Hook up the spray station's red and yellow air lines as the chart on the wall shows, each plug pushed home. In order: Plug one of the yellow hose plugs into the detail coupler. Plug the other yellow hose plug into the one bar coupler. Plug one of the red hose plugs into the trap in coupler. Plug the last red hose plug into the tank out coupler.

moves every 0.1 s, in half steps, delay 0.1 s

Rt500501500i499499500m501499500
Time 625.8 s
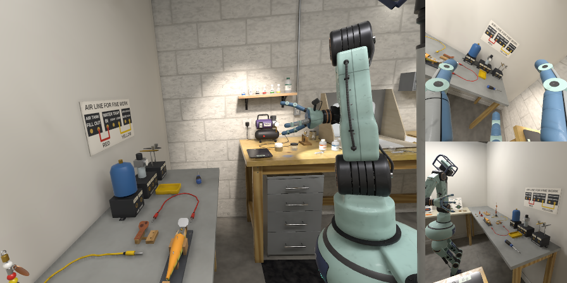C513 R579532474402507521520491598142t500418647i571541647m429541647e602469409

Rt500503500i494497501m506497501
Rt500521506i478488506m522488506
Rt500522506i478488505m522488505
Rt500520504i478487503m522487503
Rt500511501i478487501m522487501
Rt500508499i479488499m521488499
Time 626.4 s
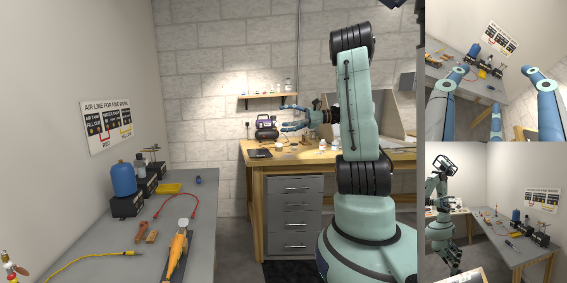C513 R579532474402507521520490598098t500440652i548528652m452528652e602469409

Rt500508499i482489499m518489499
Rt500510498i483490498m517490498
Rt500512496i484491497m516491497
Rt500512495i485491496m515491496
Ri487492496m513492496
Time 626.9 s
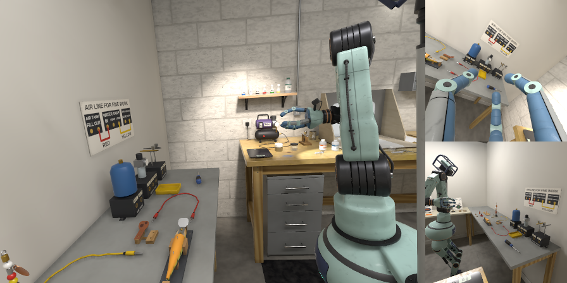C513 R579532474402507521520490598045t500456650i520512650m480512650e602469409

Rt500504498
hold
B503498502
B510493506
Ri499500500m501500500 B519487512
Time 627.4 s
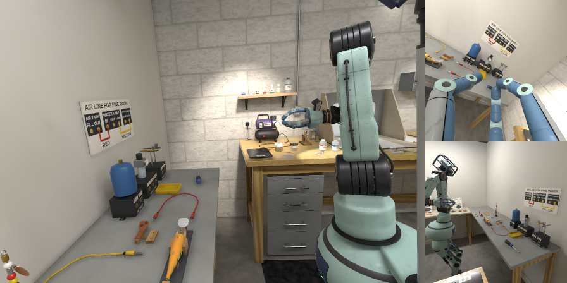C513 R579531474402507520520490598020t500464646i508504647m492504647e602469410

B529481518
B538476523
B544471527
B548469529
B550468530
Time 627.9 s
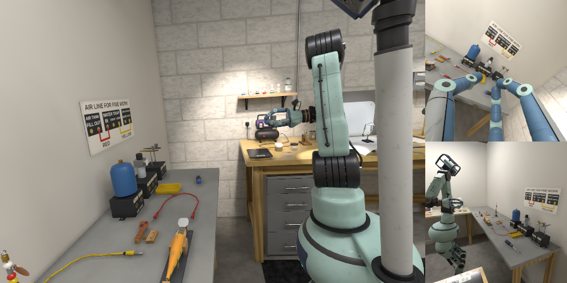C513 R560531488401507513513490599019t500464646i507504647m492504647e587469425

B551467531
B550468531
B546471528
B539475524
B531480520
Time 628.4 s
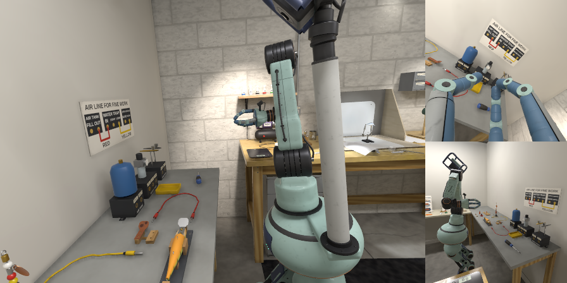C513 R523532509400507501500491600019t500464646i507504647m493504647e557469451

B523485515
B514491508
hold
hold
hold
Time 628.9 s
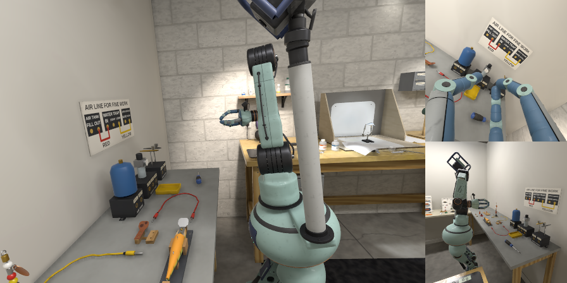C513 R512532514400507497497491600019t500464646i507504647m493504647e550469456

hold
hold
hold
hold
R492502490
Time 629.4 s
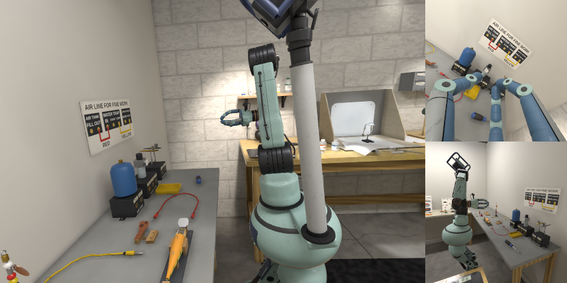C513 R513532513400507497497491599019t500464646i507504647m493504647e550469455

R479504476
R459508451499494498500
R441512432501488496500
R436514427502478493500
R434514430501468491500
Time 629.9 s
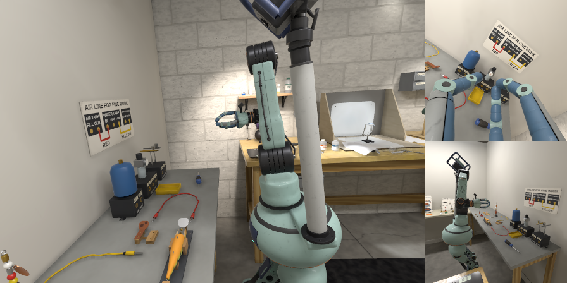C513 R504533504401508493493490599019t500464646i507504647m493504647e547467448

R438514435503464490500
R444516439504464492500
R448516444504462492500
R449514448504462492500
R451514452504464494500
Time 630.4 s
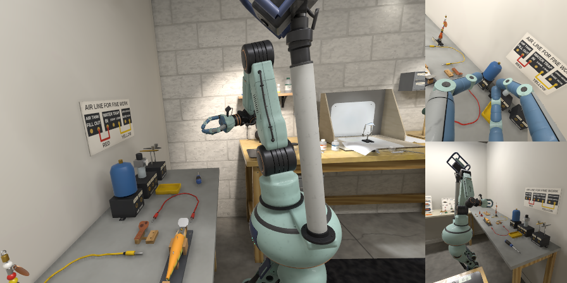C513 R487538484410517460458490590019t500464646i507504647m493504647e542468446

R453514453504462494500
R457514456502462495500
R457514456502464495500
R457516458505464496500
R457514458505464496500
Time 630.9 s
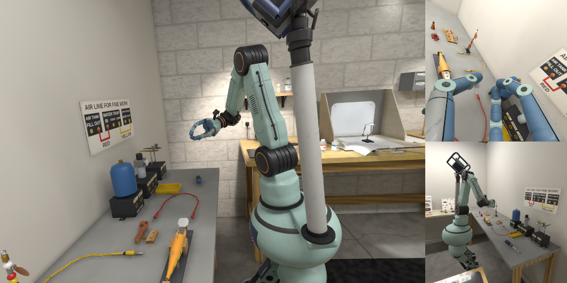C513 R475542471430523432429490570019t500464646i507504647m493504647e535470451

R458514460505464496500
R460516459506464498500
R460516459506464498500
R461516461506464498500
R461516461508464497500
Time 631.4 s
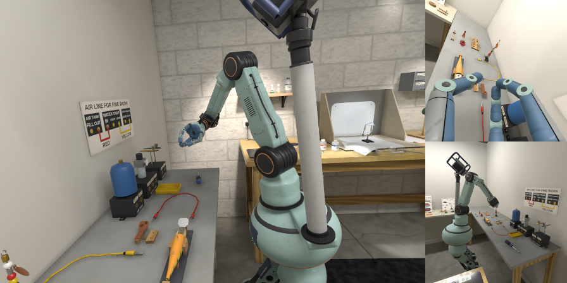C513 R464547459459529414409489540019t500464646i507504647m493504647e525474456

R462516460508466497500
R462516460508466499500
R462516460510466499500
R462516460511466500500
R464516460511466500500
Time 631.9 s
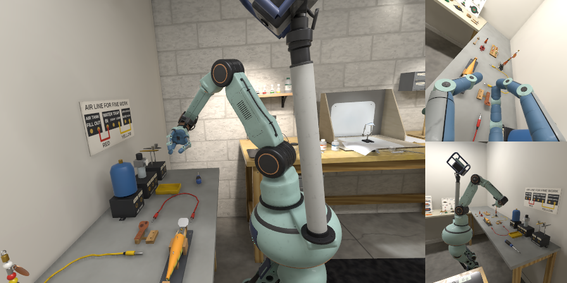C513 R455551448490537408401489506019t500464646i507504647m493504647e513480457

R465518462511466500500
R462520460513466502500
R462520460514468503500
R466520459515468505500
R467520461515468505500
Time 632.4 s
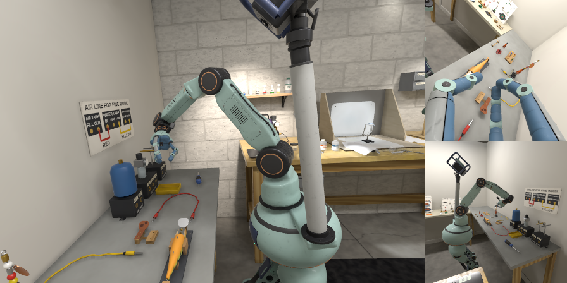C513 R445557438519548414404489473019t500464646i507504647m493504647e500487454

R467520461513466506500
R466522459513466508500
R466524459513468508500
R466524459514470510500
R466524459512468510500
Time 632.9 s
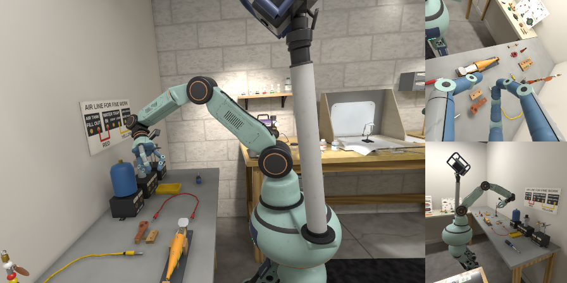C513 R437563428541560431419489443019t500464646i507504647m493504647e488496447

R468526458512468510500
R467530456513468512500
R467532456511468513500
R467534456509468514500
R465538457509468514500
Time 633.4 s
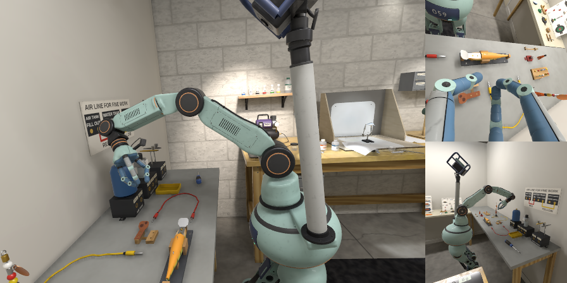C513 R429571418551571451439489421019t500464646i507504647m493504647e480504439

R465542457507468514500
R467546455507466514500
R469552454505466515500
R468562452505466515500
R469570456503468514500
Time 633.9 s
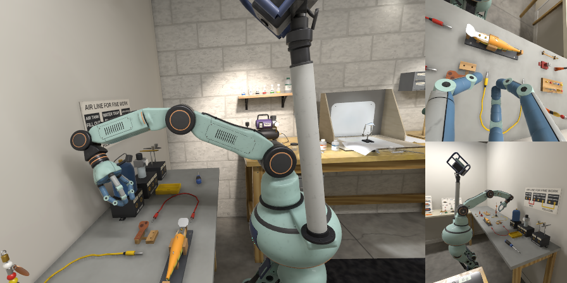C513 R419583407554580473469489406019t500464646i507504647m493504647e471518428

R474584458502472512500
R481592464501478510500
R489578476500486506500
R495556487
R500532494
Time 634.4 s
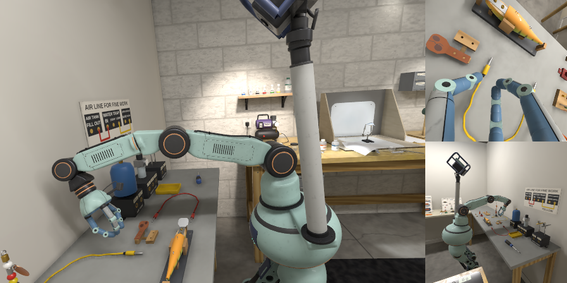C513 R413605398551585487493490401019t500464646i507504647m493504647e466535419

R501518497
R500508500
hold
R500500500
hold
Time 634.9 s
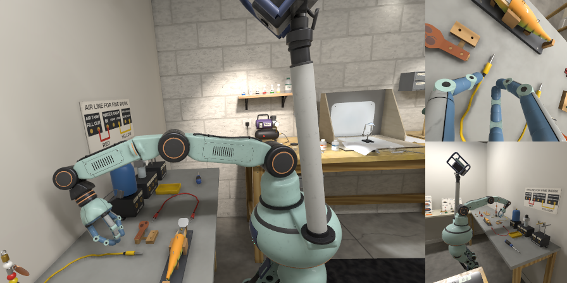C513 R413610397551585487493489401019t500464646i507504647m493504647e465537418

hold
R508512499501500497500
R517524500500498494500
R522536501499498492500
R520542501500498489500
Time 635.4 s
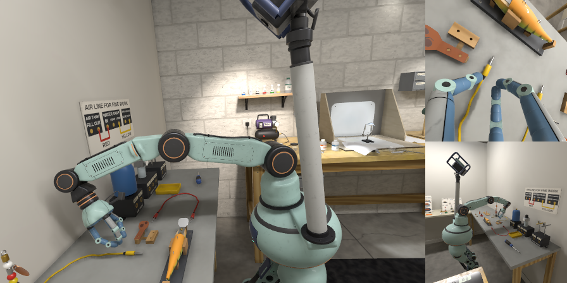C513 R415612397553584488494489401019t500464646i507504647m493504647e465537418

R519546500501498491500
R518544498500498494500
R515534499
R508522499
R504514501
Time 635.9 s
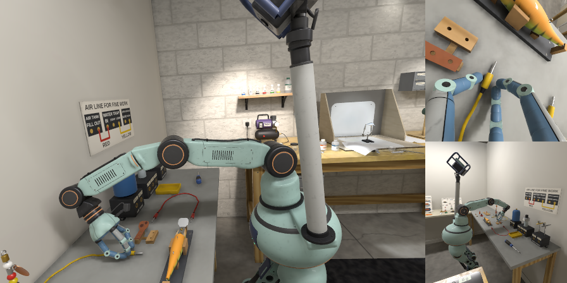C513 R420623397558580488494490401019t500464646i507504647m493504647e464543417

R504510499
R502506499t500500501
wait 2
Rt500499502
Rt500504500i496498500m504498500
Rt500505500
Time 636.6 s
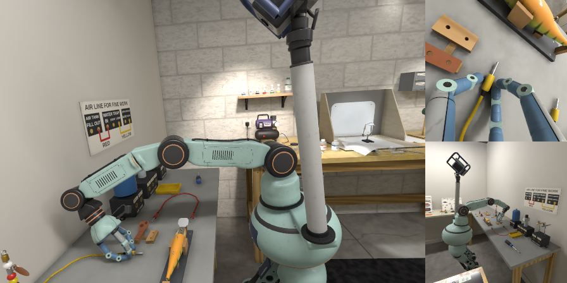C513 R421625397558581489495491401018t500466647i507504647m493504647e464543417

R501504497t500506500
R501504497
Rt500505500
Rt500505500
Rt500506500
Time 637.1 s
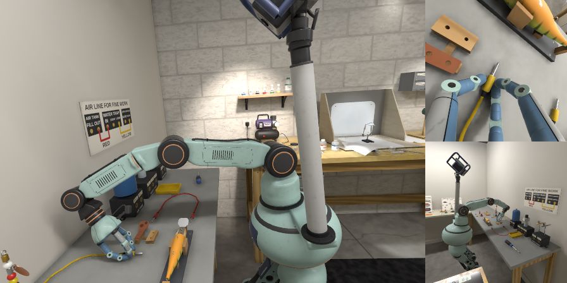C513 R421625397558581489495490401012t500473647i507503648m494503648e464542417

Rt500505500
Rt500506498i489495494m510495494
Rt500518491i474486480m525486480
Rt500529483i464480464m536480464
Rt500531482i462479459m539479459
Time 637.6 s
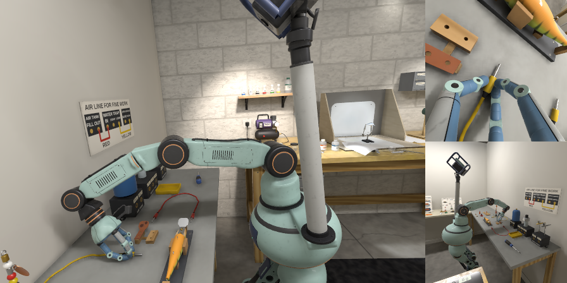C513 R421625397558580489495490401006t500478645i505502647m495502647e464543417

Ri462479459
Rt500524487i466482467m534481467
Rt500520490i470484474m530483474
hold
hold
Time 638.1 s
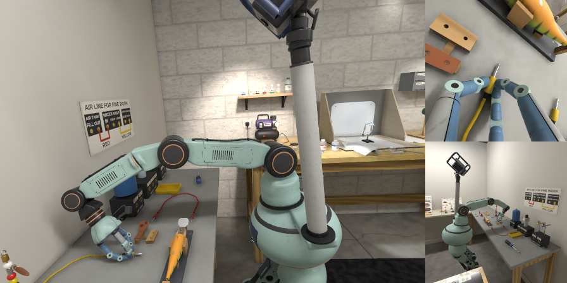C513 R421625397558580488494490401006t500478645i505502647m495503647e464543417

hold
hold
R500500500
R500498500
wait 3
R496488501500504500500
R492470503499510498500
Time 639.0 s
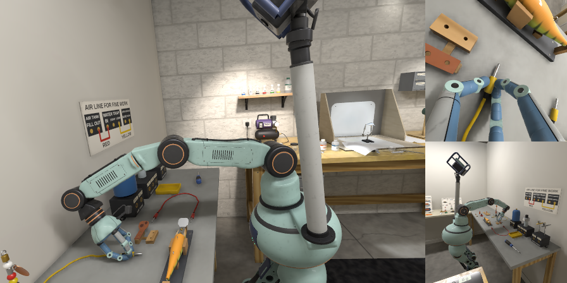C513 R421624397558580488493490401006t500478645i505502647m495503647e464542418

R491438505498520494500
R490410508497530492500
R491396512497536492500t500522489i468483471m532482471
R496396512497536492500t500525487i465481467m534480467
R501398510495534493500t500527484i463480461m537478461
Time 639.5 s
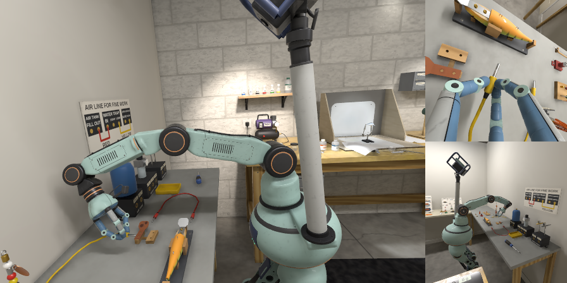C513 R419601398556577471466489407006t500478645i505502647m495503647e467530424

R505396509495534493500t500527485i464480463m536479463
R507396508495536491500t500521489i469483471m532482471
R510398505492534490500t500520490i469483473m531482473
R510398505490534491500t500523488i467482469m533481469
R511398500491534493500t500521489i468483471m532482471
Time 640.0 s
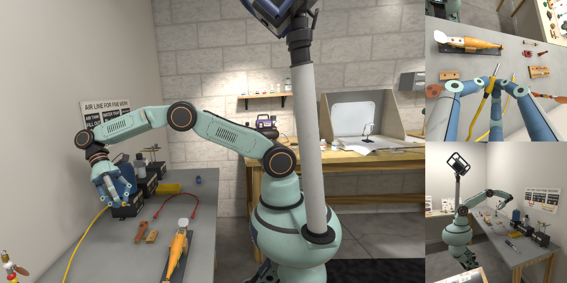C513 R420575399549572451439488421006t500478645i505502647m495503647e473514430

R510398499494534494500t500524487i466481467m535480466
R509396495494534494500t500520491i470484474m530482474
R507398491494532496500
R506398487494530496500
R505398485494528496500t500520490m530483473
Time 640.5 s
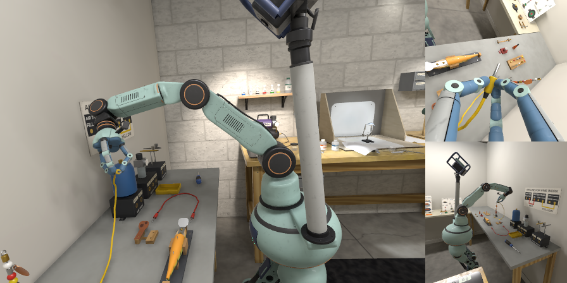C513 R422547397534567434417488445006t500478645i505502647m495503647e486496434

R503396486493528498500
R502398487493526498500t500522489i469483472m532482471
R502396487492526496500t500520490i470484474m530483473
R502398489495528498500t500522489i468483471m532482471
R504398492496530499500
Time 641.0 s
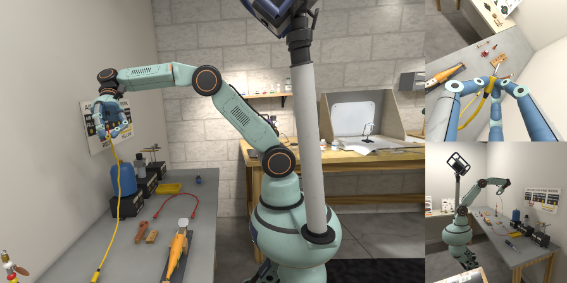C513 R422516393514563423405488472006t500478645i505502647m495503647e500484435

R506396500496532499500t500520490i470484474m530483473
R507396508498534501500
R509398518500534500500
R512402528500536500500
R515408541498534501500
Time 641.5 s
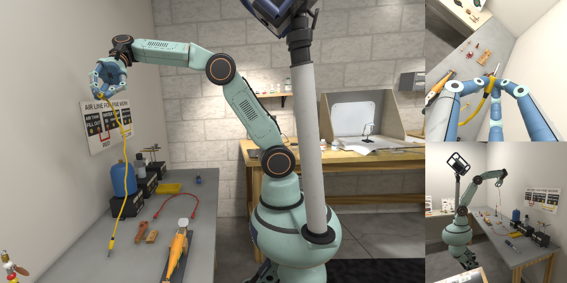C513 R423488396489562422401488504006t500478645i505502647m495503647e512476436

R519414553498534501500
R522424567500534500500t500522489i469483471m532482471
R524434574500534500500t500525486i466481466m535480466
R525444580500534500500t500528484i463480462m537479461
R527454586500534500500t500529483i462479459m538478459
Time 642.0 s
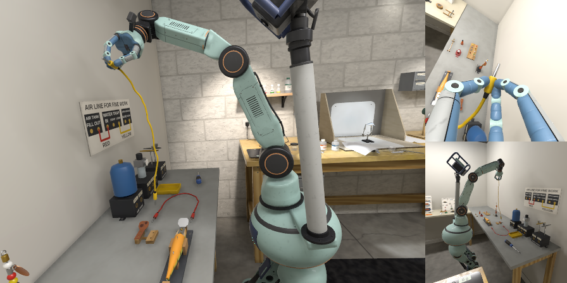C513 R428468415464561430408487536005t500479645i505502647m495503647e524471438

R526468590500534500500
R526482595500534500500
R526504595500532500500
R522526592502530499500
R516548586502526499500
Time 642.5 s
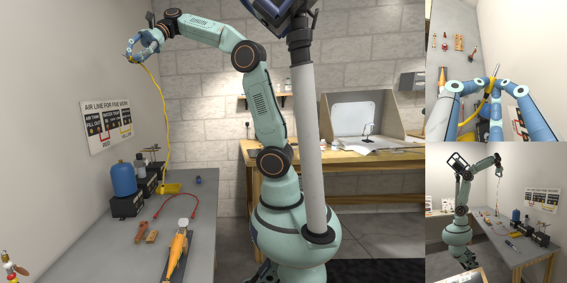C513 R435465440445561443423488562005t500479645i505502647m495503647e537468437

R511568577502522499500
R508582565501514497500
R506588557501510497500
R504590552
R503594550504504499500
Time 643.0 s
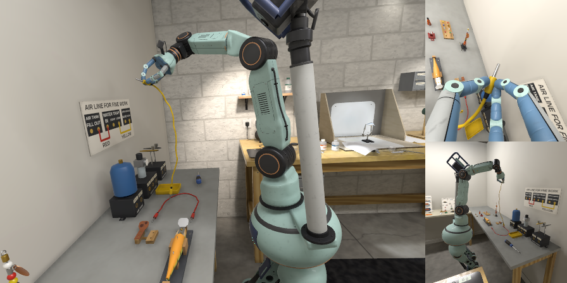C513 R438487458438561450431488571005t500479644i505502647m495503647e542466434

R502596546502508499500
R501596544502512499500
R501594544502516499500
R502594546501522497500
R502590546501528497500t500528484
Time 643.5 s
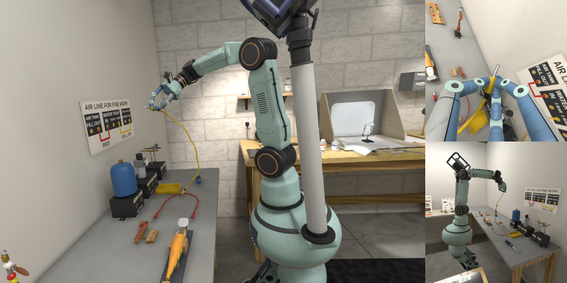C513 R438513471433561458440488579005t500479644i505502647m495503647e541467435

R501590551502532499500
R503586554502534499500
R501586557501534497500
R502582559501534497500
R501582563502534499500
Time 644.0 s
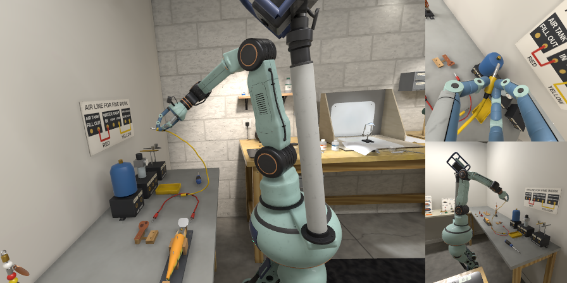C513 R439537486424561480466488593005t500479644i505502647m495503647e540467436

R503580567500534500500
R502576571500534500500
R501572574502534499500
R501570574502530499500
R502566576500526500500
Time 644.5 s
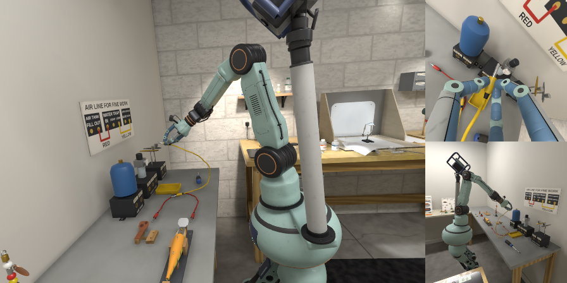C513 R439556504421562502493488599005t500479644i505502647m495503647e534469443

R501564580500520500500
R503560584502514499500
R502558589502510499500
R502554589
R502554589
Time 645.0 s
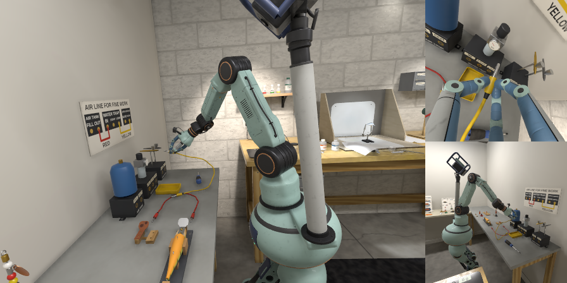C513 R440574529423562513507488599005t500479644i505502647m495503647e522478464

R502552589502500499500
R500554589501500497500
R498552590501500496500
R496552591500500494500
R495552587500500489500
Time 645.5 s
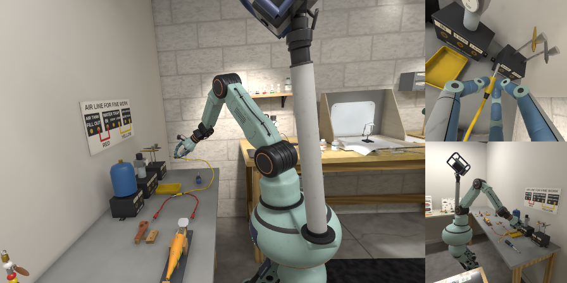C513 R441589553425565512505488599005t500479644i505502647m495503647e516493485

R492554586500500487500
R489554587498502484500
R484556585498504482500
R475560579498508484500
R467560567500510487500
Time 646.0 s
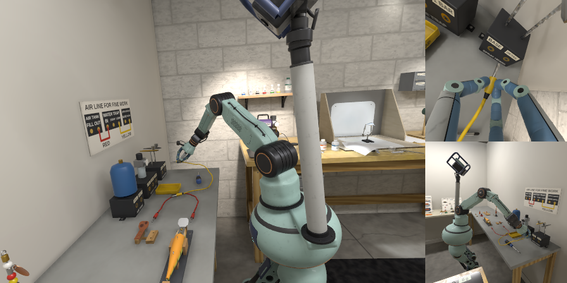C513 R438605576436576511506490599005t500479644i505502647m495503647e511514501

R465550544499510492500
R466536523501508496500
R476522509501506497500
R486510503t500526486i464480463m536479463
R494502500t500520490i469483472m531482472
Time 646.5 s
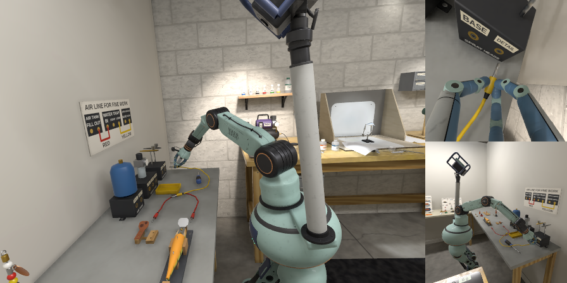C513 R431615583441579515511490599005t500479644i505502647m495503647e506528505

Rt500519491i470484474m530482474
R498500501m530482473
hold
hold
hold
R487506494501502496500
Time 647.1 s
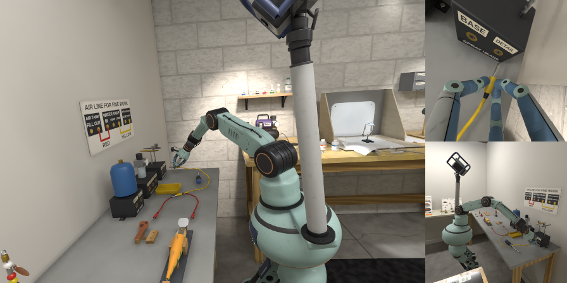C513 R431615583441579515511490599006t500479645i505502647m495503647e506528505

R473510490500502489500
R471510491499500490500
R477504495500500494500
R480502499
R478500499
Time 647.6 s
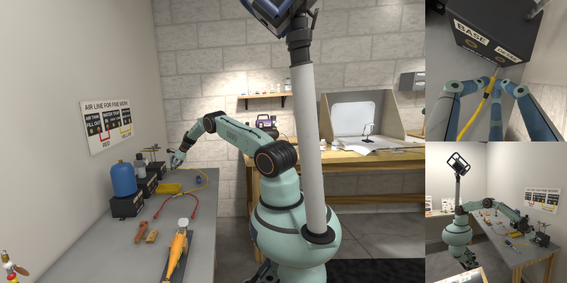C513 R425617582446583515511489599006t500479645i505502647m495503647e502532504

R479500501
R479500501
R483500500
R483498500t500521490i469483472m532481471
R484500502t500524487i466481467m535480466
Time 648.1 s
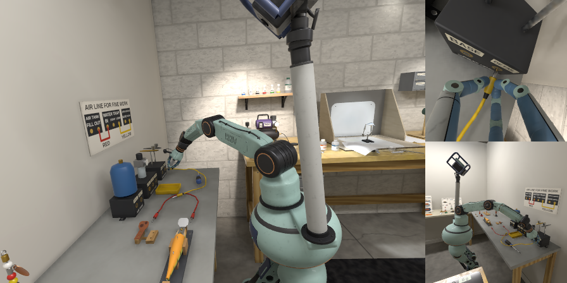C513 R421617582447583515511489599005t500479645i504502647m495503647e500537504

R487502500t500527485i464480462m538478461
Rt500528483i462479459m539478458
hold
Rt500528484
hold
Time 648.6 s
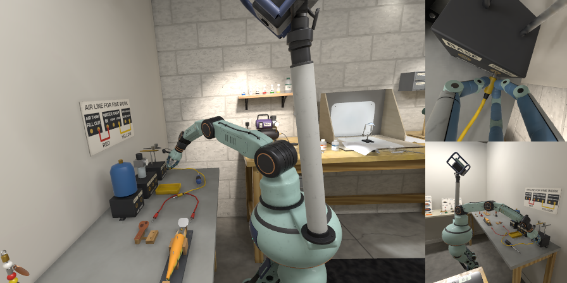C513 R419617582446583515511489599005t500479644i504502647m495503647e499538504

Rt500510494i476486479m526485478
Rt500484500i503502500m498501499
Rt500483499
R495500498t500482499
Rt500495501
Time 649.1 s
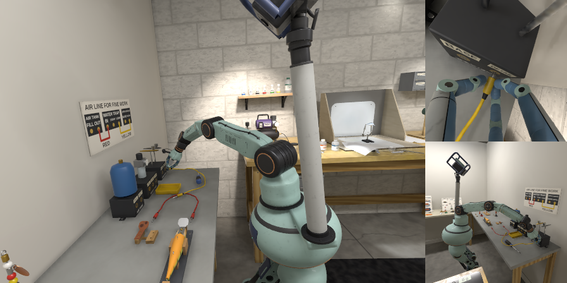C513 R419617583446583516511489599018t500465643i507503647m492505647e499539504

Rt500505502m502498499
Rt500509502m503497499
Rt500507501m504496498
Rt500504500m505495498
Rm505495497
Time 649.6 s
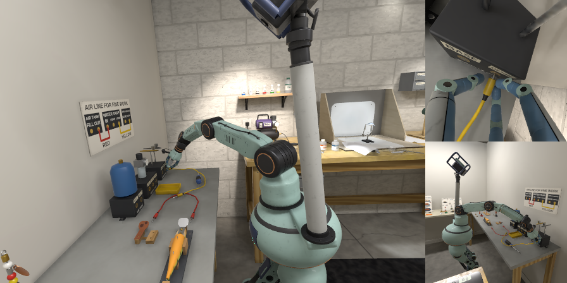C513 R419617582446583516511489599016t500469645i507504647m493505647e499539504

hold
Rm504495496
Rm504496496
R499498498500498500500t500502502i496498500m501500500
R502488499504492505500m500500501
R507478502508486510500t500503501
R511476500510484511500t500505500i497499499m501499499
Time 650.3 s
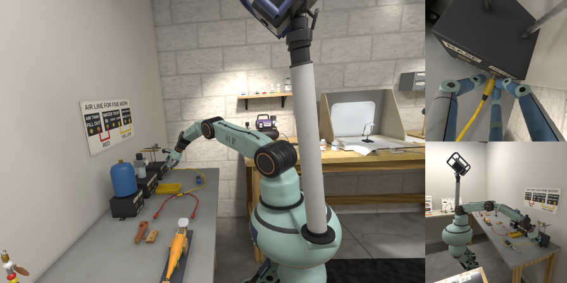C513 R419615583444581515507487599013t500472647i506503648m492504648e500536504

R511482500510484511500t500506500
R513490502511484513500t500506500
R513496500511484513500t500506500
R512498498511484513500t500506500
R514502497510484511500t500506500
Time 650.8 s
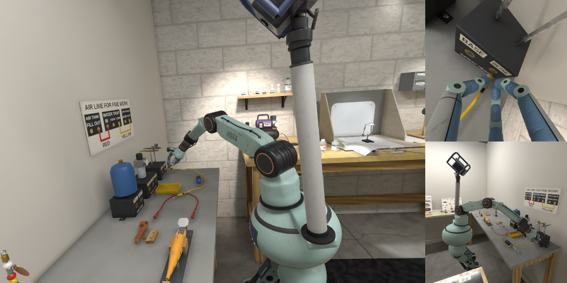C513 R421611582432572513494477597007t500481647i506502648m492504647e504530505

R514504497510482511500t500506500
R512504498511482513500t500506500
R514506497511484513500t500506500
R516506496510484511500t500506500
R516506496510482511500t500506499
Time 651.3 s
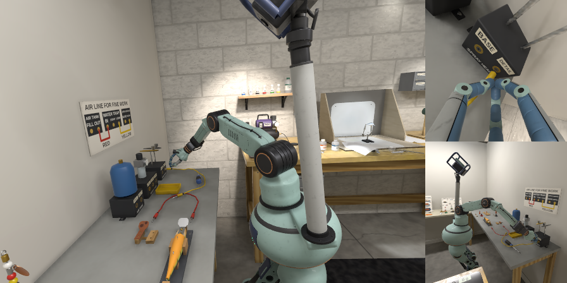C513 R424612581423564509484467593002t500489647i505502648m492504647e507530507

R514508497510484511500t500502499i497498498m503499499
R508510499506490506500t500504497i494496496m507497497
R502510499
R497512499t500504498
R497512499m506497497
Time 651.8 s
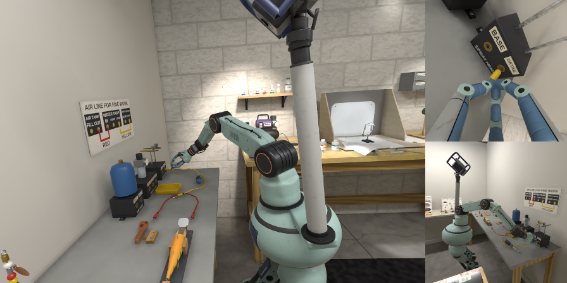C513 R427614580418558505476459588000t500491647i505503647m493504647e509533509

R496508499
R492504501t500509496i486492492m512494493
R485504501t500521487i472484478m526485479
R481504500t500530477i462478461m537480463
R481502500t500531476i462478458m537480461
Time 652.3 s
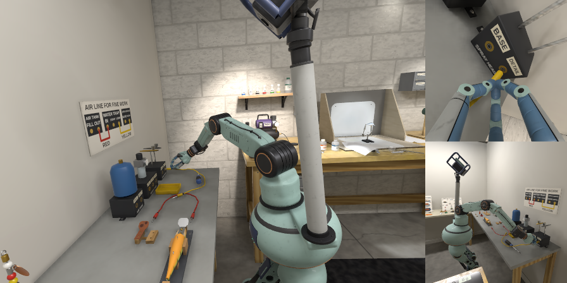C513 R425616580419558505476459588000t500493646i504502647m494503647e508535509

R479500501501500502500t500528480i464479464m534482467
R477502502t500524484i468481470m531484473
R475500501t500520487i472483476m527486478
R473500501t500520488i473484477m526486479
R473502501t500521487i472483475m527486478
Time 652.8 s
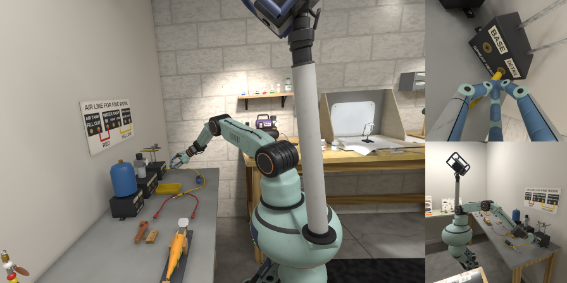C513 R424615580418558505476459588000t500493645i504503647m494502646e508536509

R477504500i471483475
R478504499t500517490i476485481m523488483
R478504499t500514493i481488485m519491487
R478506499t500514492i480488484m520490486
Rt500515492i478487483m521489485
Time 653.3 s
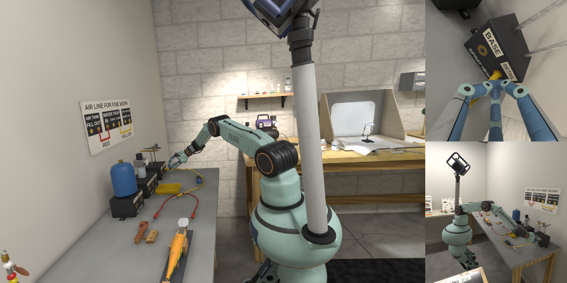C513 R421614581418558505476459588000t500493645i504503647m494502646e507538509

Rt500516491i477487482m522488484
R483506500t500517490i476486481m523488483
Ri476485480m524487482
R485506499t500518489i475485479m525487481
R495504498i474485478m525486480
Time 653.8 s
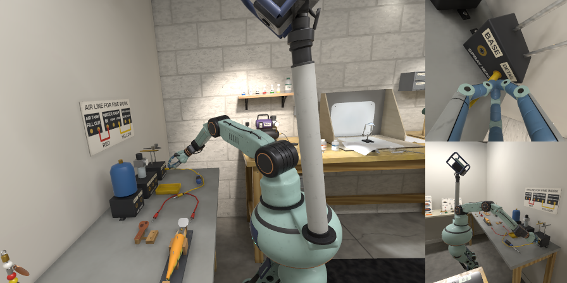C513 R421614581418558505476459588000t500494645i504503647m494502646e507538509

R508500497t500519488i474485477m525486479
R518486498t500516489i476486479m523487481
R526468495t500510493i483491487m515491488
R530460472t500504497i492496494m507496495
R534466445497498499500t500500499i497499498m502499498
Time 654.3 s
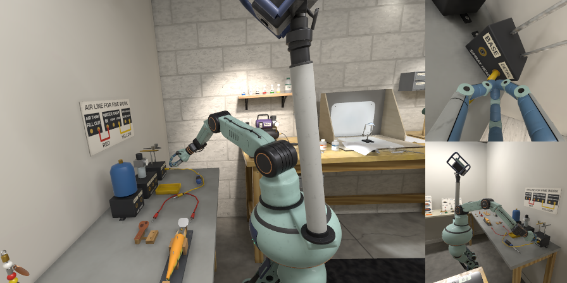C513 R426609578418557505477459588000t500492645i504503647m493502646e509528507

R539474424495490498500
R544484414490482497500t500501499
R544492414485476501500
R544496414480472503500t500499501i501501501m501500501
R544498414479470501500
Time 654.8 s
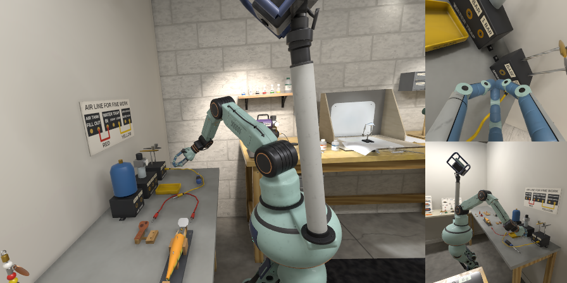C513 R437604555418556486463467587000t500490646i505503647m492503646e513513502

R543500412483468493500t500500501i500501500
R540502411489472483500t500502500
R538504412495476474500t500503500m502499499
R538506412500478470500t500500499m501500499
R538510412504480469500t500510493i484492489m515491489
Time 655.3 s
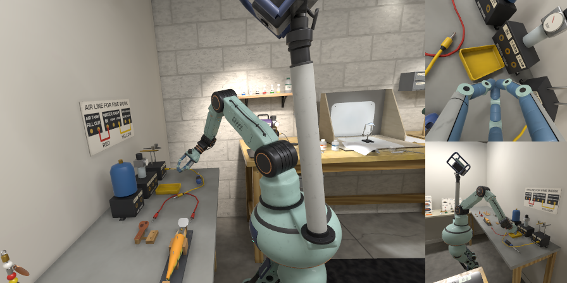C513 R448605531434566465440482578001t500491647i506505647m492503647e514503494

R538516410504482475500t500522485i471484474m529484474
R536522411502486482500t500525483i468482469m531482470
R527526429500492489500t500518488i476486479m524486479
R517526452t500511493i484490487m517491487
R508520474t500504497i492494494m510496494
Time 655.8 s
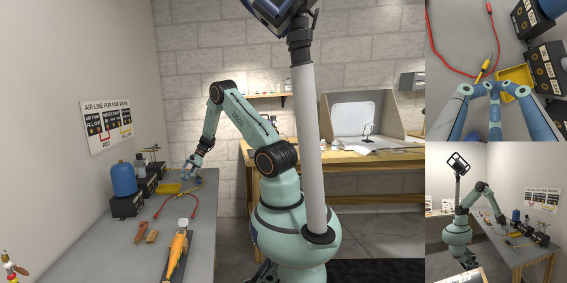C513 R456610511446575461432489572000t500494644i503504645m493501645e513496486

R500514489t500498500i500499499m502500499
Rm502500499
R500502500m502500499
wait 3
Rt500489501i504502501m498503501
Rt500481501
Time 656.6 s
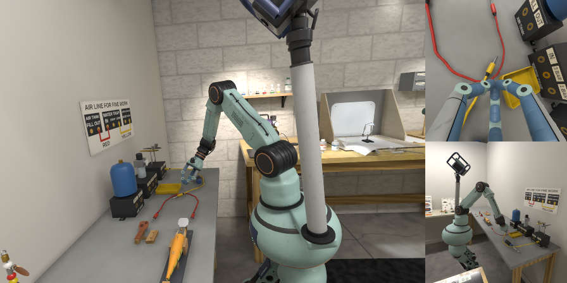C513 R457613509447575460431489572000t500491645i506504646m492502646e512496486

Rt500480501i502501501m499502501
Rt500482501m500501501
Rm501500500
Rt500495500i499499500
Rt500499500m501500500
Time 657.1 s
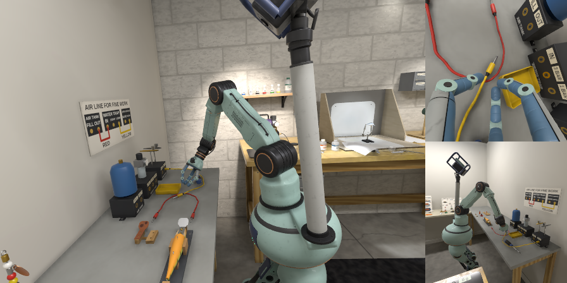C513 R457613509447575460431489572021t500464646i508505647m491505647e512496486

Rm501500500
hold
Ri499499500m502499500
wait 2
R491504493
R483510483499502498500
R477516478501504497500
R475520479504506499500
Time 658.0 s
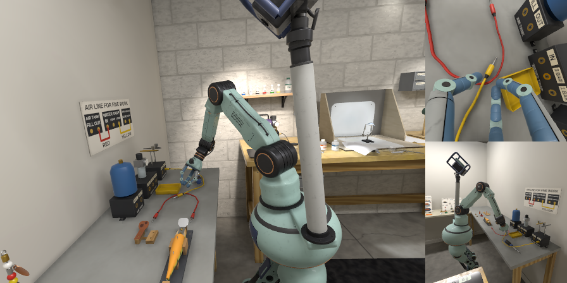C513 R454614507447575460432490572019t500464646i507504647m493504647e510497485

R478524480502506499500
R481528481
R487526488500502500500
R493522492
R498518494
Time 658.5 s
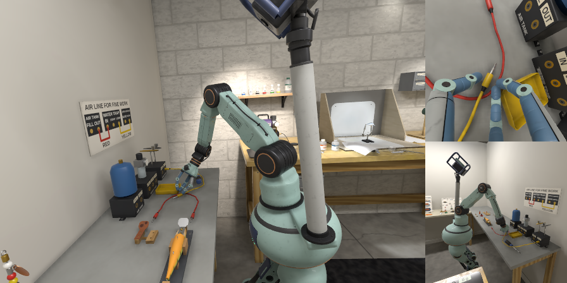C513 R449620502446576463434490574019t500464646i507504647m493504647e506499484

R503512497
R505508496
R505506496
R504508494
R505508496
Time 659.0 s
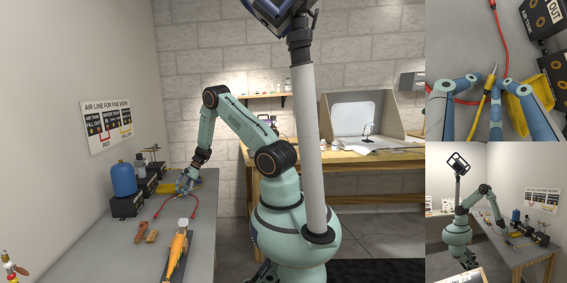C513 R450623501446576463434489575019t500464646i507504647m493504647e505501485

R502506499
R498506501
hold
Rm499500500
Rt500502501
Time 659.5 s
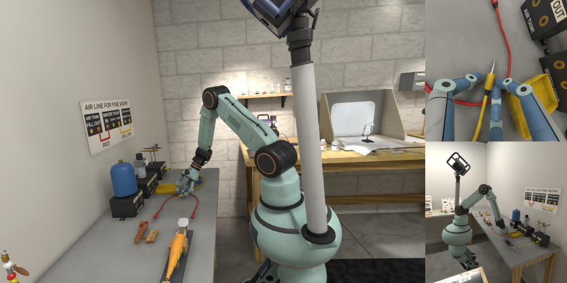C513 R450625501446576463434489575019t500464646i508504647m494504647e505501485

Rt500503500
Rt500503500
R498504501i498499500m501499500
R498502501500494500500t500505500i494497499m504497500
R496500501502482499500t500505500i494497499
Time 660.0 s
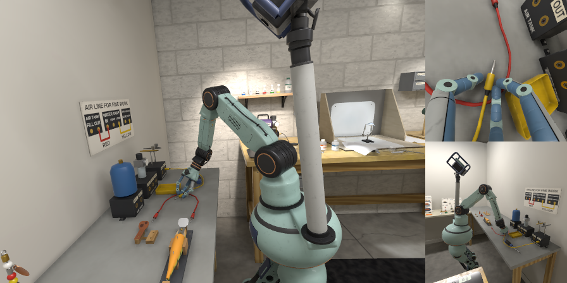C513 R450625501447576463434489574017t500466647i508504648m494504647e505502486

R494500500500474500500t500505500i493497499m505497500
R494500500500474500500t500505500m506498499
R496502499500480500500t500505500i493498498
R497504499t500501500m505499498
Rt500514494i476489484m522489484
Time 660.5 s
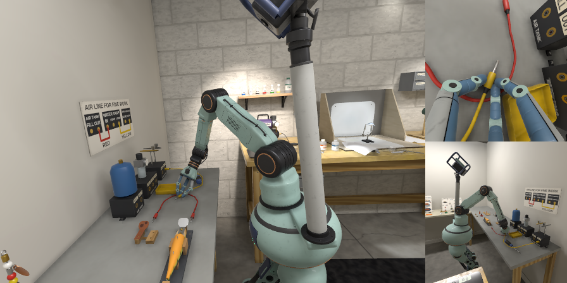C513 R450625501455576454421489560010t500473647i507501649m495502649e503505487

Rt500526487i463481468m535481469
R500500500t500533481i457478454m542478455
Rm541478455
Rt500528484i460481459m539479460
Rt500522490i465484470m533482470
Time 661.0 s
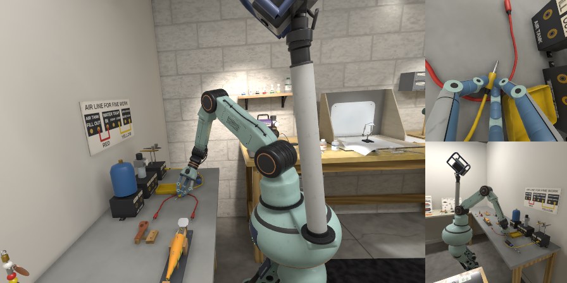C513 R450625501455576454421489560005t500477645i505499648m496501648e503505487

Rt500521490i466484470m533482471
hold
hold
R500496500500502500500m533482470
R501490502500506500500
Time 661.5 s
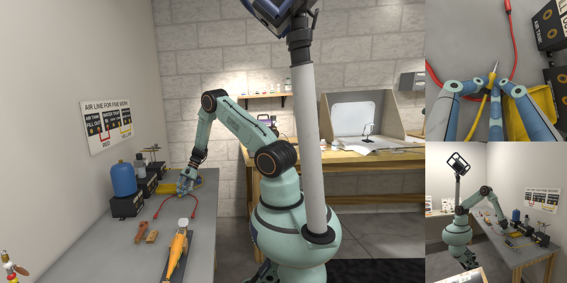C513 R450625501455576454421489560006t500477645i505500648m496502648e503505487

R503476501498516501500
R506460500497526503500
R506450500497530503500
R504444501497532503500
R501440504497534503500
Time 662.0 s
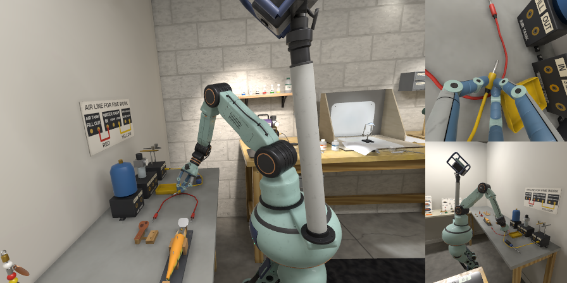C513 R450615501445575463435489575006t500477645i505500648m496502648e509494481

R499438509497534503500
R499436520497532503500
R497434533499532503500
R493438551499534503500
R488448566499532503500
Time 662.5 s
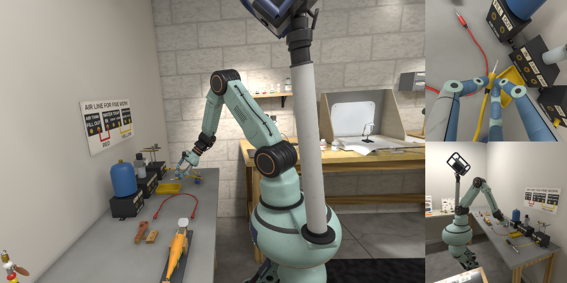C513 R450600506435573479459489591006t500477645i505499648m496502648e516485473

R475472573499530503500
R459500574500530500500
R449530565500530500500t500523489i464483468m534481468
R448552551500530500500t500526487i462481463m537479463
R450568539500528500500t500528484i459480457m540478457
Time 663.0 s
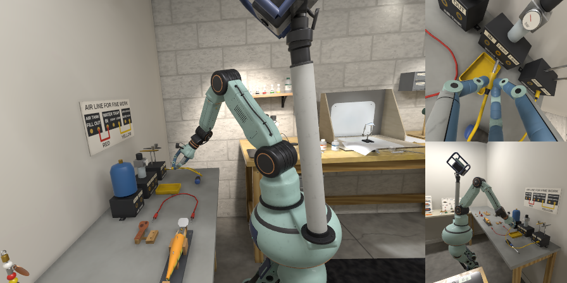C513 R440597527431572500490490599005t500478645i505500648m496502648e512489476

R454578531501526502500t500529483i458479455m541477455
R459570521503522501500
R466552512502516499500
R478534504502510499500
R485518499500506500500
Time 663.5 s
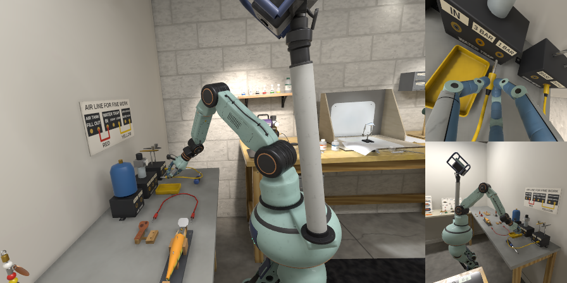C513 R430613534432572513508490599004t500479644i505500648m496503648e503499481

R494506500
R497502499
hold
hold
R498500501502502499500
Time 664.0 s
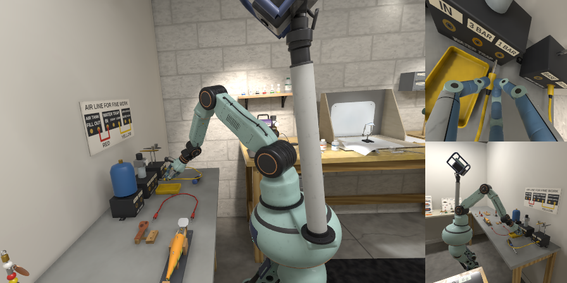C513 R428615534432572515511490599004t500479644i505500648m497503648e502501481

R495502498501508496500
R490502495499514490500
R488502496500516487500
R489500498500514489500
R490500497499512490500
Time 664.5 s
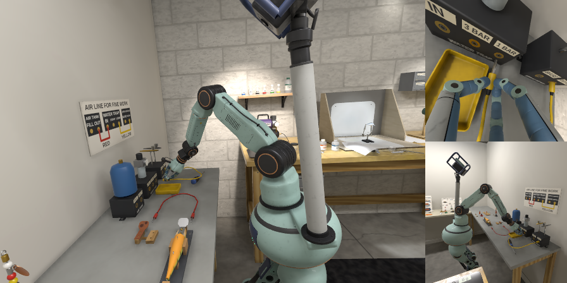C513 R426616533439577521520489597004t500479644i505500648m497503648e499500478

R489500498499510492500
R485500499
R481500500
R479500501t500527485
R479500501
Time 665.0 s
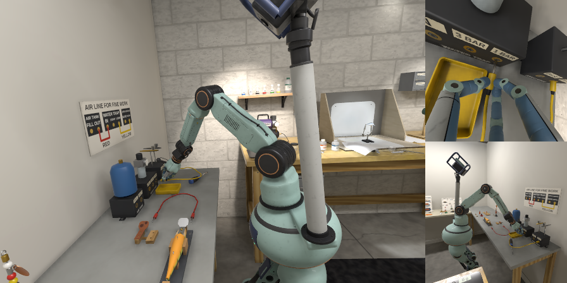C513 R422616533444579524525488596004t500479644i505500648m497503648e497501476

R481498500
R485498499
R485500499
R487502500
Rt500516491i463488464m528475465
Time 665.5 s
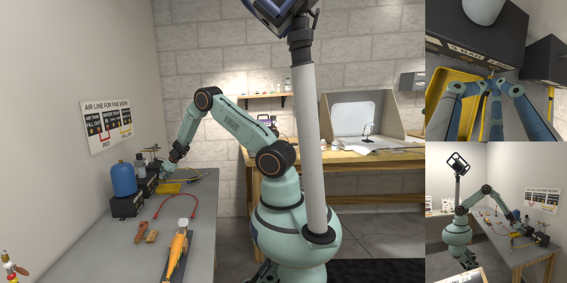C513 R418615534444579524525488596004t500486641i503493646m506505645e496502476

Rt500513494i468489471m518474475
Rt500493506i499506501m485493504
hold
Rt500496504
Rt500502501
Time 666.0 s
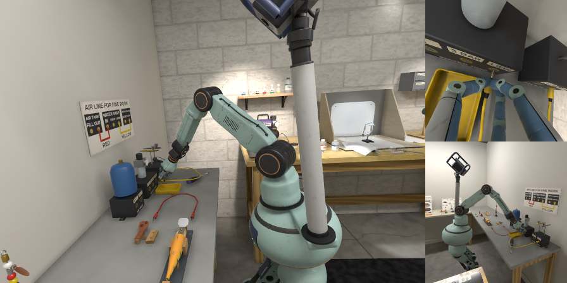C513 R418615534444579524525488596006t500480646i502494645m498507648e496502476

Rt500505500
R508508499t500505500i499506501
R519508500t500503499i495503499m505494496
R532504501t500505497i490500495m510491493
R540500500t500506497i489499495
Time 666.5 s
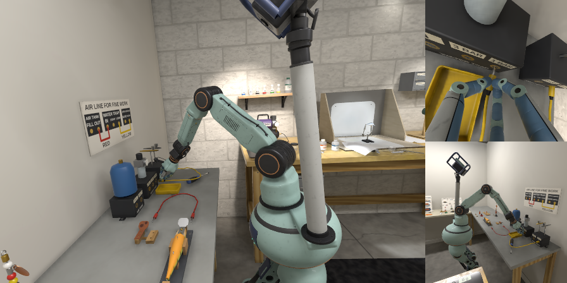C513 R420615533444579524525488596004t500483647i504497647m496506648e496501476

R536498500
R527498499m510492494
R517500500t500505498i493501495
R508500499t500504501i501506501m501497499
Ri501506501
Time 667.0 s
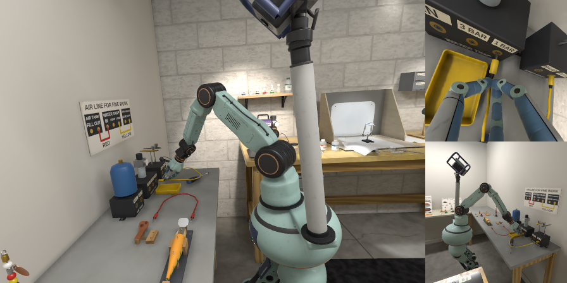C513 R427614533444579524525488596002t500484646i503496646m496505648e500498476

Rt500505501
Rt500507499
Rt500507499
Rt500507499i498501499
Rt500505497i494497496m508495495
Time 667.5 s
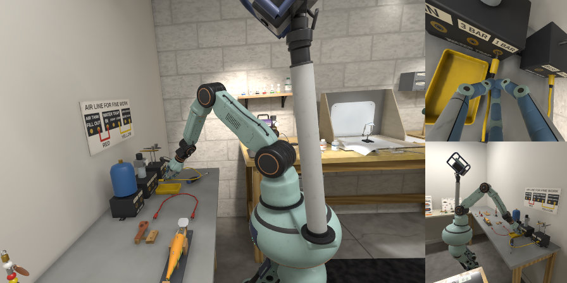C513 R428614533444579524525488596000t500491648i506503648m493504649e500498476

Rt500505497
Rm508496495
Ri494497497
Rm507497496
Ri495497497
R500500500501498502500
R499500498506488504500
R499500498513476508500m506496496
R500498500517470513500t500504498
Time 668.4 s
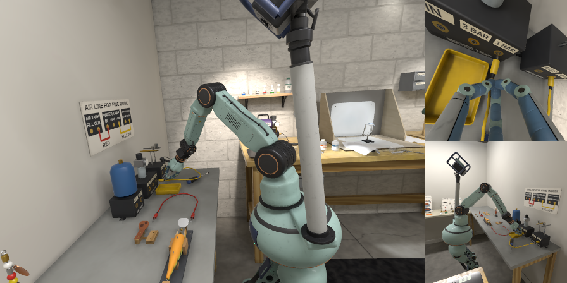C513 R427614533441577523519486597000t500491647i505502647m493503648e500498477

R498498501515470514500t500509495i487492492m515492491
R498498501515470514500t500521487i473484478m529484477
R497498499517470513500t500531477i462478461m540478460
R500498500517470513500t500531476i464479460m538479459
R498498501515470514500t500526481i469482469m532482468
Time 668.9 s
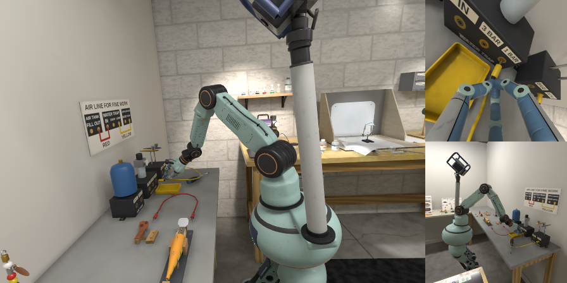C513 R427613532426566515494471595000t500492646i504501646m495501647e502501482

R498498501515470514500t500520486i475486477m526486476
R497502499515472512500t500513491i482490485m519489484
R496506499509482507500t500507495i490495492m511494491
R492512501t500500499i498499498m502498498
R489510500i498499499
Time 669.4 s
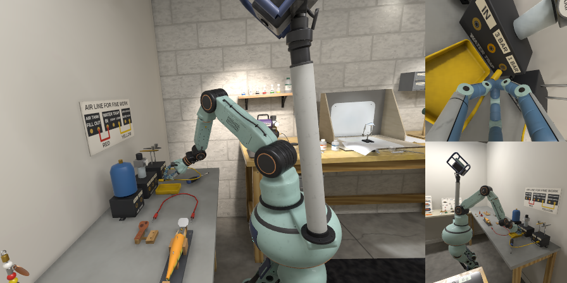C513 R426613532418558505477459588000t500492645i505502646m494501646e502505487

R491508499i498499499
R487504500t500503499i495497499m506497498
R484502502t500515492i481489487m521489486
R484500502t500524484i469483473m532483472
R480500499t500521488i474486479m528486479
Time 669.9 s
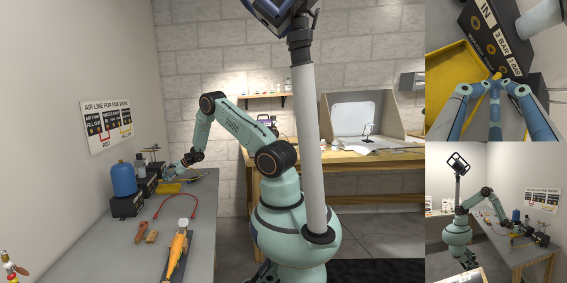C513 R423615532418558505476459588000t500491646i504501646m493500646e501507487

R478500499t500516492i479489485m523489485
R480500499t500512495i484491490m519492490
R477500500t500508497i489494494m514495493
R474500499t500507498i491496496m512497495
R472500499
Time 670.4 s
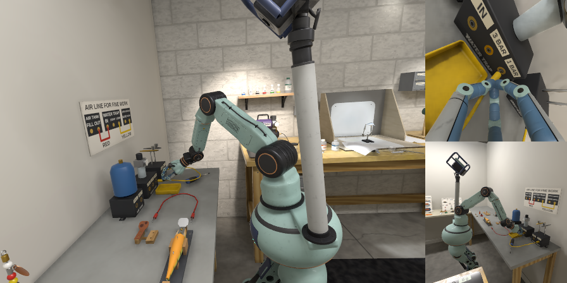C513 R421614532419558505476459588000t500490647i504501647m492500647e500507487

R472500499
R470500498m514497494
R468500499
R476502498
R480500499
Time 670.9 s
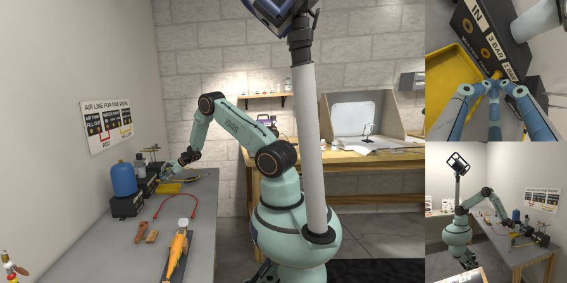C513 R419614532419558505476459588000t500490647i504502647m491500648e499508486

R480502499
R480502499
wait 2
R493500498
R506496498
R516482496
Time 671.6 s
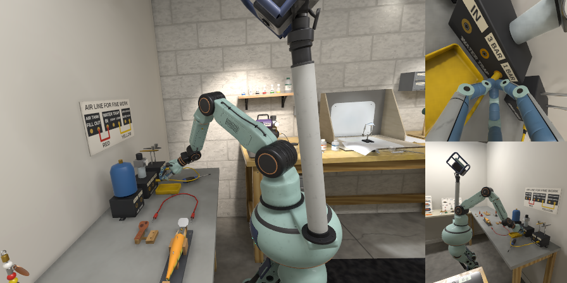C513 R419614532419558505476459588000t500490647i504502647m491500648e499508486

R527466499i492495495m512497494
R541462515497498499500t500508496i491495494m512496493
R556468531495496498500t500509496i489494493m513495492
R569476543488492496500t500510495i488493492m514495491
R576484547480486490500i487493491m516494490
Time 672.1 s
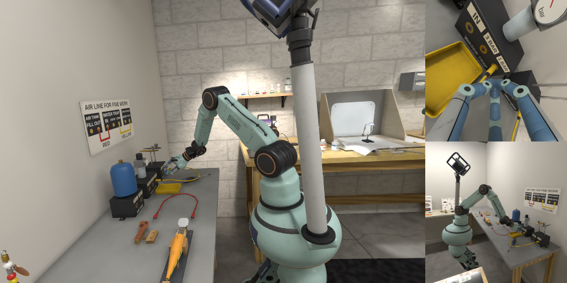C513 R428606535419558503475461589000t500491647i504503648m493501648e506501486

R577490549479484484500t500511494i486492490m517493490
R574494546481486477500t500505498i494496496m509498496
R563498539485490471500t500503498i495497497m507498496
R555500534492494467500i495497497
R558502537497494467500
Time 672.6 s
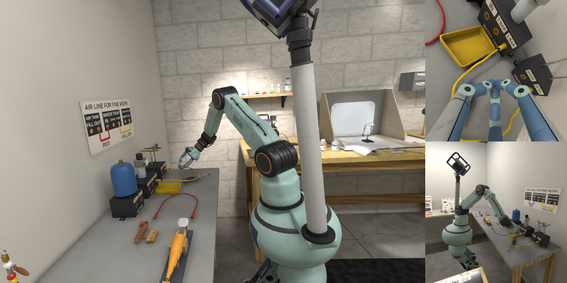C513 R448604546430570483460482590000t500491647i505503647m493502648e516503495

R563506539498494471500i495496496
R555512535499496479500
R539516524
R522514513i495497497
R508510504m507498496
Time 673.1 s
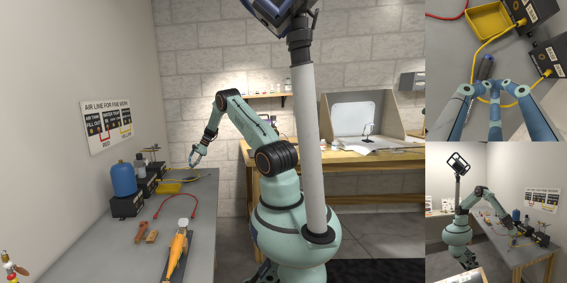C513 R464607555447582479454493589000t500491647i505503647m493502648e519506500

R501506502i496496497
R500504500
hold
Rm506497497
hold
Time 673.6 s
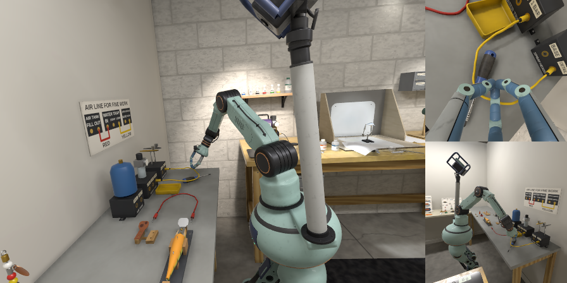C513 R464608556447582479454493588000t500491647i505503647m492502647e519506500

hold
Rt500486499i503501500m499502500
Rt500484500m499502499
Rt500482501m500502499
Rt500477502i500501500
Rt500477501
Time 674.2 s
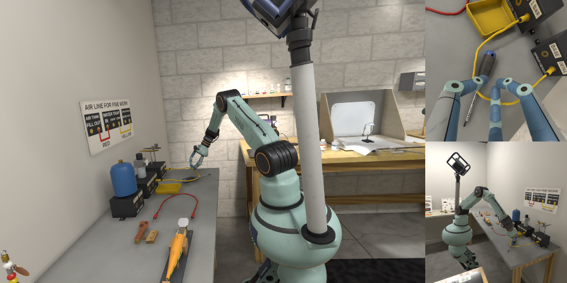C513 R464608556447582480454493588013t500473647i508504647m492503646e519506500

Rt500477499
Rt500485499i499500500m501501500
Rt500492499
hold
hold
R487506494499496498500
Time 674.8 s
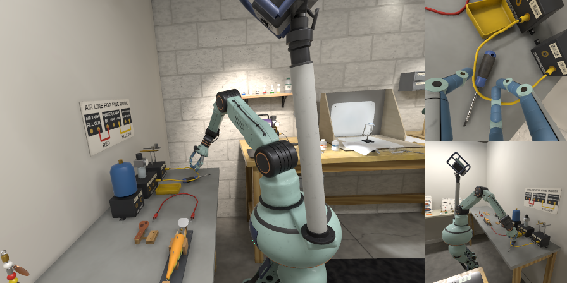C513 R464608556447582479454493588031t500446647i508504647m493504647e519506500

R474512488501492497500
R467518484501488497500
R466522482503486497500
R466528482503488497500
R469532484501490497500
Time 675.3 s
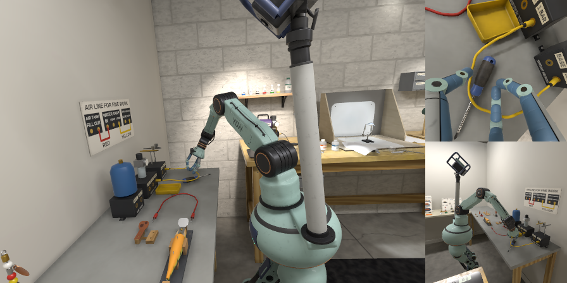C513 R458612552451584476447493584032t500446647i508504647m493504647e515510501

R474538486
R480540490
R487532494
R494524496
R497514497
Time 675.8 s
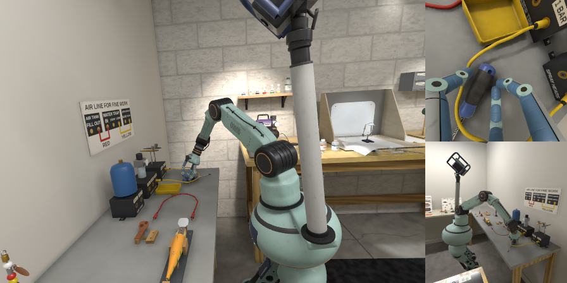C513 R452622549453585474443493582032t500446647i508504647m493504647e510517502

R497510499
hold
hold
hold
R502500499t500505500i495497500m504497500
R503500497
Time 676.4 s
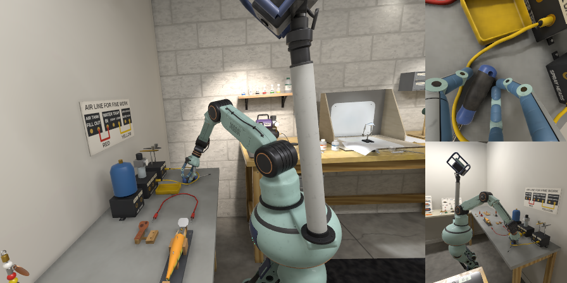C513 R451624549453585474443493582031t500446647i507504647m493504647e510517502

R503500497t500505500i494497499m505497500
R503500497t500505500i494497499m507497499
R503500497t500505500
Rt500505500i494498498
R501500497t500505500
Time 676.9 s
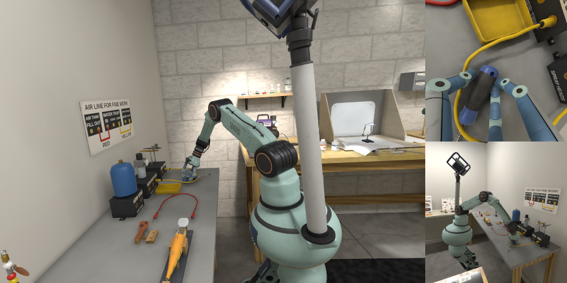C513 R452624548453585474443493582023t500454647i506502649m494501649e510516502

Rt500506499i486494492m513494492
Rt500518496i473486480m527487480
Rt500529491i462480465m537481466
Rt500532489i460479459m539480460
Rt500533488i460480459m539480460
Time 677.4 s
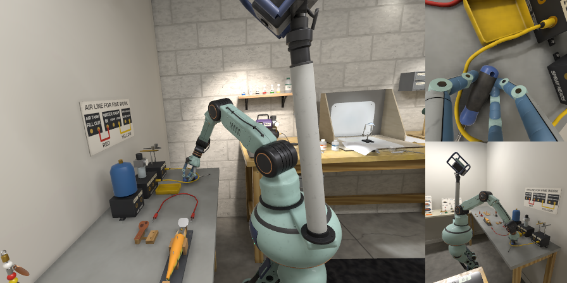C513 R452624548453585474443493582019t500457646i505500649m496500648e510516502

Rt500533488i459480458m539480459
Rt500534488i459479457m540480458
R500498500499500503500t500534487i458479455m540479456
R494482496493500511500t500535487m541479456
R488464491486498520500
R485454488483498523500
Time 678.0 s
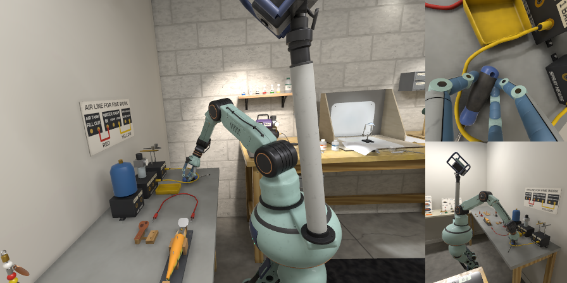C513 R451622547450582473443493582018t500458646i505500649m496500648e510516502

R483456487484500525500
R478458485484500525500
R472460480483500523500
R468464477483500523500
R465470474486498520500
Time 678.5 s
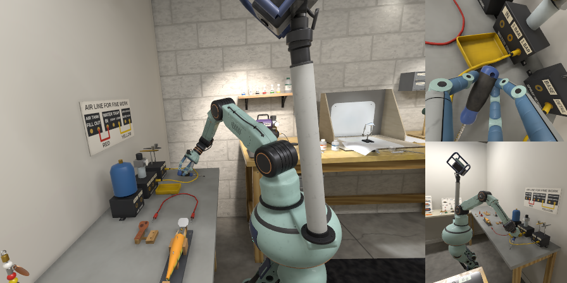C513 R444609542433562460445493583018t500458646i505500649m496500648e512516503

R463478473490498514500
R459482470493500511500
R461478469496496506500
R467472467500492500500
R481466471506486494500
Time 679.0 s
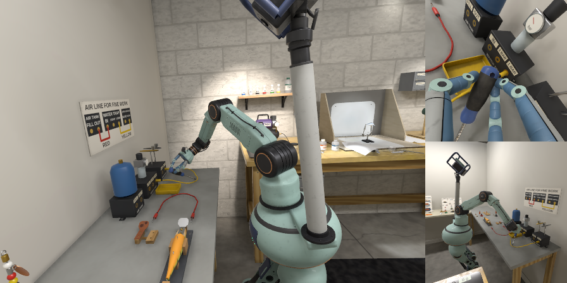C513 R434602534428552454443494582018t500458646i505500649m496500648e508515500

R494466477510478488500
R515480488514472486500
R535498498515470488500
R546508503514468491500
R546510505512468492500
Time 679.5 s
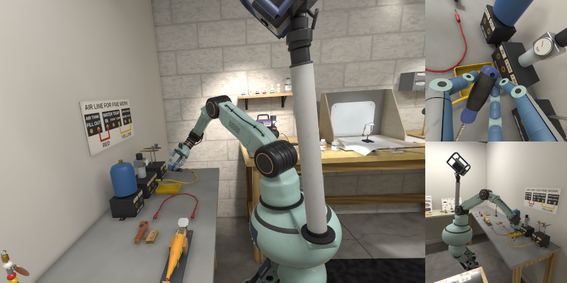C513 R438598530445564446426491566018t500458646i505500649m496500648e508513498

R546512505511468490500
R549512506513468489500
R549514506514468491500
R549516506514468493500
R550522508512468493500
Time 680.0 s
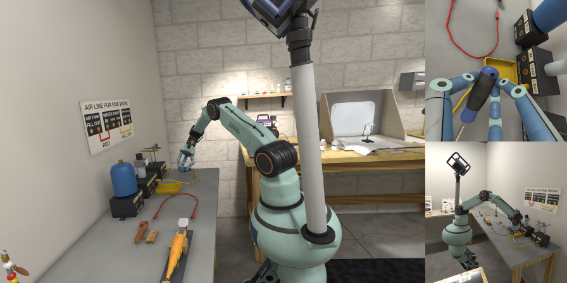C513 R450601531466573441410492543018t500458646i505500649m496500648e508515500

R550528510513466495500
R552534513513466495500
R553536513513466495500
R555538512514466497500
R551536511514470497500
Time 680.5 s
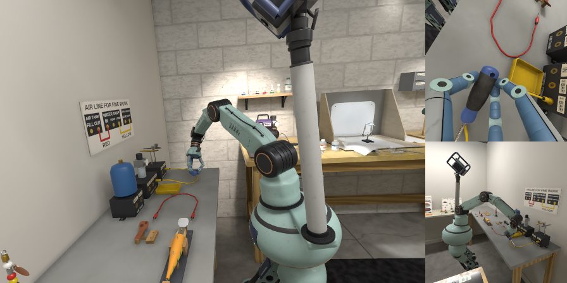C513 R465609534487581443401492511018t500458646i505500649m496500648e509517501

R531520508509482497500
R510506503
hold
hold
R498516501
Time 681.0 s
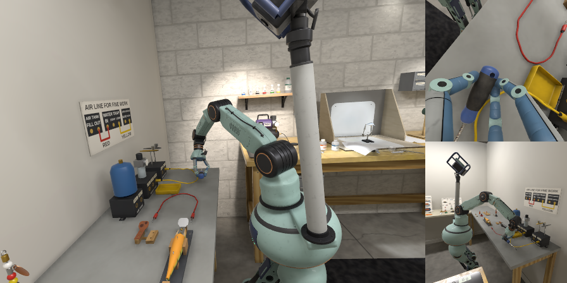C513 R473614536496585447400493497018t500458646i505500649m496500648e509517502

R497530503
R497534503
R496532501
R498526501
R498518501
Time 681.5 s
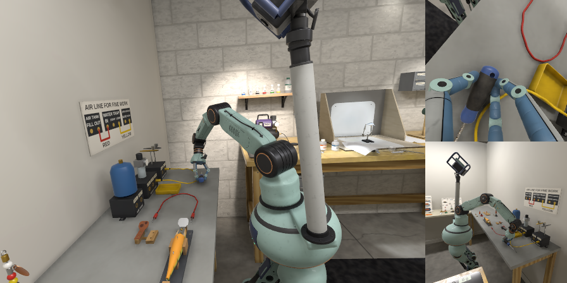C513 R472621536496584447400493497018t500458646i505500649m496500648e508523504

R500512500
R500506500
hold
R500502500
hold
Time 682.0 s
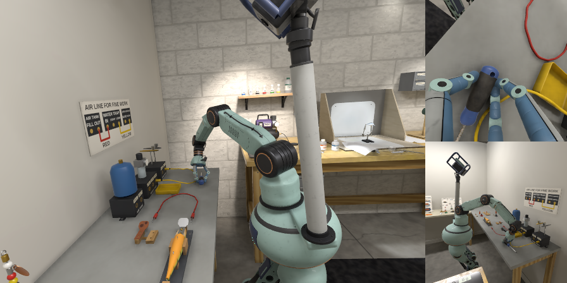C513 R472624536496585447400493497018t500458646i505500649m496500648e507524504

hold
Rt500488500i486495489m513495490
Rt500478499i507507501m492507501
Rt500471497i507508501
Rt500484498i503507499m495507500
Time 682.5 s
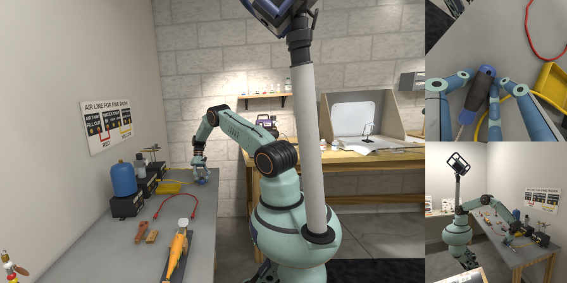C513 R472624536496585447400493497032t500443646i508501648m494501647e507524504

Rt500505501
Rt500514502
Rt500513502
hold
hold
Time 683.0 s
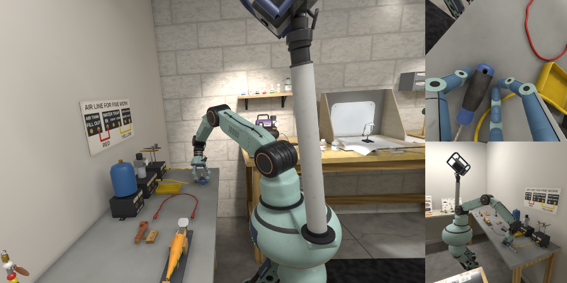C513 R472624536496585447400493497035t500446646i510506646m490506647e507524504

hold
hold
R500490500
R500476500
R500462500
R499452496
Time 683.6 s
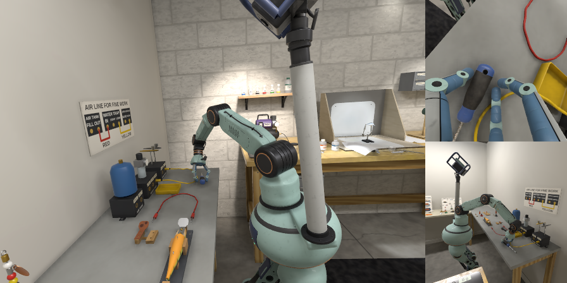C513 R472620536496585447400493497034t500447647i510506646m490506647e508521503

R486448479
R472452459
R461462440496498499500
R453470428492498501500
R447478423484500502500
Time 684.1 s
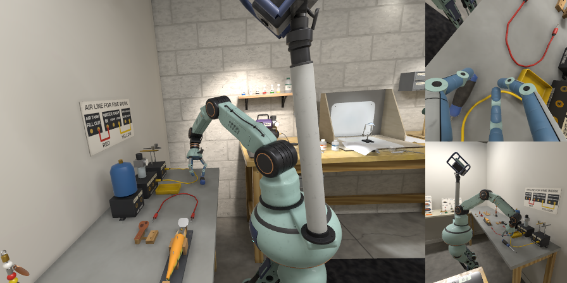C513 R466609528496584446400493496034t500447647i510506646m490506647e506512496

R447484423477498502500
R448492419475498501500
R448494419475498501500
R448496419481498500500
R446498420490500501500
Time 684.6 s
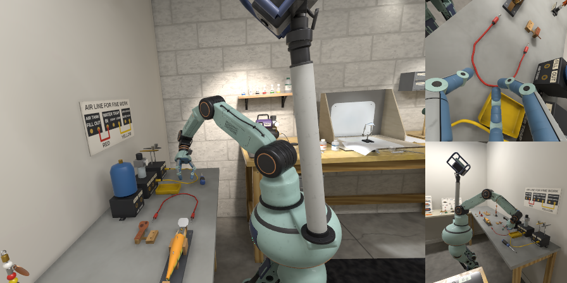C513 R452605506497573432400492496034t500447647i510506646m490506647e499513490

R448500419501502502500
R449502416508502504500
R449506418510502503500
R448510419508502504500
R450516420
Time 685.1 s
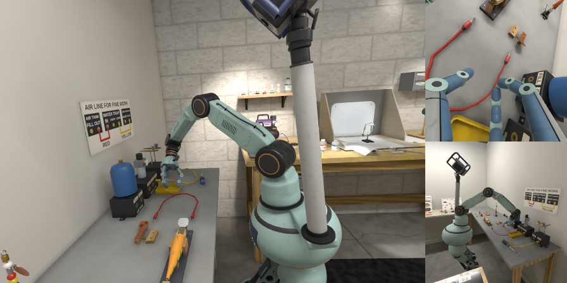C513 R436606482495574433401490497034t500447647i510506646m490506647e491508476

R455522423
R466526440
R477524459
R488518479
R495512493
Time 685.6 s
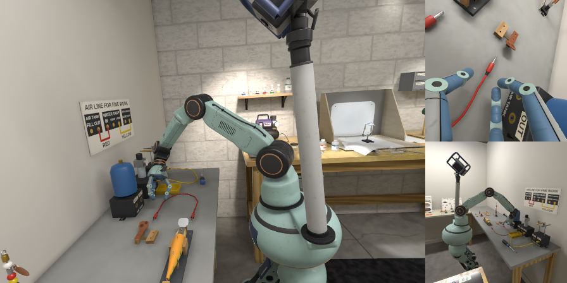C513 R426612466495575434401490496034t500447647i510506646m490506647e485510470

R499506498
hold
hold
Rt500511500i497498500m503498500
Rt500517500
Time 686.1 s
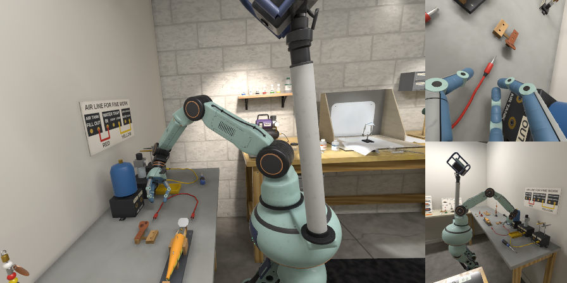C513 R426613465494575434401489497032t500450647i509506646m490506647e485510470

hold
hold
hold
hold
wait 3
R500510489500502500500
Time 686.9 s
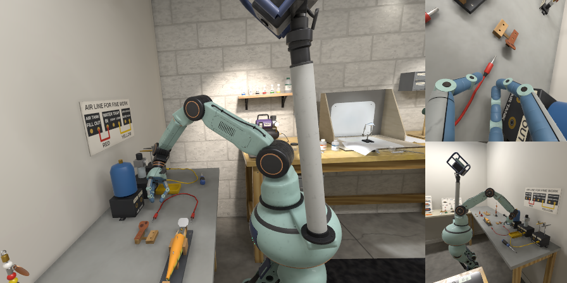C513 R426613465494575434401489497019t500464647i507504647m492504647e485510470

R502520476
R503526471500504500500
R503532471500506500500
R501536474500506500500
R500538477500504500500
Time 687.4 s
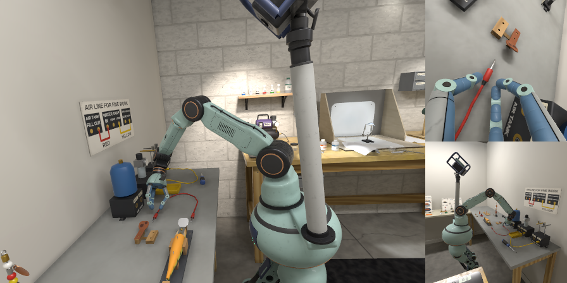C513 R426619459492575434401489500019t500464647i507504647m492504647e484511468

R498530484
R500522489
R500514494
R501508496
R499508496
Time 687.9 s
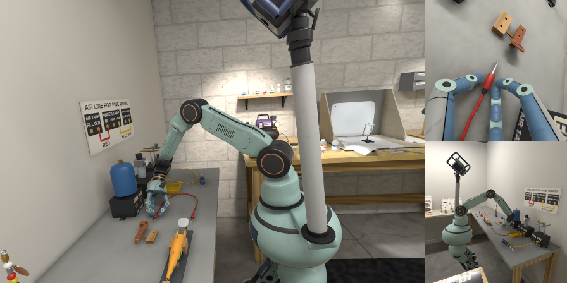C513 R426625456491574434401490501019t500465646i507504647m493504647e482514467

hold
Rt500498501
Rt500498502
Rt500504501i496498500m504498500
R499506496
Rt500505500
R497504497t500505500m503499499
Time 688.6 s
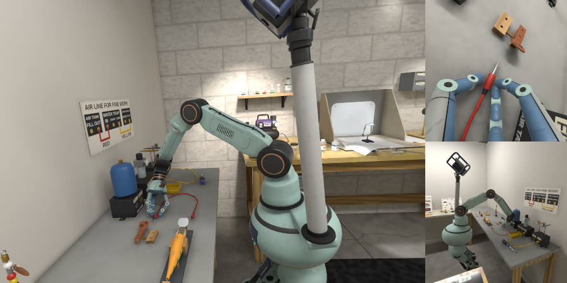C513 R426625456492575434400490501015t500468647i507503648m494503648e481514467

Rt500505500
Rt500505500
Rt500505500
Rt500505500
Rt500501499i496499498m503499498
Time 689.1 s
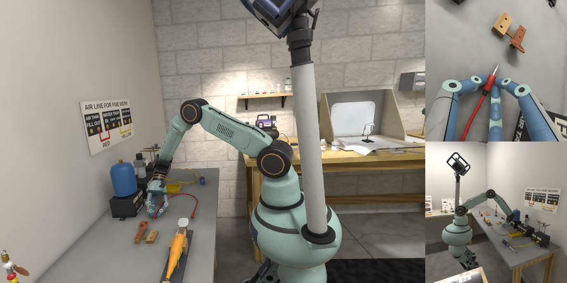C513 R426625455492575434401490501011t500474647i507503648m494502648e482513467

Rt500513495i481490488m518490488
R497502499t500525487i468483472m531483472
Rt500532482i461480459m539479459
Rt500528484i464481463m536480463
Rt500521489i469484472m531482472
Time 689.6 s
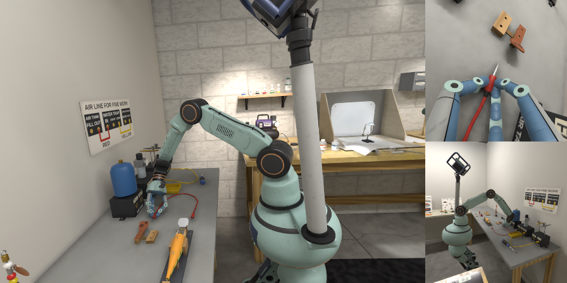C513 R426625455491575434401490501006t500478645i505501647m496502647e481514467

Rt500519491i470484474m530483474
R501498502
R501492502500504500500
R503486503498512501500
R508472506498522501500
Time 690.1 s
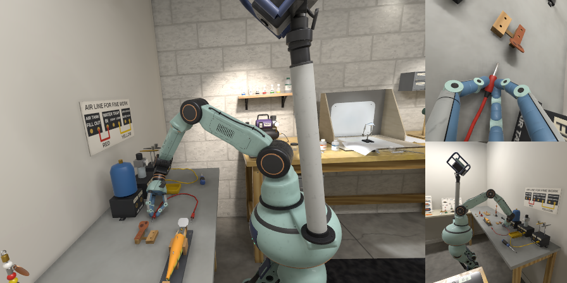C513 R426624455489574434401489504006t500478645i505502647m495503647e483512467

R511458507498532501500
R515450505496536499500
R521452505496536499500
R524454508496536501500
R525454510498536501500
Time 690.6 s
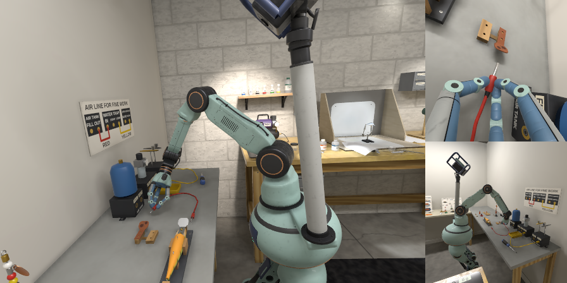C513 R429613457469573438407489534006t500478645i505501647m496503647e494497464

R524456515498536501500
R526458520498536501500
R525464527500536500500
R521470535499536498500
R519474540499536498500
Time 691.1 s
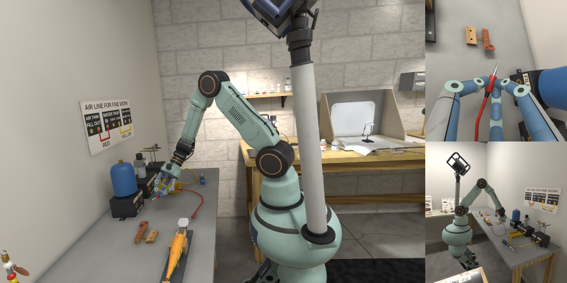C513 R435602463449572452424489564006t500478645i505501647m496503647e506484460

R517478547500536500500
R512484551500536500500
R509490554500538500500
R503496556500538500500
R500502559500536500500
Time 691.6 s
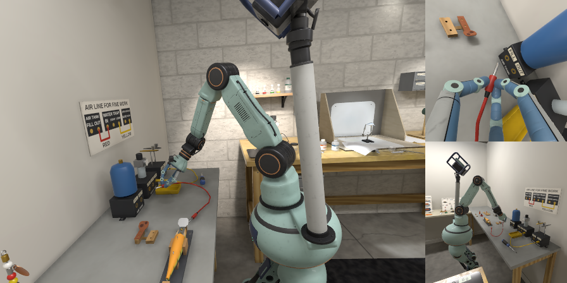C513 R438597475437572470448490584006t500478645i505501647m496503647e512480459

R493510562500536500500
R487518564500538500500t500523488i467483469m533481469
R479530565500538500500t500526486i464481464m535479464
R472540565500538500500t500528483i462480459m538478459
R469550562500536500500
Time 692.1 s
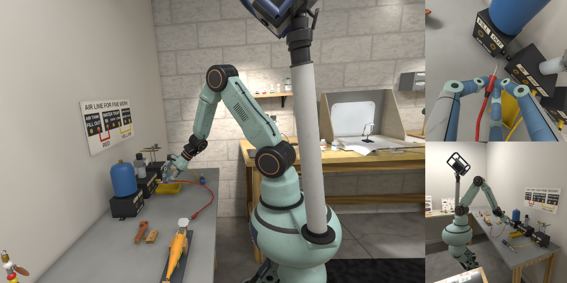C513 R435601493431572493480490597006t500478645i505501647m496503647e511483462

R466554555502536499500t500528484
R465548538502530499500
R469536520500520500500
R479522507501512502500
R488510502503506501500
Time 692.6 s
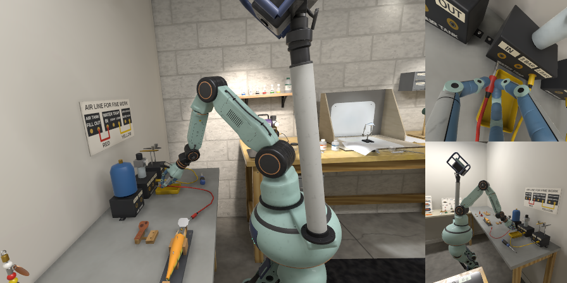C513 R427614506432572512508491599005t500479644i505502647m496503647e500493468

R496504499502504499500t500525486i464480463m536478463
R497502499t500519491i469483472m530481472
Ri470484474m529482474
hold
Rt500519491
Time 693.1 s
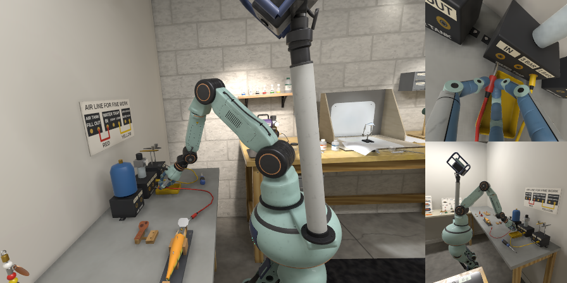C513 R425615507432572515511490599006t500479644i505502647m496503647e498494467

hold
R498500501
R491502499499504496500
R485504499499508492500
R482504498499508492500
R483502500500506494500
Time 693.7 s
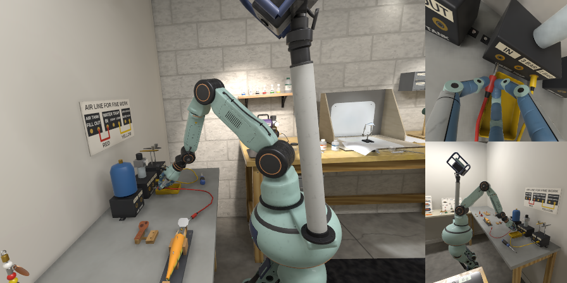C513 R423616507435574517514490599006t500479645i505501647m496503647e497494466

R481498500
R481498500
R481500500
R481500500
R481500500
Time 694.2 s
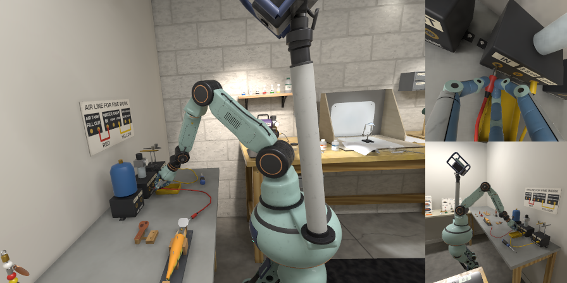C513 R419616507437576518516489598006t500479645i505502647m496503647e495496465

R483500500
R485500499t500522488i467482469m533480468
R487500500t500525486i465481464m536479463
Rt500528484i462479460m538478459
hold
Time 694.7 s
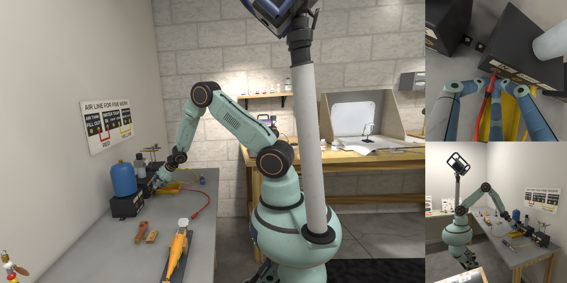C513 R416616507438576518516489598005t500479644i505502647m495503647e494497465

hold
Rt500492500i493497495m508495494
Rt500483500i502502500m498501500
Rt500484499
Rt500488500
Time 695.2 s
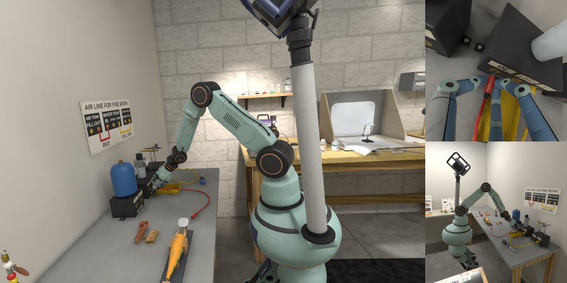C513 R415616507437576518516489598015t500469644i506502647m493504648e494497465

Rt500501501m500499498
Rt500506502m501497497
Rt500508501m502495496
Rm502494496
Rm502493497
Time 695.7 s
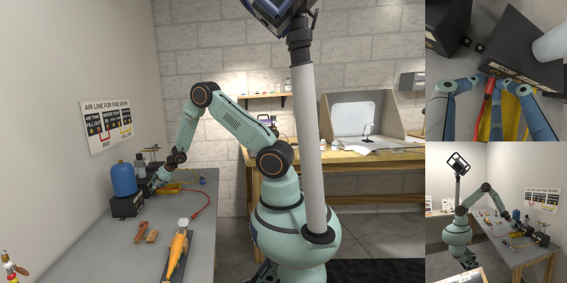C513 R415616507437576518516489598015t500470645i507504647m493505645e494497465

R499500498m503493499
Rm503493500
Rm503494500
Rm504494500
R501492497503496501500t500502501i496498499m501500499
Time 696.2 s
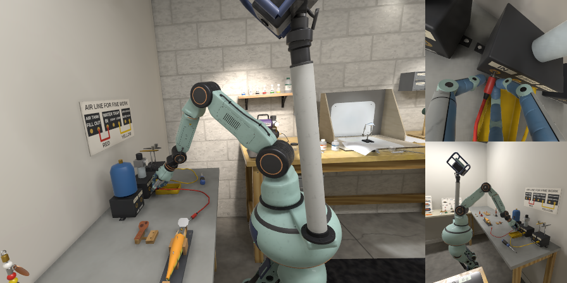C513 R415616507437576519516489598014t500471645i507504647m493503648e494497465

R504480499508490504500
R504474501511484507500t500502501
R509478501512482509500t500503501
R511484500512482509500t500504501i498500500
R509492501511482507500t500505500
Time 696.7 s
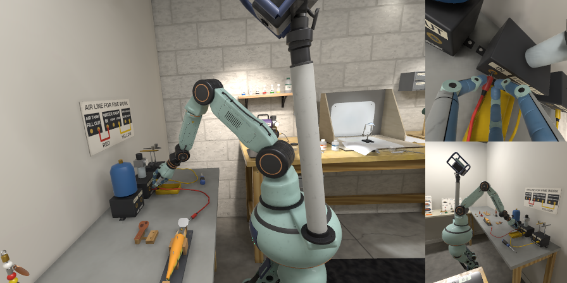C513 R417611507431570516503481598011t500475647i505502647m492504647e497494466

R510498499511482507500t500506500
R510500499512484509500t500506500
R512502498512484509500t500505500
R511504496511482507500t500505500
R511504496511482507500t500505500
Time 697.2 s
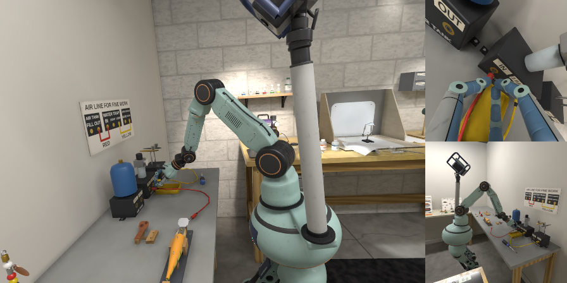C513 R419610506424564511489470595005t500483647i505502648m492504647e498495468

R512506498511482507500t500505500
R512506498512482509500t500505500
R513506495512482509500t500505500
R510508499508486506500t500505500
R504510501t500506500
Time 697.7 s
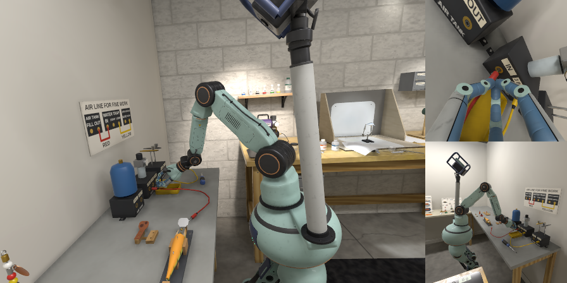C513 R422612505419558506478460589001t500490647i505503648m492504647e498497472

R500512500i498499499
R499514498t500504497i494496496m507497496
R496510499t500504497m508496497
R494506500
R489504500
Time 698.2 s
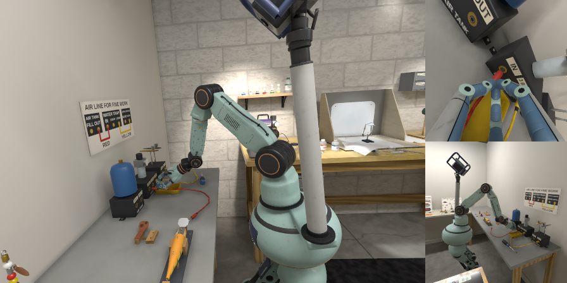C513 R422614505418557505477459588000t500492647i505503647m493503647e497499474

R485502501t500510495i485491492m513493492
R484500502t500521487i471483477m527485478
R481498500i473484478m526486479
R477500500t500517491i478488484m522489485
R477498502t500512493i484491489m517492489
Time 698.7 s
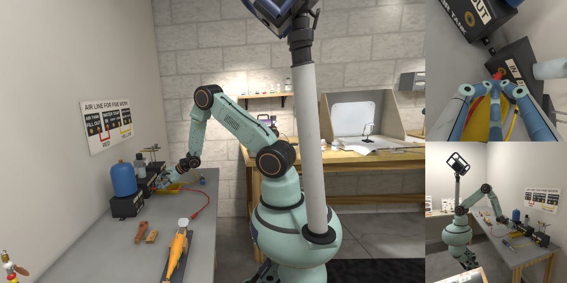C513 R420615505419558505476460588000t500492647i503502647m492503647e496500473

R475498502t500508496i490494493m512495493
R475498501t500507497i491494495m510496495
R481498500
R484496502
R483498500
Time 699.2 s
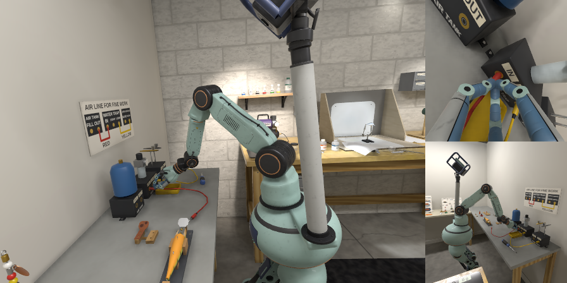C513 R417614505419558505476460588000t500491647i504502648m491502648e495500473

R481498500
R481498500
hold
R481500500
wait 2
R494498500
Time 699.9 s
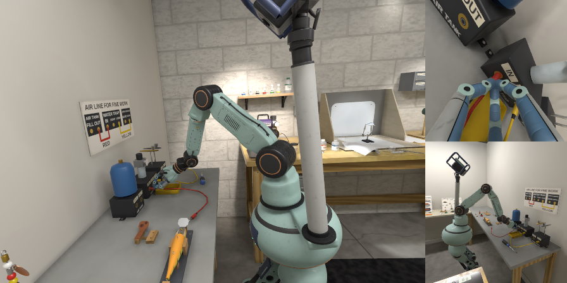C513 R417614505419559505476460588000t500490648i503502648m491502648e495500473

R506494500501500504500
R516480498
R528466496i492495494
R546464486500496500500t500509496i491495493m512495494
R561470474497492499500t500509495i489494492m513495492
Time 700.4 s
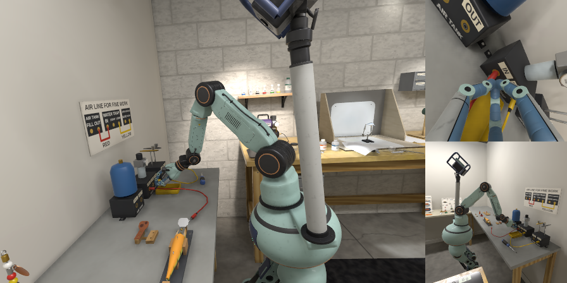C513 R423608504418558504476459588000t500492647i504503648m492502648e500494471

R566478472493480498500t500510495i488493492m514494492
R567488474490470497500t500510494i487492491m515493491
R561496476489466498500t500511494i486491490m516493490
R552498479487464498500t500509495i489493492m513494492
R548500479487462498500t500503498i495497496m506498496
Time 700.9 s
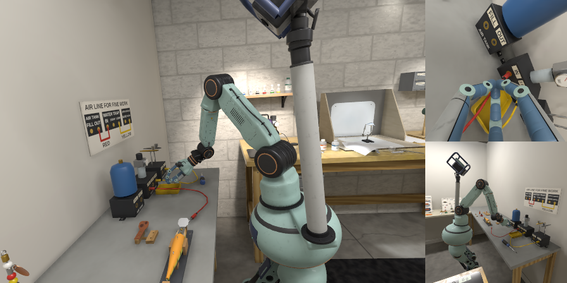C513 R439604496420558483457466583000t500493647i504503647m493502647e508490473

R548502481488464496500i495497497m506498497
R548502479490464491500i495497497
R548502479493464488500m506497497
R547504477500466481500
R547504477505470479500
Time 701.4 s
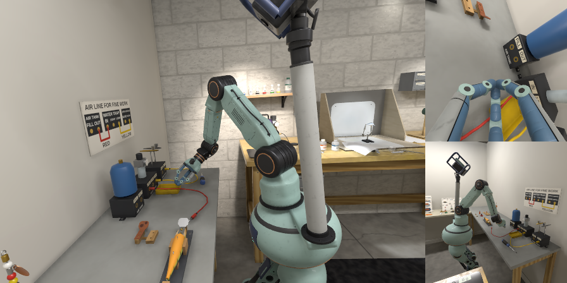C513 R454605489438562452427478565000t500492647i505504647m492503647e512491479

R546504475507470478500
R550506474509470478500
R557512469510470480500
R562520465509470484500i495497497
R552526467505480490500t500503498
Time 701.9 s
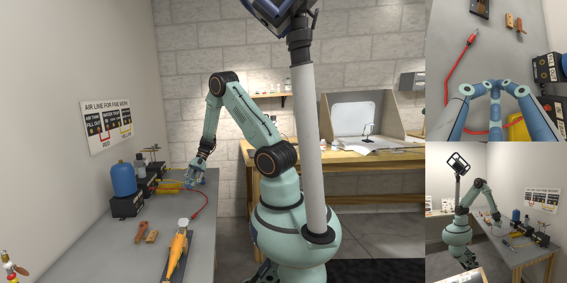C513 R467607481462574445411487544000t500492647i505504647m492503647e513487475

R537526474502492495500m506497497
R520522484
R506514494i496497497
R501508497
Rm505497497
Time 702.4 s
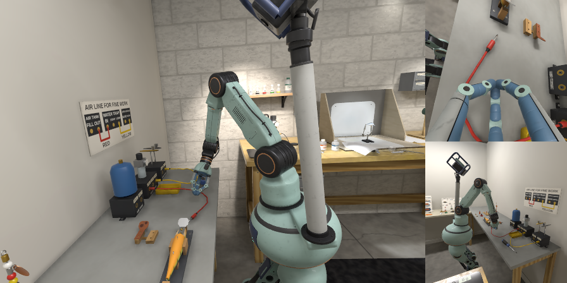C513 R474613476468576444408489538000t500491646i505503647m492503647e513488475

hold
hold
B500502500
Rm505498497 B499508500
B499517500
B498524500
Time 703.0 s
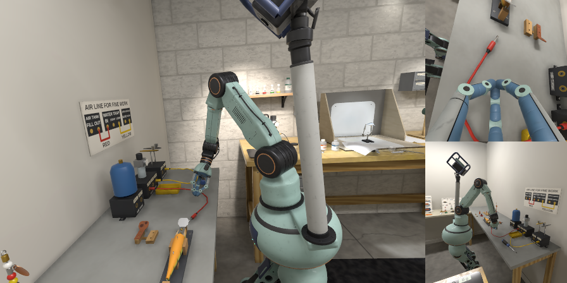C513 R475613474468576443408489538000t500491646i505503647m492502647e513488472

B498528500
R499500498 B498527500
B498523500
B499516500
hold
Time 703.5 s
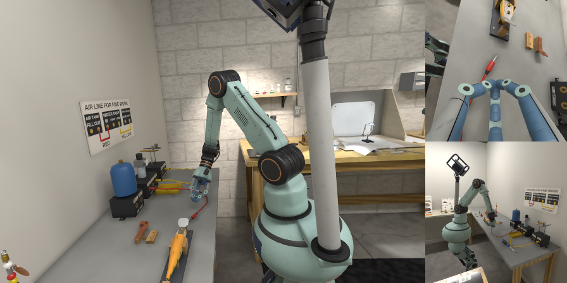C513 R475613460468576444408489538000t500491646i505503647m492502647e513488460

hold
hold
hold
hold
hold
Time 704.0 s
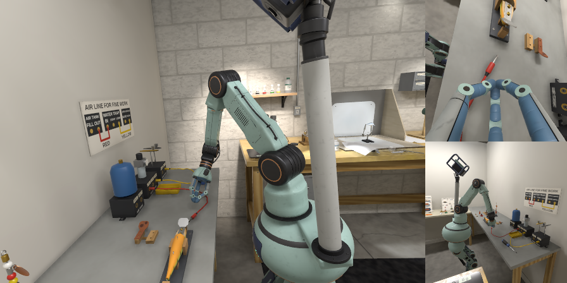C513 R475613460468576444408489538000t500491646i505503647m492502647e513488459

hold
Rt500494500i503501500m499502500
Rt500486499
Rt500485499m500501500
Rt500482500
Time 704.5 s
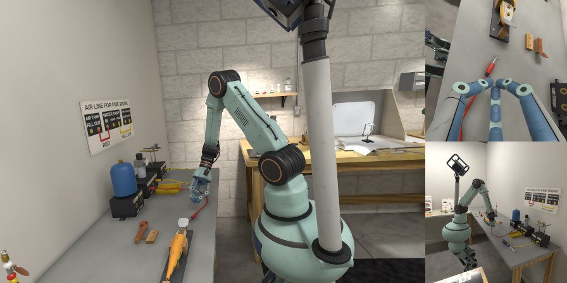C513 R475613460468576444408489538009t500480645i508504647m492504647e513488459

Rt500484501
hold
Ri499500500m501500500
hold
hold
R497508491500502500500
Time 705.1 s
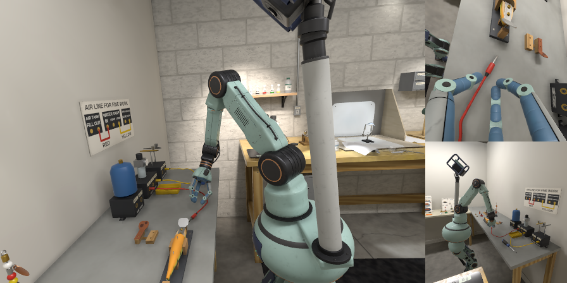C513 R475613460468576444408489538020t500464646i508504647m492504647e513488459

R491518480500504500500
R489526474500506500500
R489530474500508500500
R489536476500506500500
R490536478500504500500
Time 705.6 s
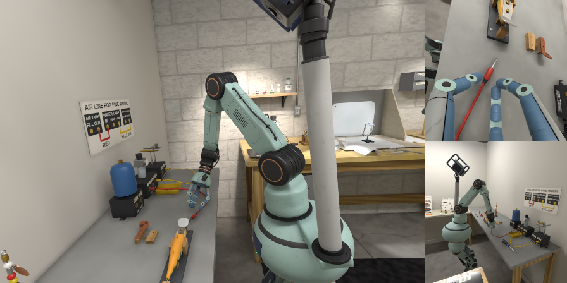C513 R472618455466576445410489541020t500464647i508504647m492504647e510490459

R492530484
R495520491
R499514496
R499510498
Rt500500501
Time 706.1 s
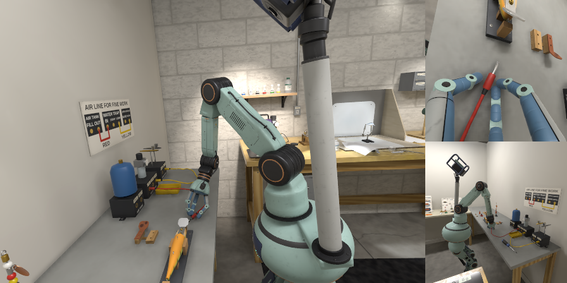C513 R471624451465576445410490543019t500465646i508504647m493504647e505494460

R496508499
Rt500499502m500500499
hold
Rt500504501i496498500m503498500
R496506499
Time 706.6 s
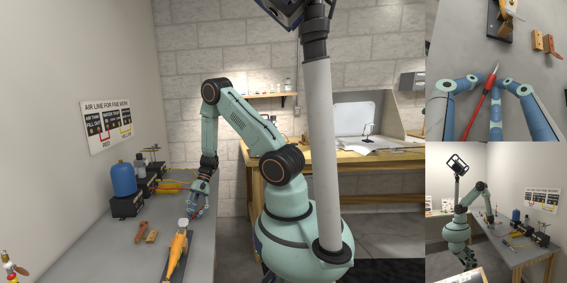C513 R471625451466576445410491543018t500466646i508504647m493504646e505494460

R496504499t500505500
Rt500505500
Rt500506500m503499499
Rt500505500
Rt500505500
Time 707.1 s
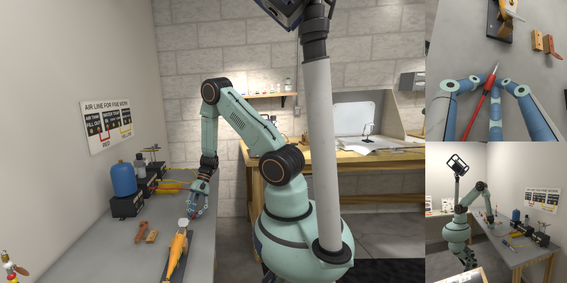C513 R471624451466576445410490543013t500471647i507503648m494503648e505494460

Rt500506500
hold
Rt500506498i489495494m510496495
R496502501t500518491i474486480m524487481
Rt500529484i463480464m536480465
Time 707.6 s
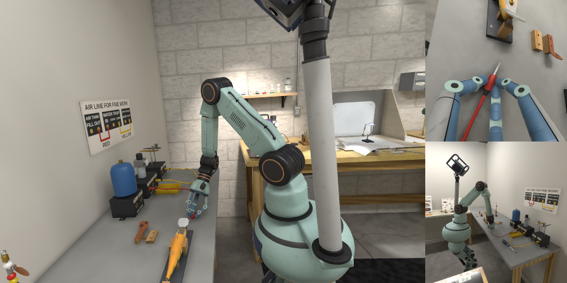C513 R471624451465576445410490543010t500475647i506502648m494503648e505494460

Rt500529483i463480462m536480462
Rt500522489i469484472m531483472
Rt500520490i470484473m529484474
R500498500
R501490502498504501500
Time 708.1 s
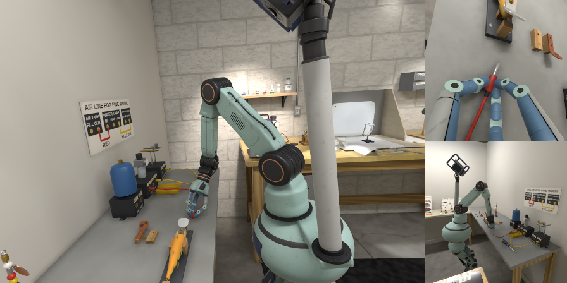C513 R470625451465576446410489543006t500478645i505501647m495503647e505494460

R497480503498510501500
R483462506497522503500
R465448510493532505500
R454450514493536505500
R448458514495536504500
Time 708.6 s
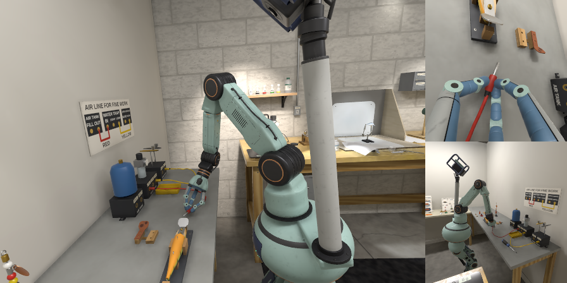C513 R466617453455574450418489557006t500478645i505501647m495503647e509489456

R447466519497536503500t500521489i468483471m531482472
R449472525499536503500
R454478531499536503500t500524487i465482466m534481467
R456484533499536503500t500527484i463480461m536479462
R457488535500538500500t500528484i462480459m538479460
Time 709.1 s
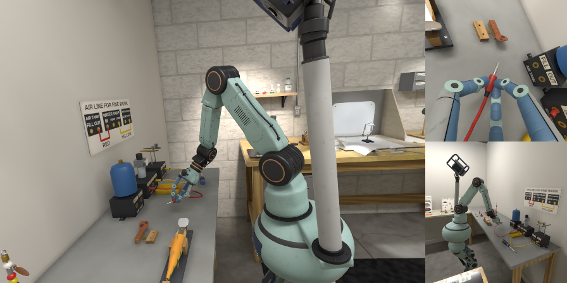C513 R452608459439572466442490581006t500478645i505501647m495503647e511484450

R456492537500538500500
R456498537500536500500
R456506537500536500500
R455512533500538500500
R451516530502538499500
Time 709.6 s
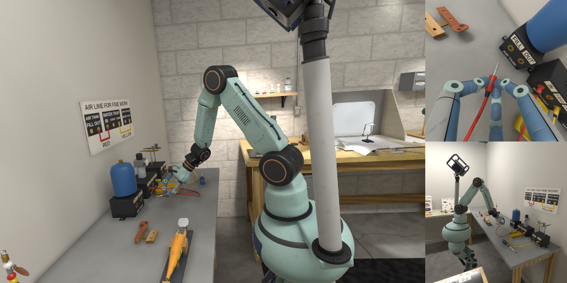C513 R439607470432572488473490596005t500479644i505501647m496503647e509485447

R447522525502536499500
R449526518499536498500
R457526511499530498500
R470520504502520499500
R484514502502512499500
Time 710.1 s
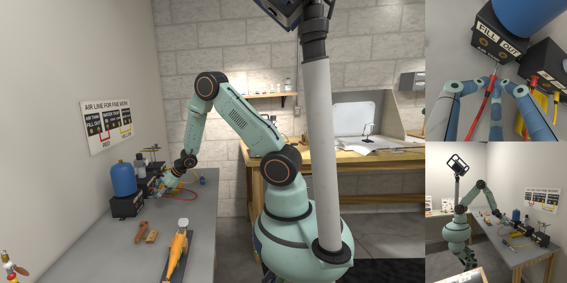C513 R426613477433573510505491599005t500479644i505501647m496503647e500490445

R492506501500506500500t500526486i464480463m535479464
R496502499500502500500t500520490i469483472m530482472
Rt500519491i470484474m529483474
hold
hold
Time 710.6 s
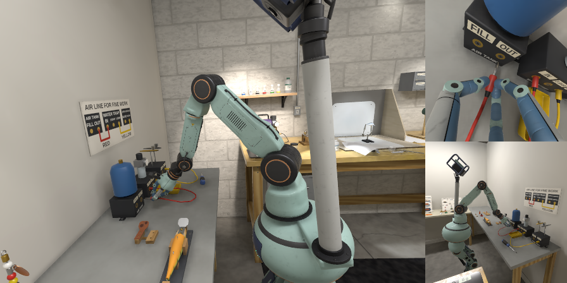C513 R424615478434573515511490599006t500478645i505501647m495503647e497492444

R492504501501504496500
R483506500500506494500
R482504498500506494500
R485502499500504494500
R484500502
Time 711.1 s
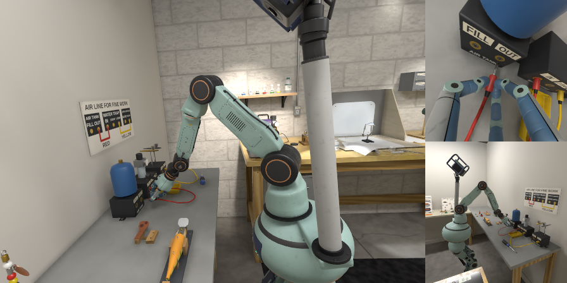C513 R420616477437576517514489598006t500478645i505501647m495503647e496493443

R482500502
R479500501
R478500499
R481500500
R483500500t500521489i469483471m531482471
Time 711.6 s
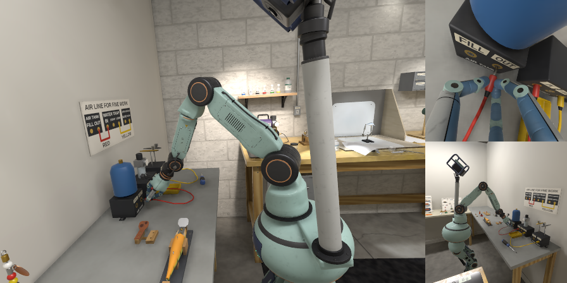C513 R416616478438577517514489598006t500478645i505501647m495503647e494494442

R483500500t500524487i466482466m534480466
Rt500527485i463480462m537479462
Rt500528484i462479459m538478459
hold
hold
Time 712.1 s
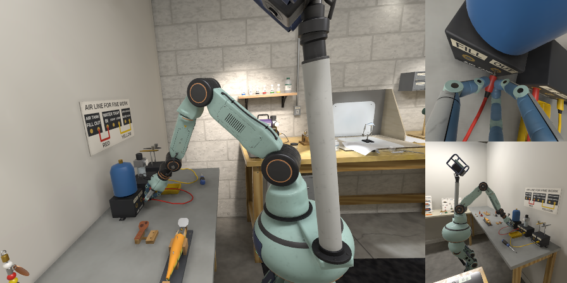C513 R414616478438577517514489598005t500479644i504502647m495503647e493495442

Rt500492499i493497494m507496494
Rt500482500i503502500m498501500
R493500498t500483499
Rt500487501
Rt500502501i500501500m501499499
Rt500507502m502497498
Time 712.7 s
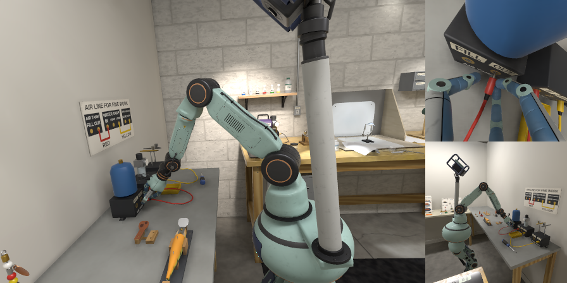C513 R413616478438577517514489598022t500462644i507504647m492506647e493495442

Rt500508501m503496497
R500500500t500505500m503495496
Rm503494497
Rm503493497
hold
Rm504493498
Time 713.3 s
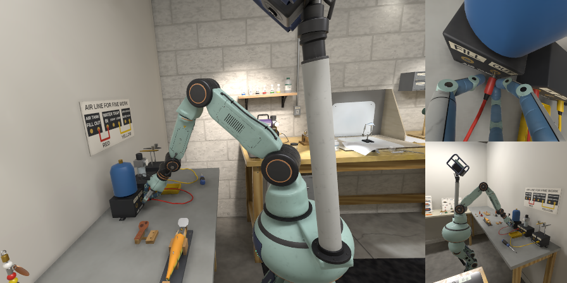C513 R413616478438577517514489598015t500470645i507504647m493504646e493495442

R501498497t500502502i496498500m499501501
R504488499504494505500
R504476501509486507500t500503501m499501500
R507474502512484509500t500505500
R509482501512482509500t500506500
R511490500511482507500t500505500
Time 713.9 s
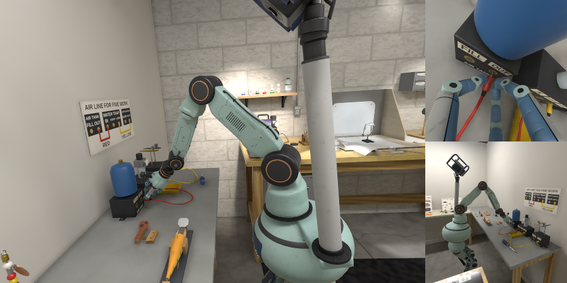C513 R414612478432572516506483598011t500475647i505502648m491505647e495493442

R510496499511484507500t500505500
R509500497512484509500t500505500
R510502499512482509500t500505500
R512502498512482509500t500505500
R512504498512482509500t500505500i499500499
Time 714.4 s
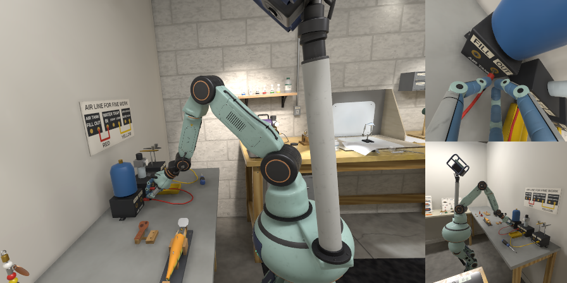C513 R417611477424564511490471595006t500483647i505502648m491505647e497493445

R512506498511484507500t500505500
R512506498511484507500t500505500
R514506497512482509500t500505500
R511508496512484509500t500506500
R506508498508490504500t500506499
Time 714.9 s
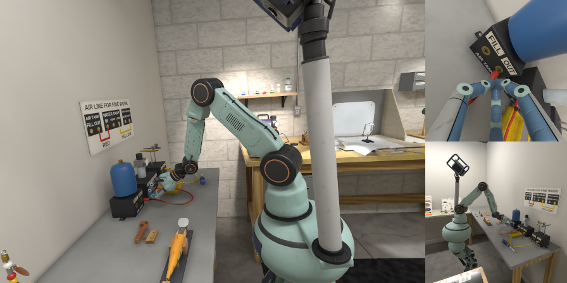C513 R420612476419558506478461590002t500490647i505503647m491505647e497495449

R502510499503496501500t500502498i497498498m503498498
R500512500t500504497i494496496m507496497
R498512501t500504498
R494508500i494496497
R491506499t500509495i487492492m512494493
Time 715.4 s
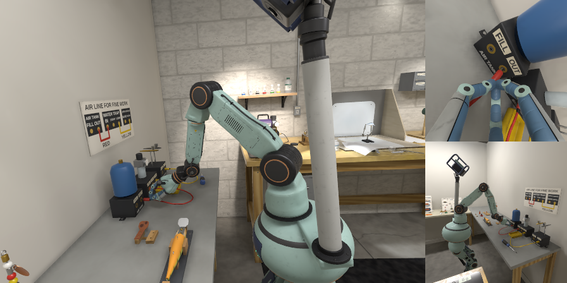C513 R421615476418557505476459588000t500492647i505503647m492504647e495497451

R485504501t500521487i473484478m526486480
R484502502t500530477i463478461m536480464
R482500502t500530477i462478459m536480463
R475500502t500526481i466480466m532483469
R474500503t500526481i466479465m533483469
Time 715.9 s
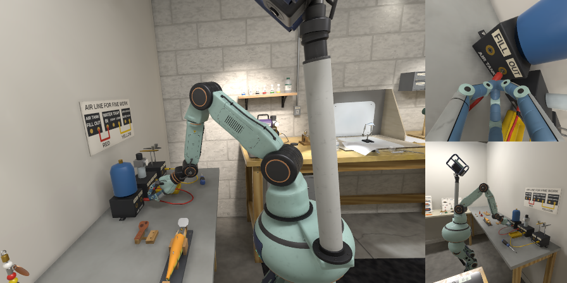C513 R419615476419558504476459588000t500494645i503503646m493502646e494498450

R471500502t500523484i469481471m530485474
R471500502t500519488i473483477m526487480
R475500502t500518490i475485480m524489483
R482500502t500518489i474484479m525488482
R481500500t500520488i473484477m526487480
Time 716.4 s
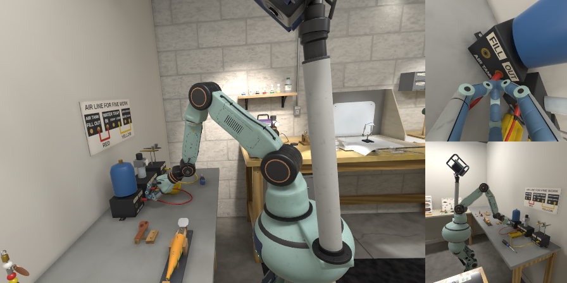C513 R416614476419558504476459588000t500493645i503503647m493502646e493498450

R479502501t500520487i473484476m526487479
R477502502t500521487i473483475m527486478
Rt500522486i472483474m528486477
Rt500523485i471482473m529486476
Ri471482472m530485475
Rt500524484i470481471m531485474
R480502503i470482471m530485474
R490500502t500513491i481488482m520491484
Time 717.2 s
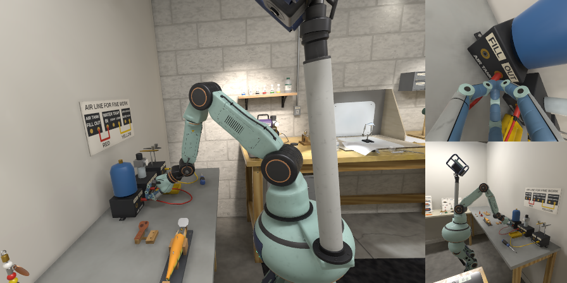C513 R415614476419558504476459588000t500493645i503503647m493502646e493498450

R503496501t500491499i506502496m497504497
R515484499t500477501i524513500m480514501
R525466499t500478502i525514502m478515502
R529450498t500481502i520512503
R531442497
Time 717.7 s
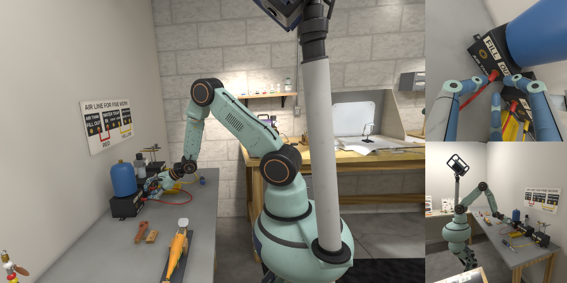C513 R420607476418557505476459588044t500470647i526515647m474515646e499492448

R538432499
R546424498
R557424499
R559430498
R548446498
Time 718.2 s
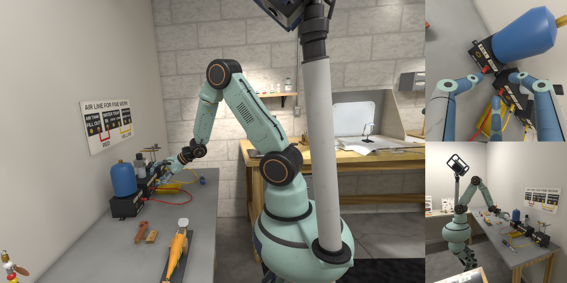C513 R433587475418557505477459588052t500466647i529517647m471517647e516478439

R535464498
R521480499
R511488500
hold
hold
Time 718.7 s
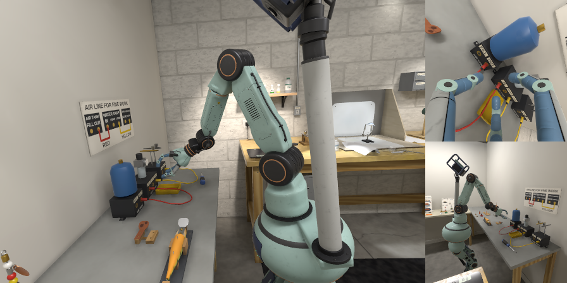C513 R439582475418557505476459588052t500466647i529517647m471517647e523474435

R500500500
hold
hold
hold
hold
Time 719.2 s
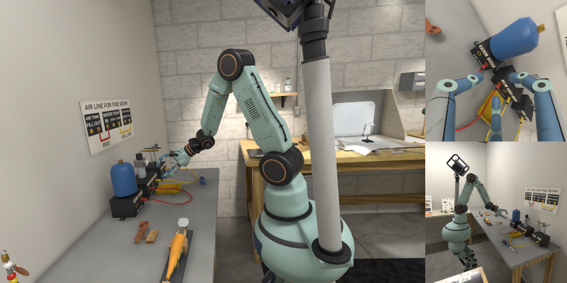C513 R439582475418557505476459588052t500466647i529517647m471517647e523474435

hold
hold
hold
hold
hold
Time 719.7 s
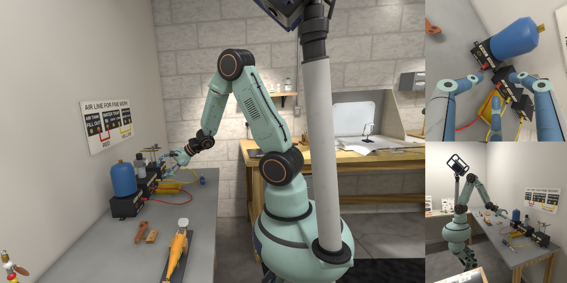C513 R439582475418557505476459588052t500466647i529517647m471517647e523474435

done
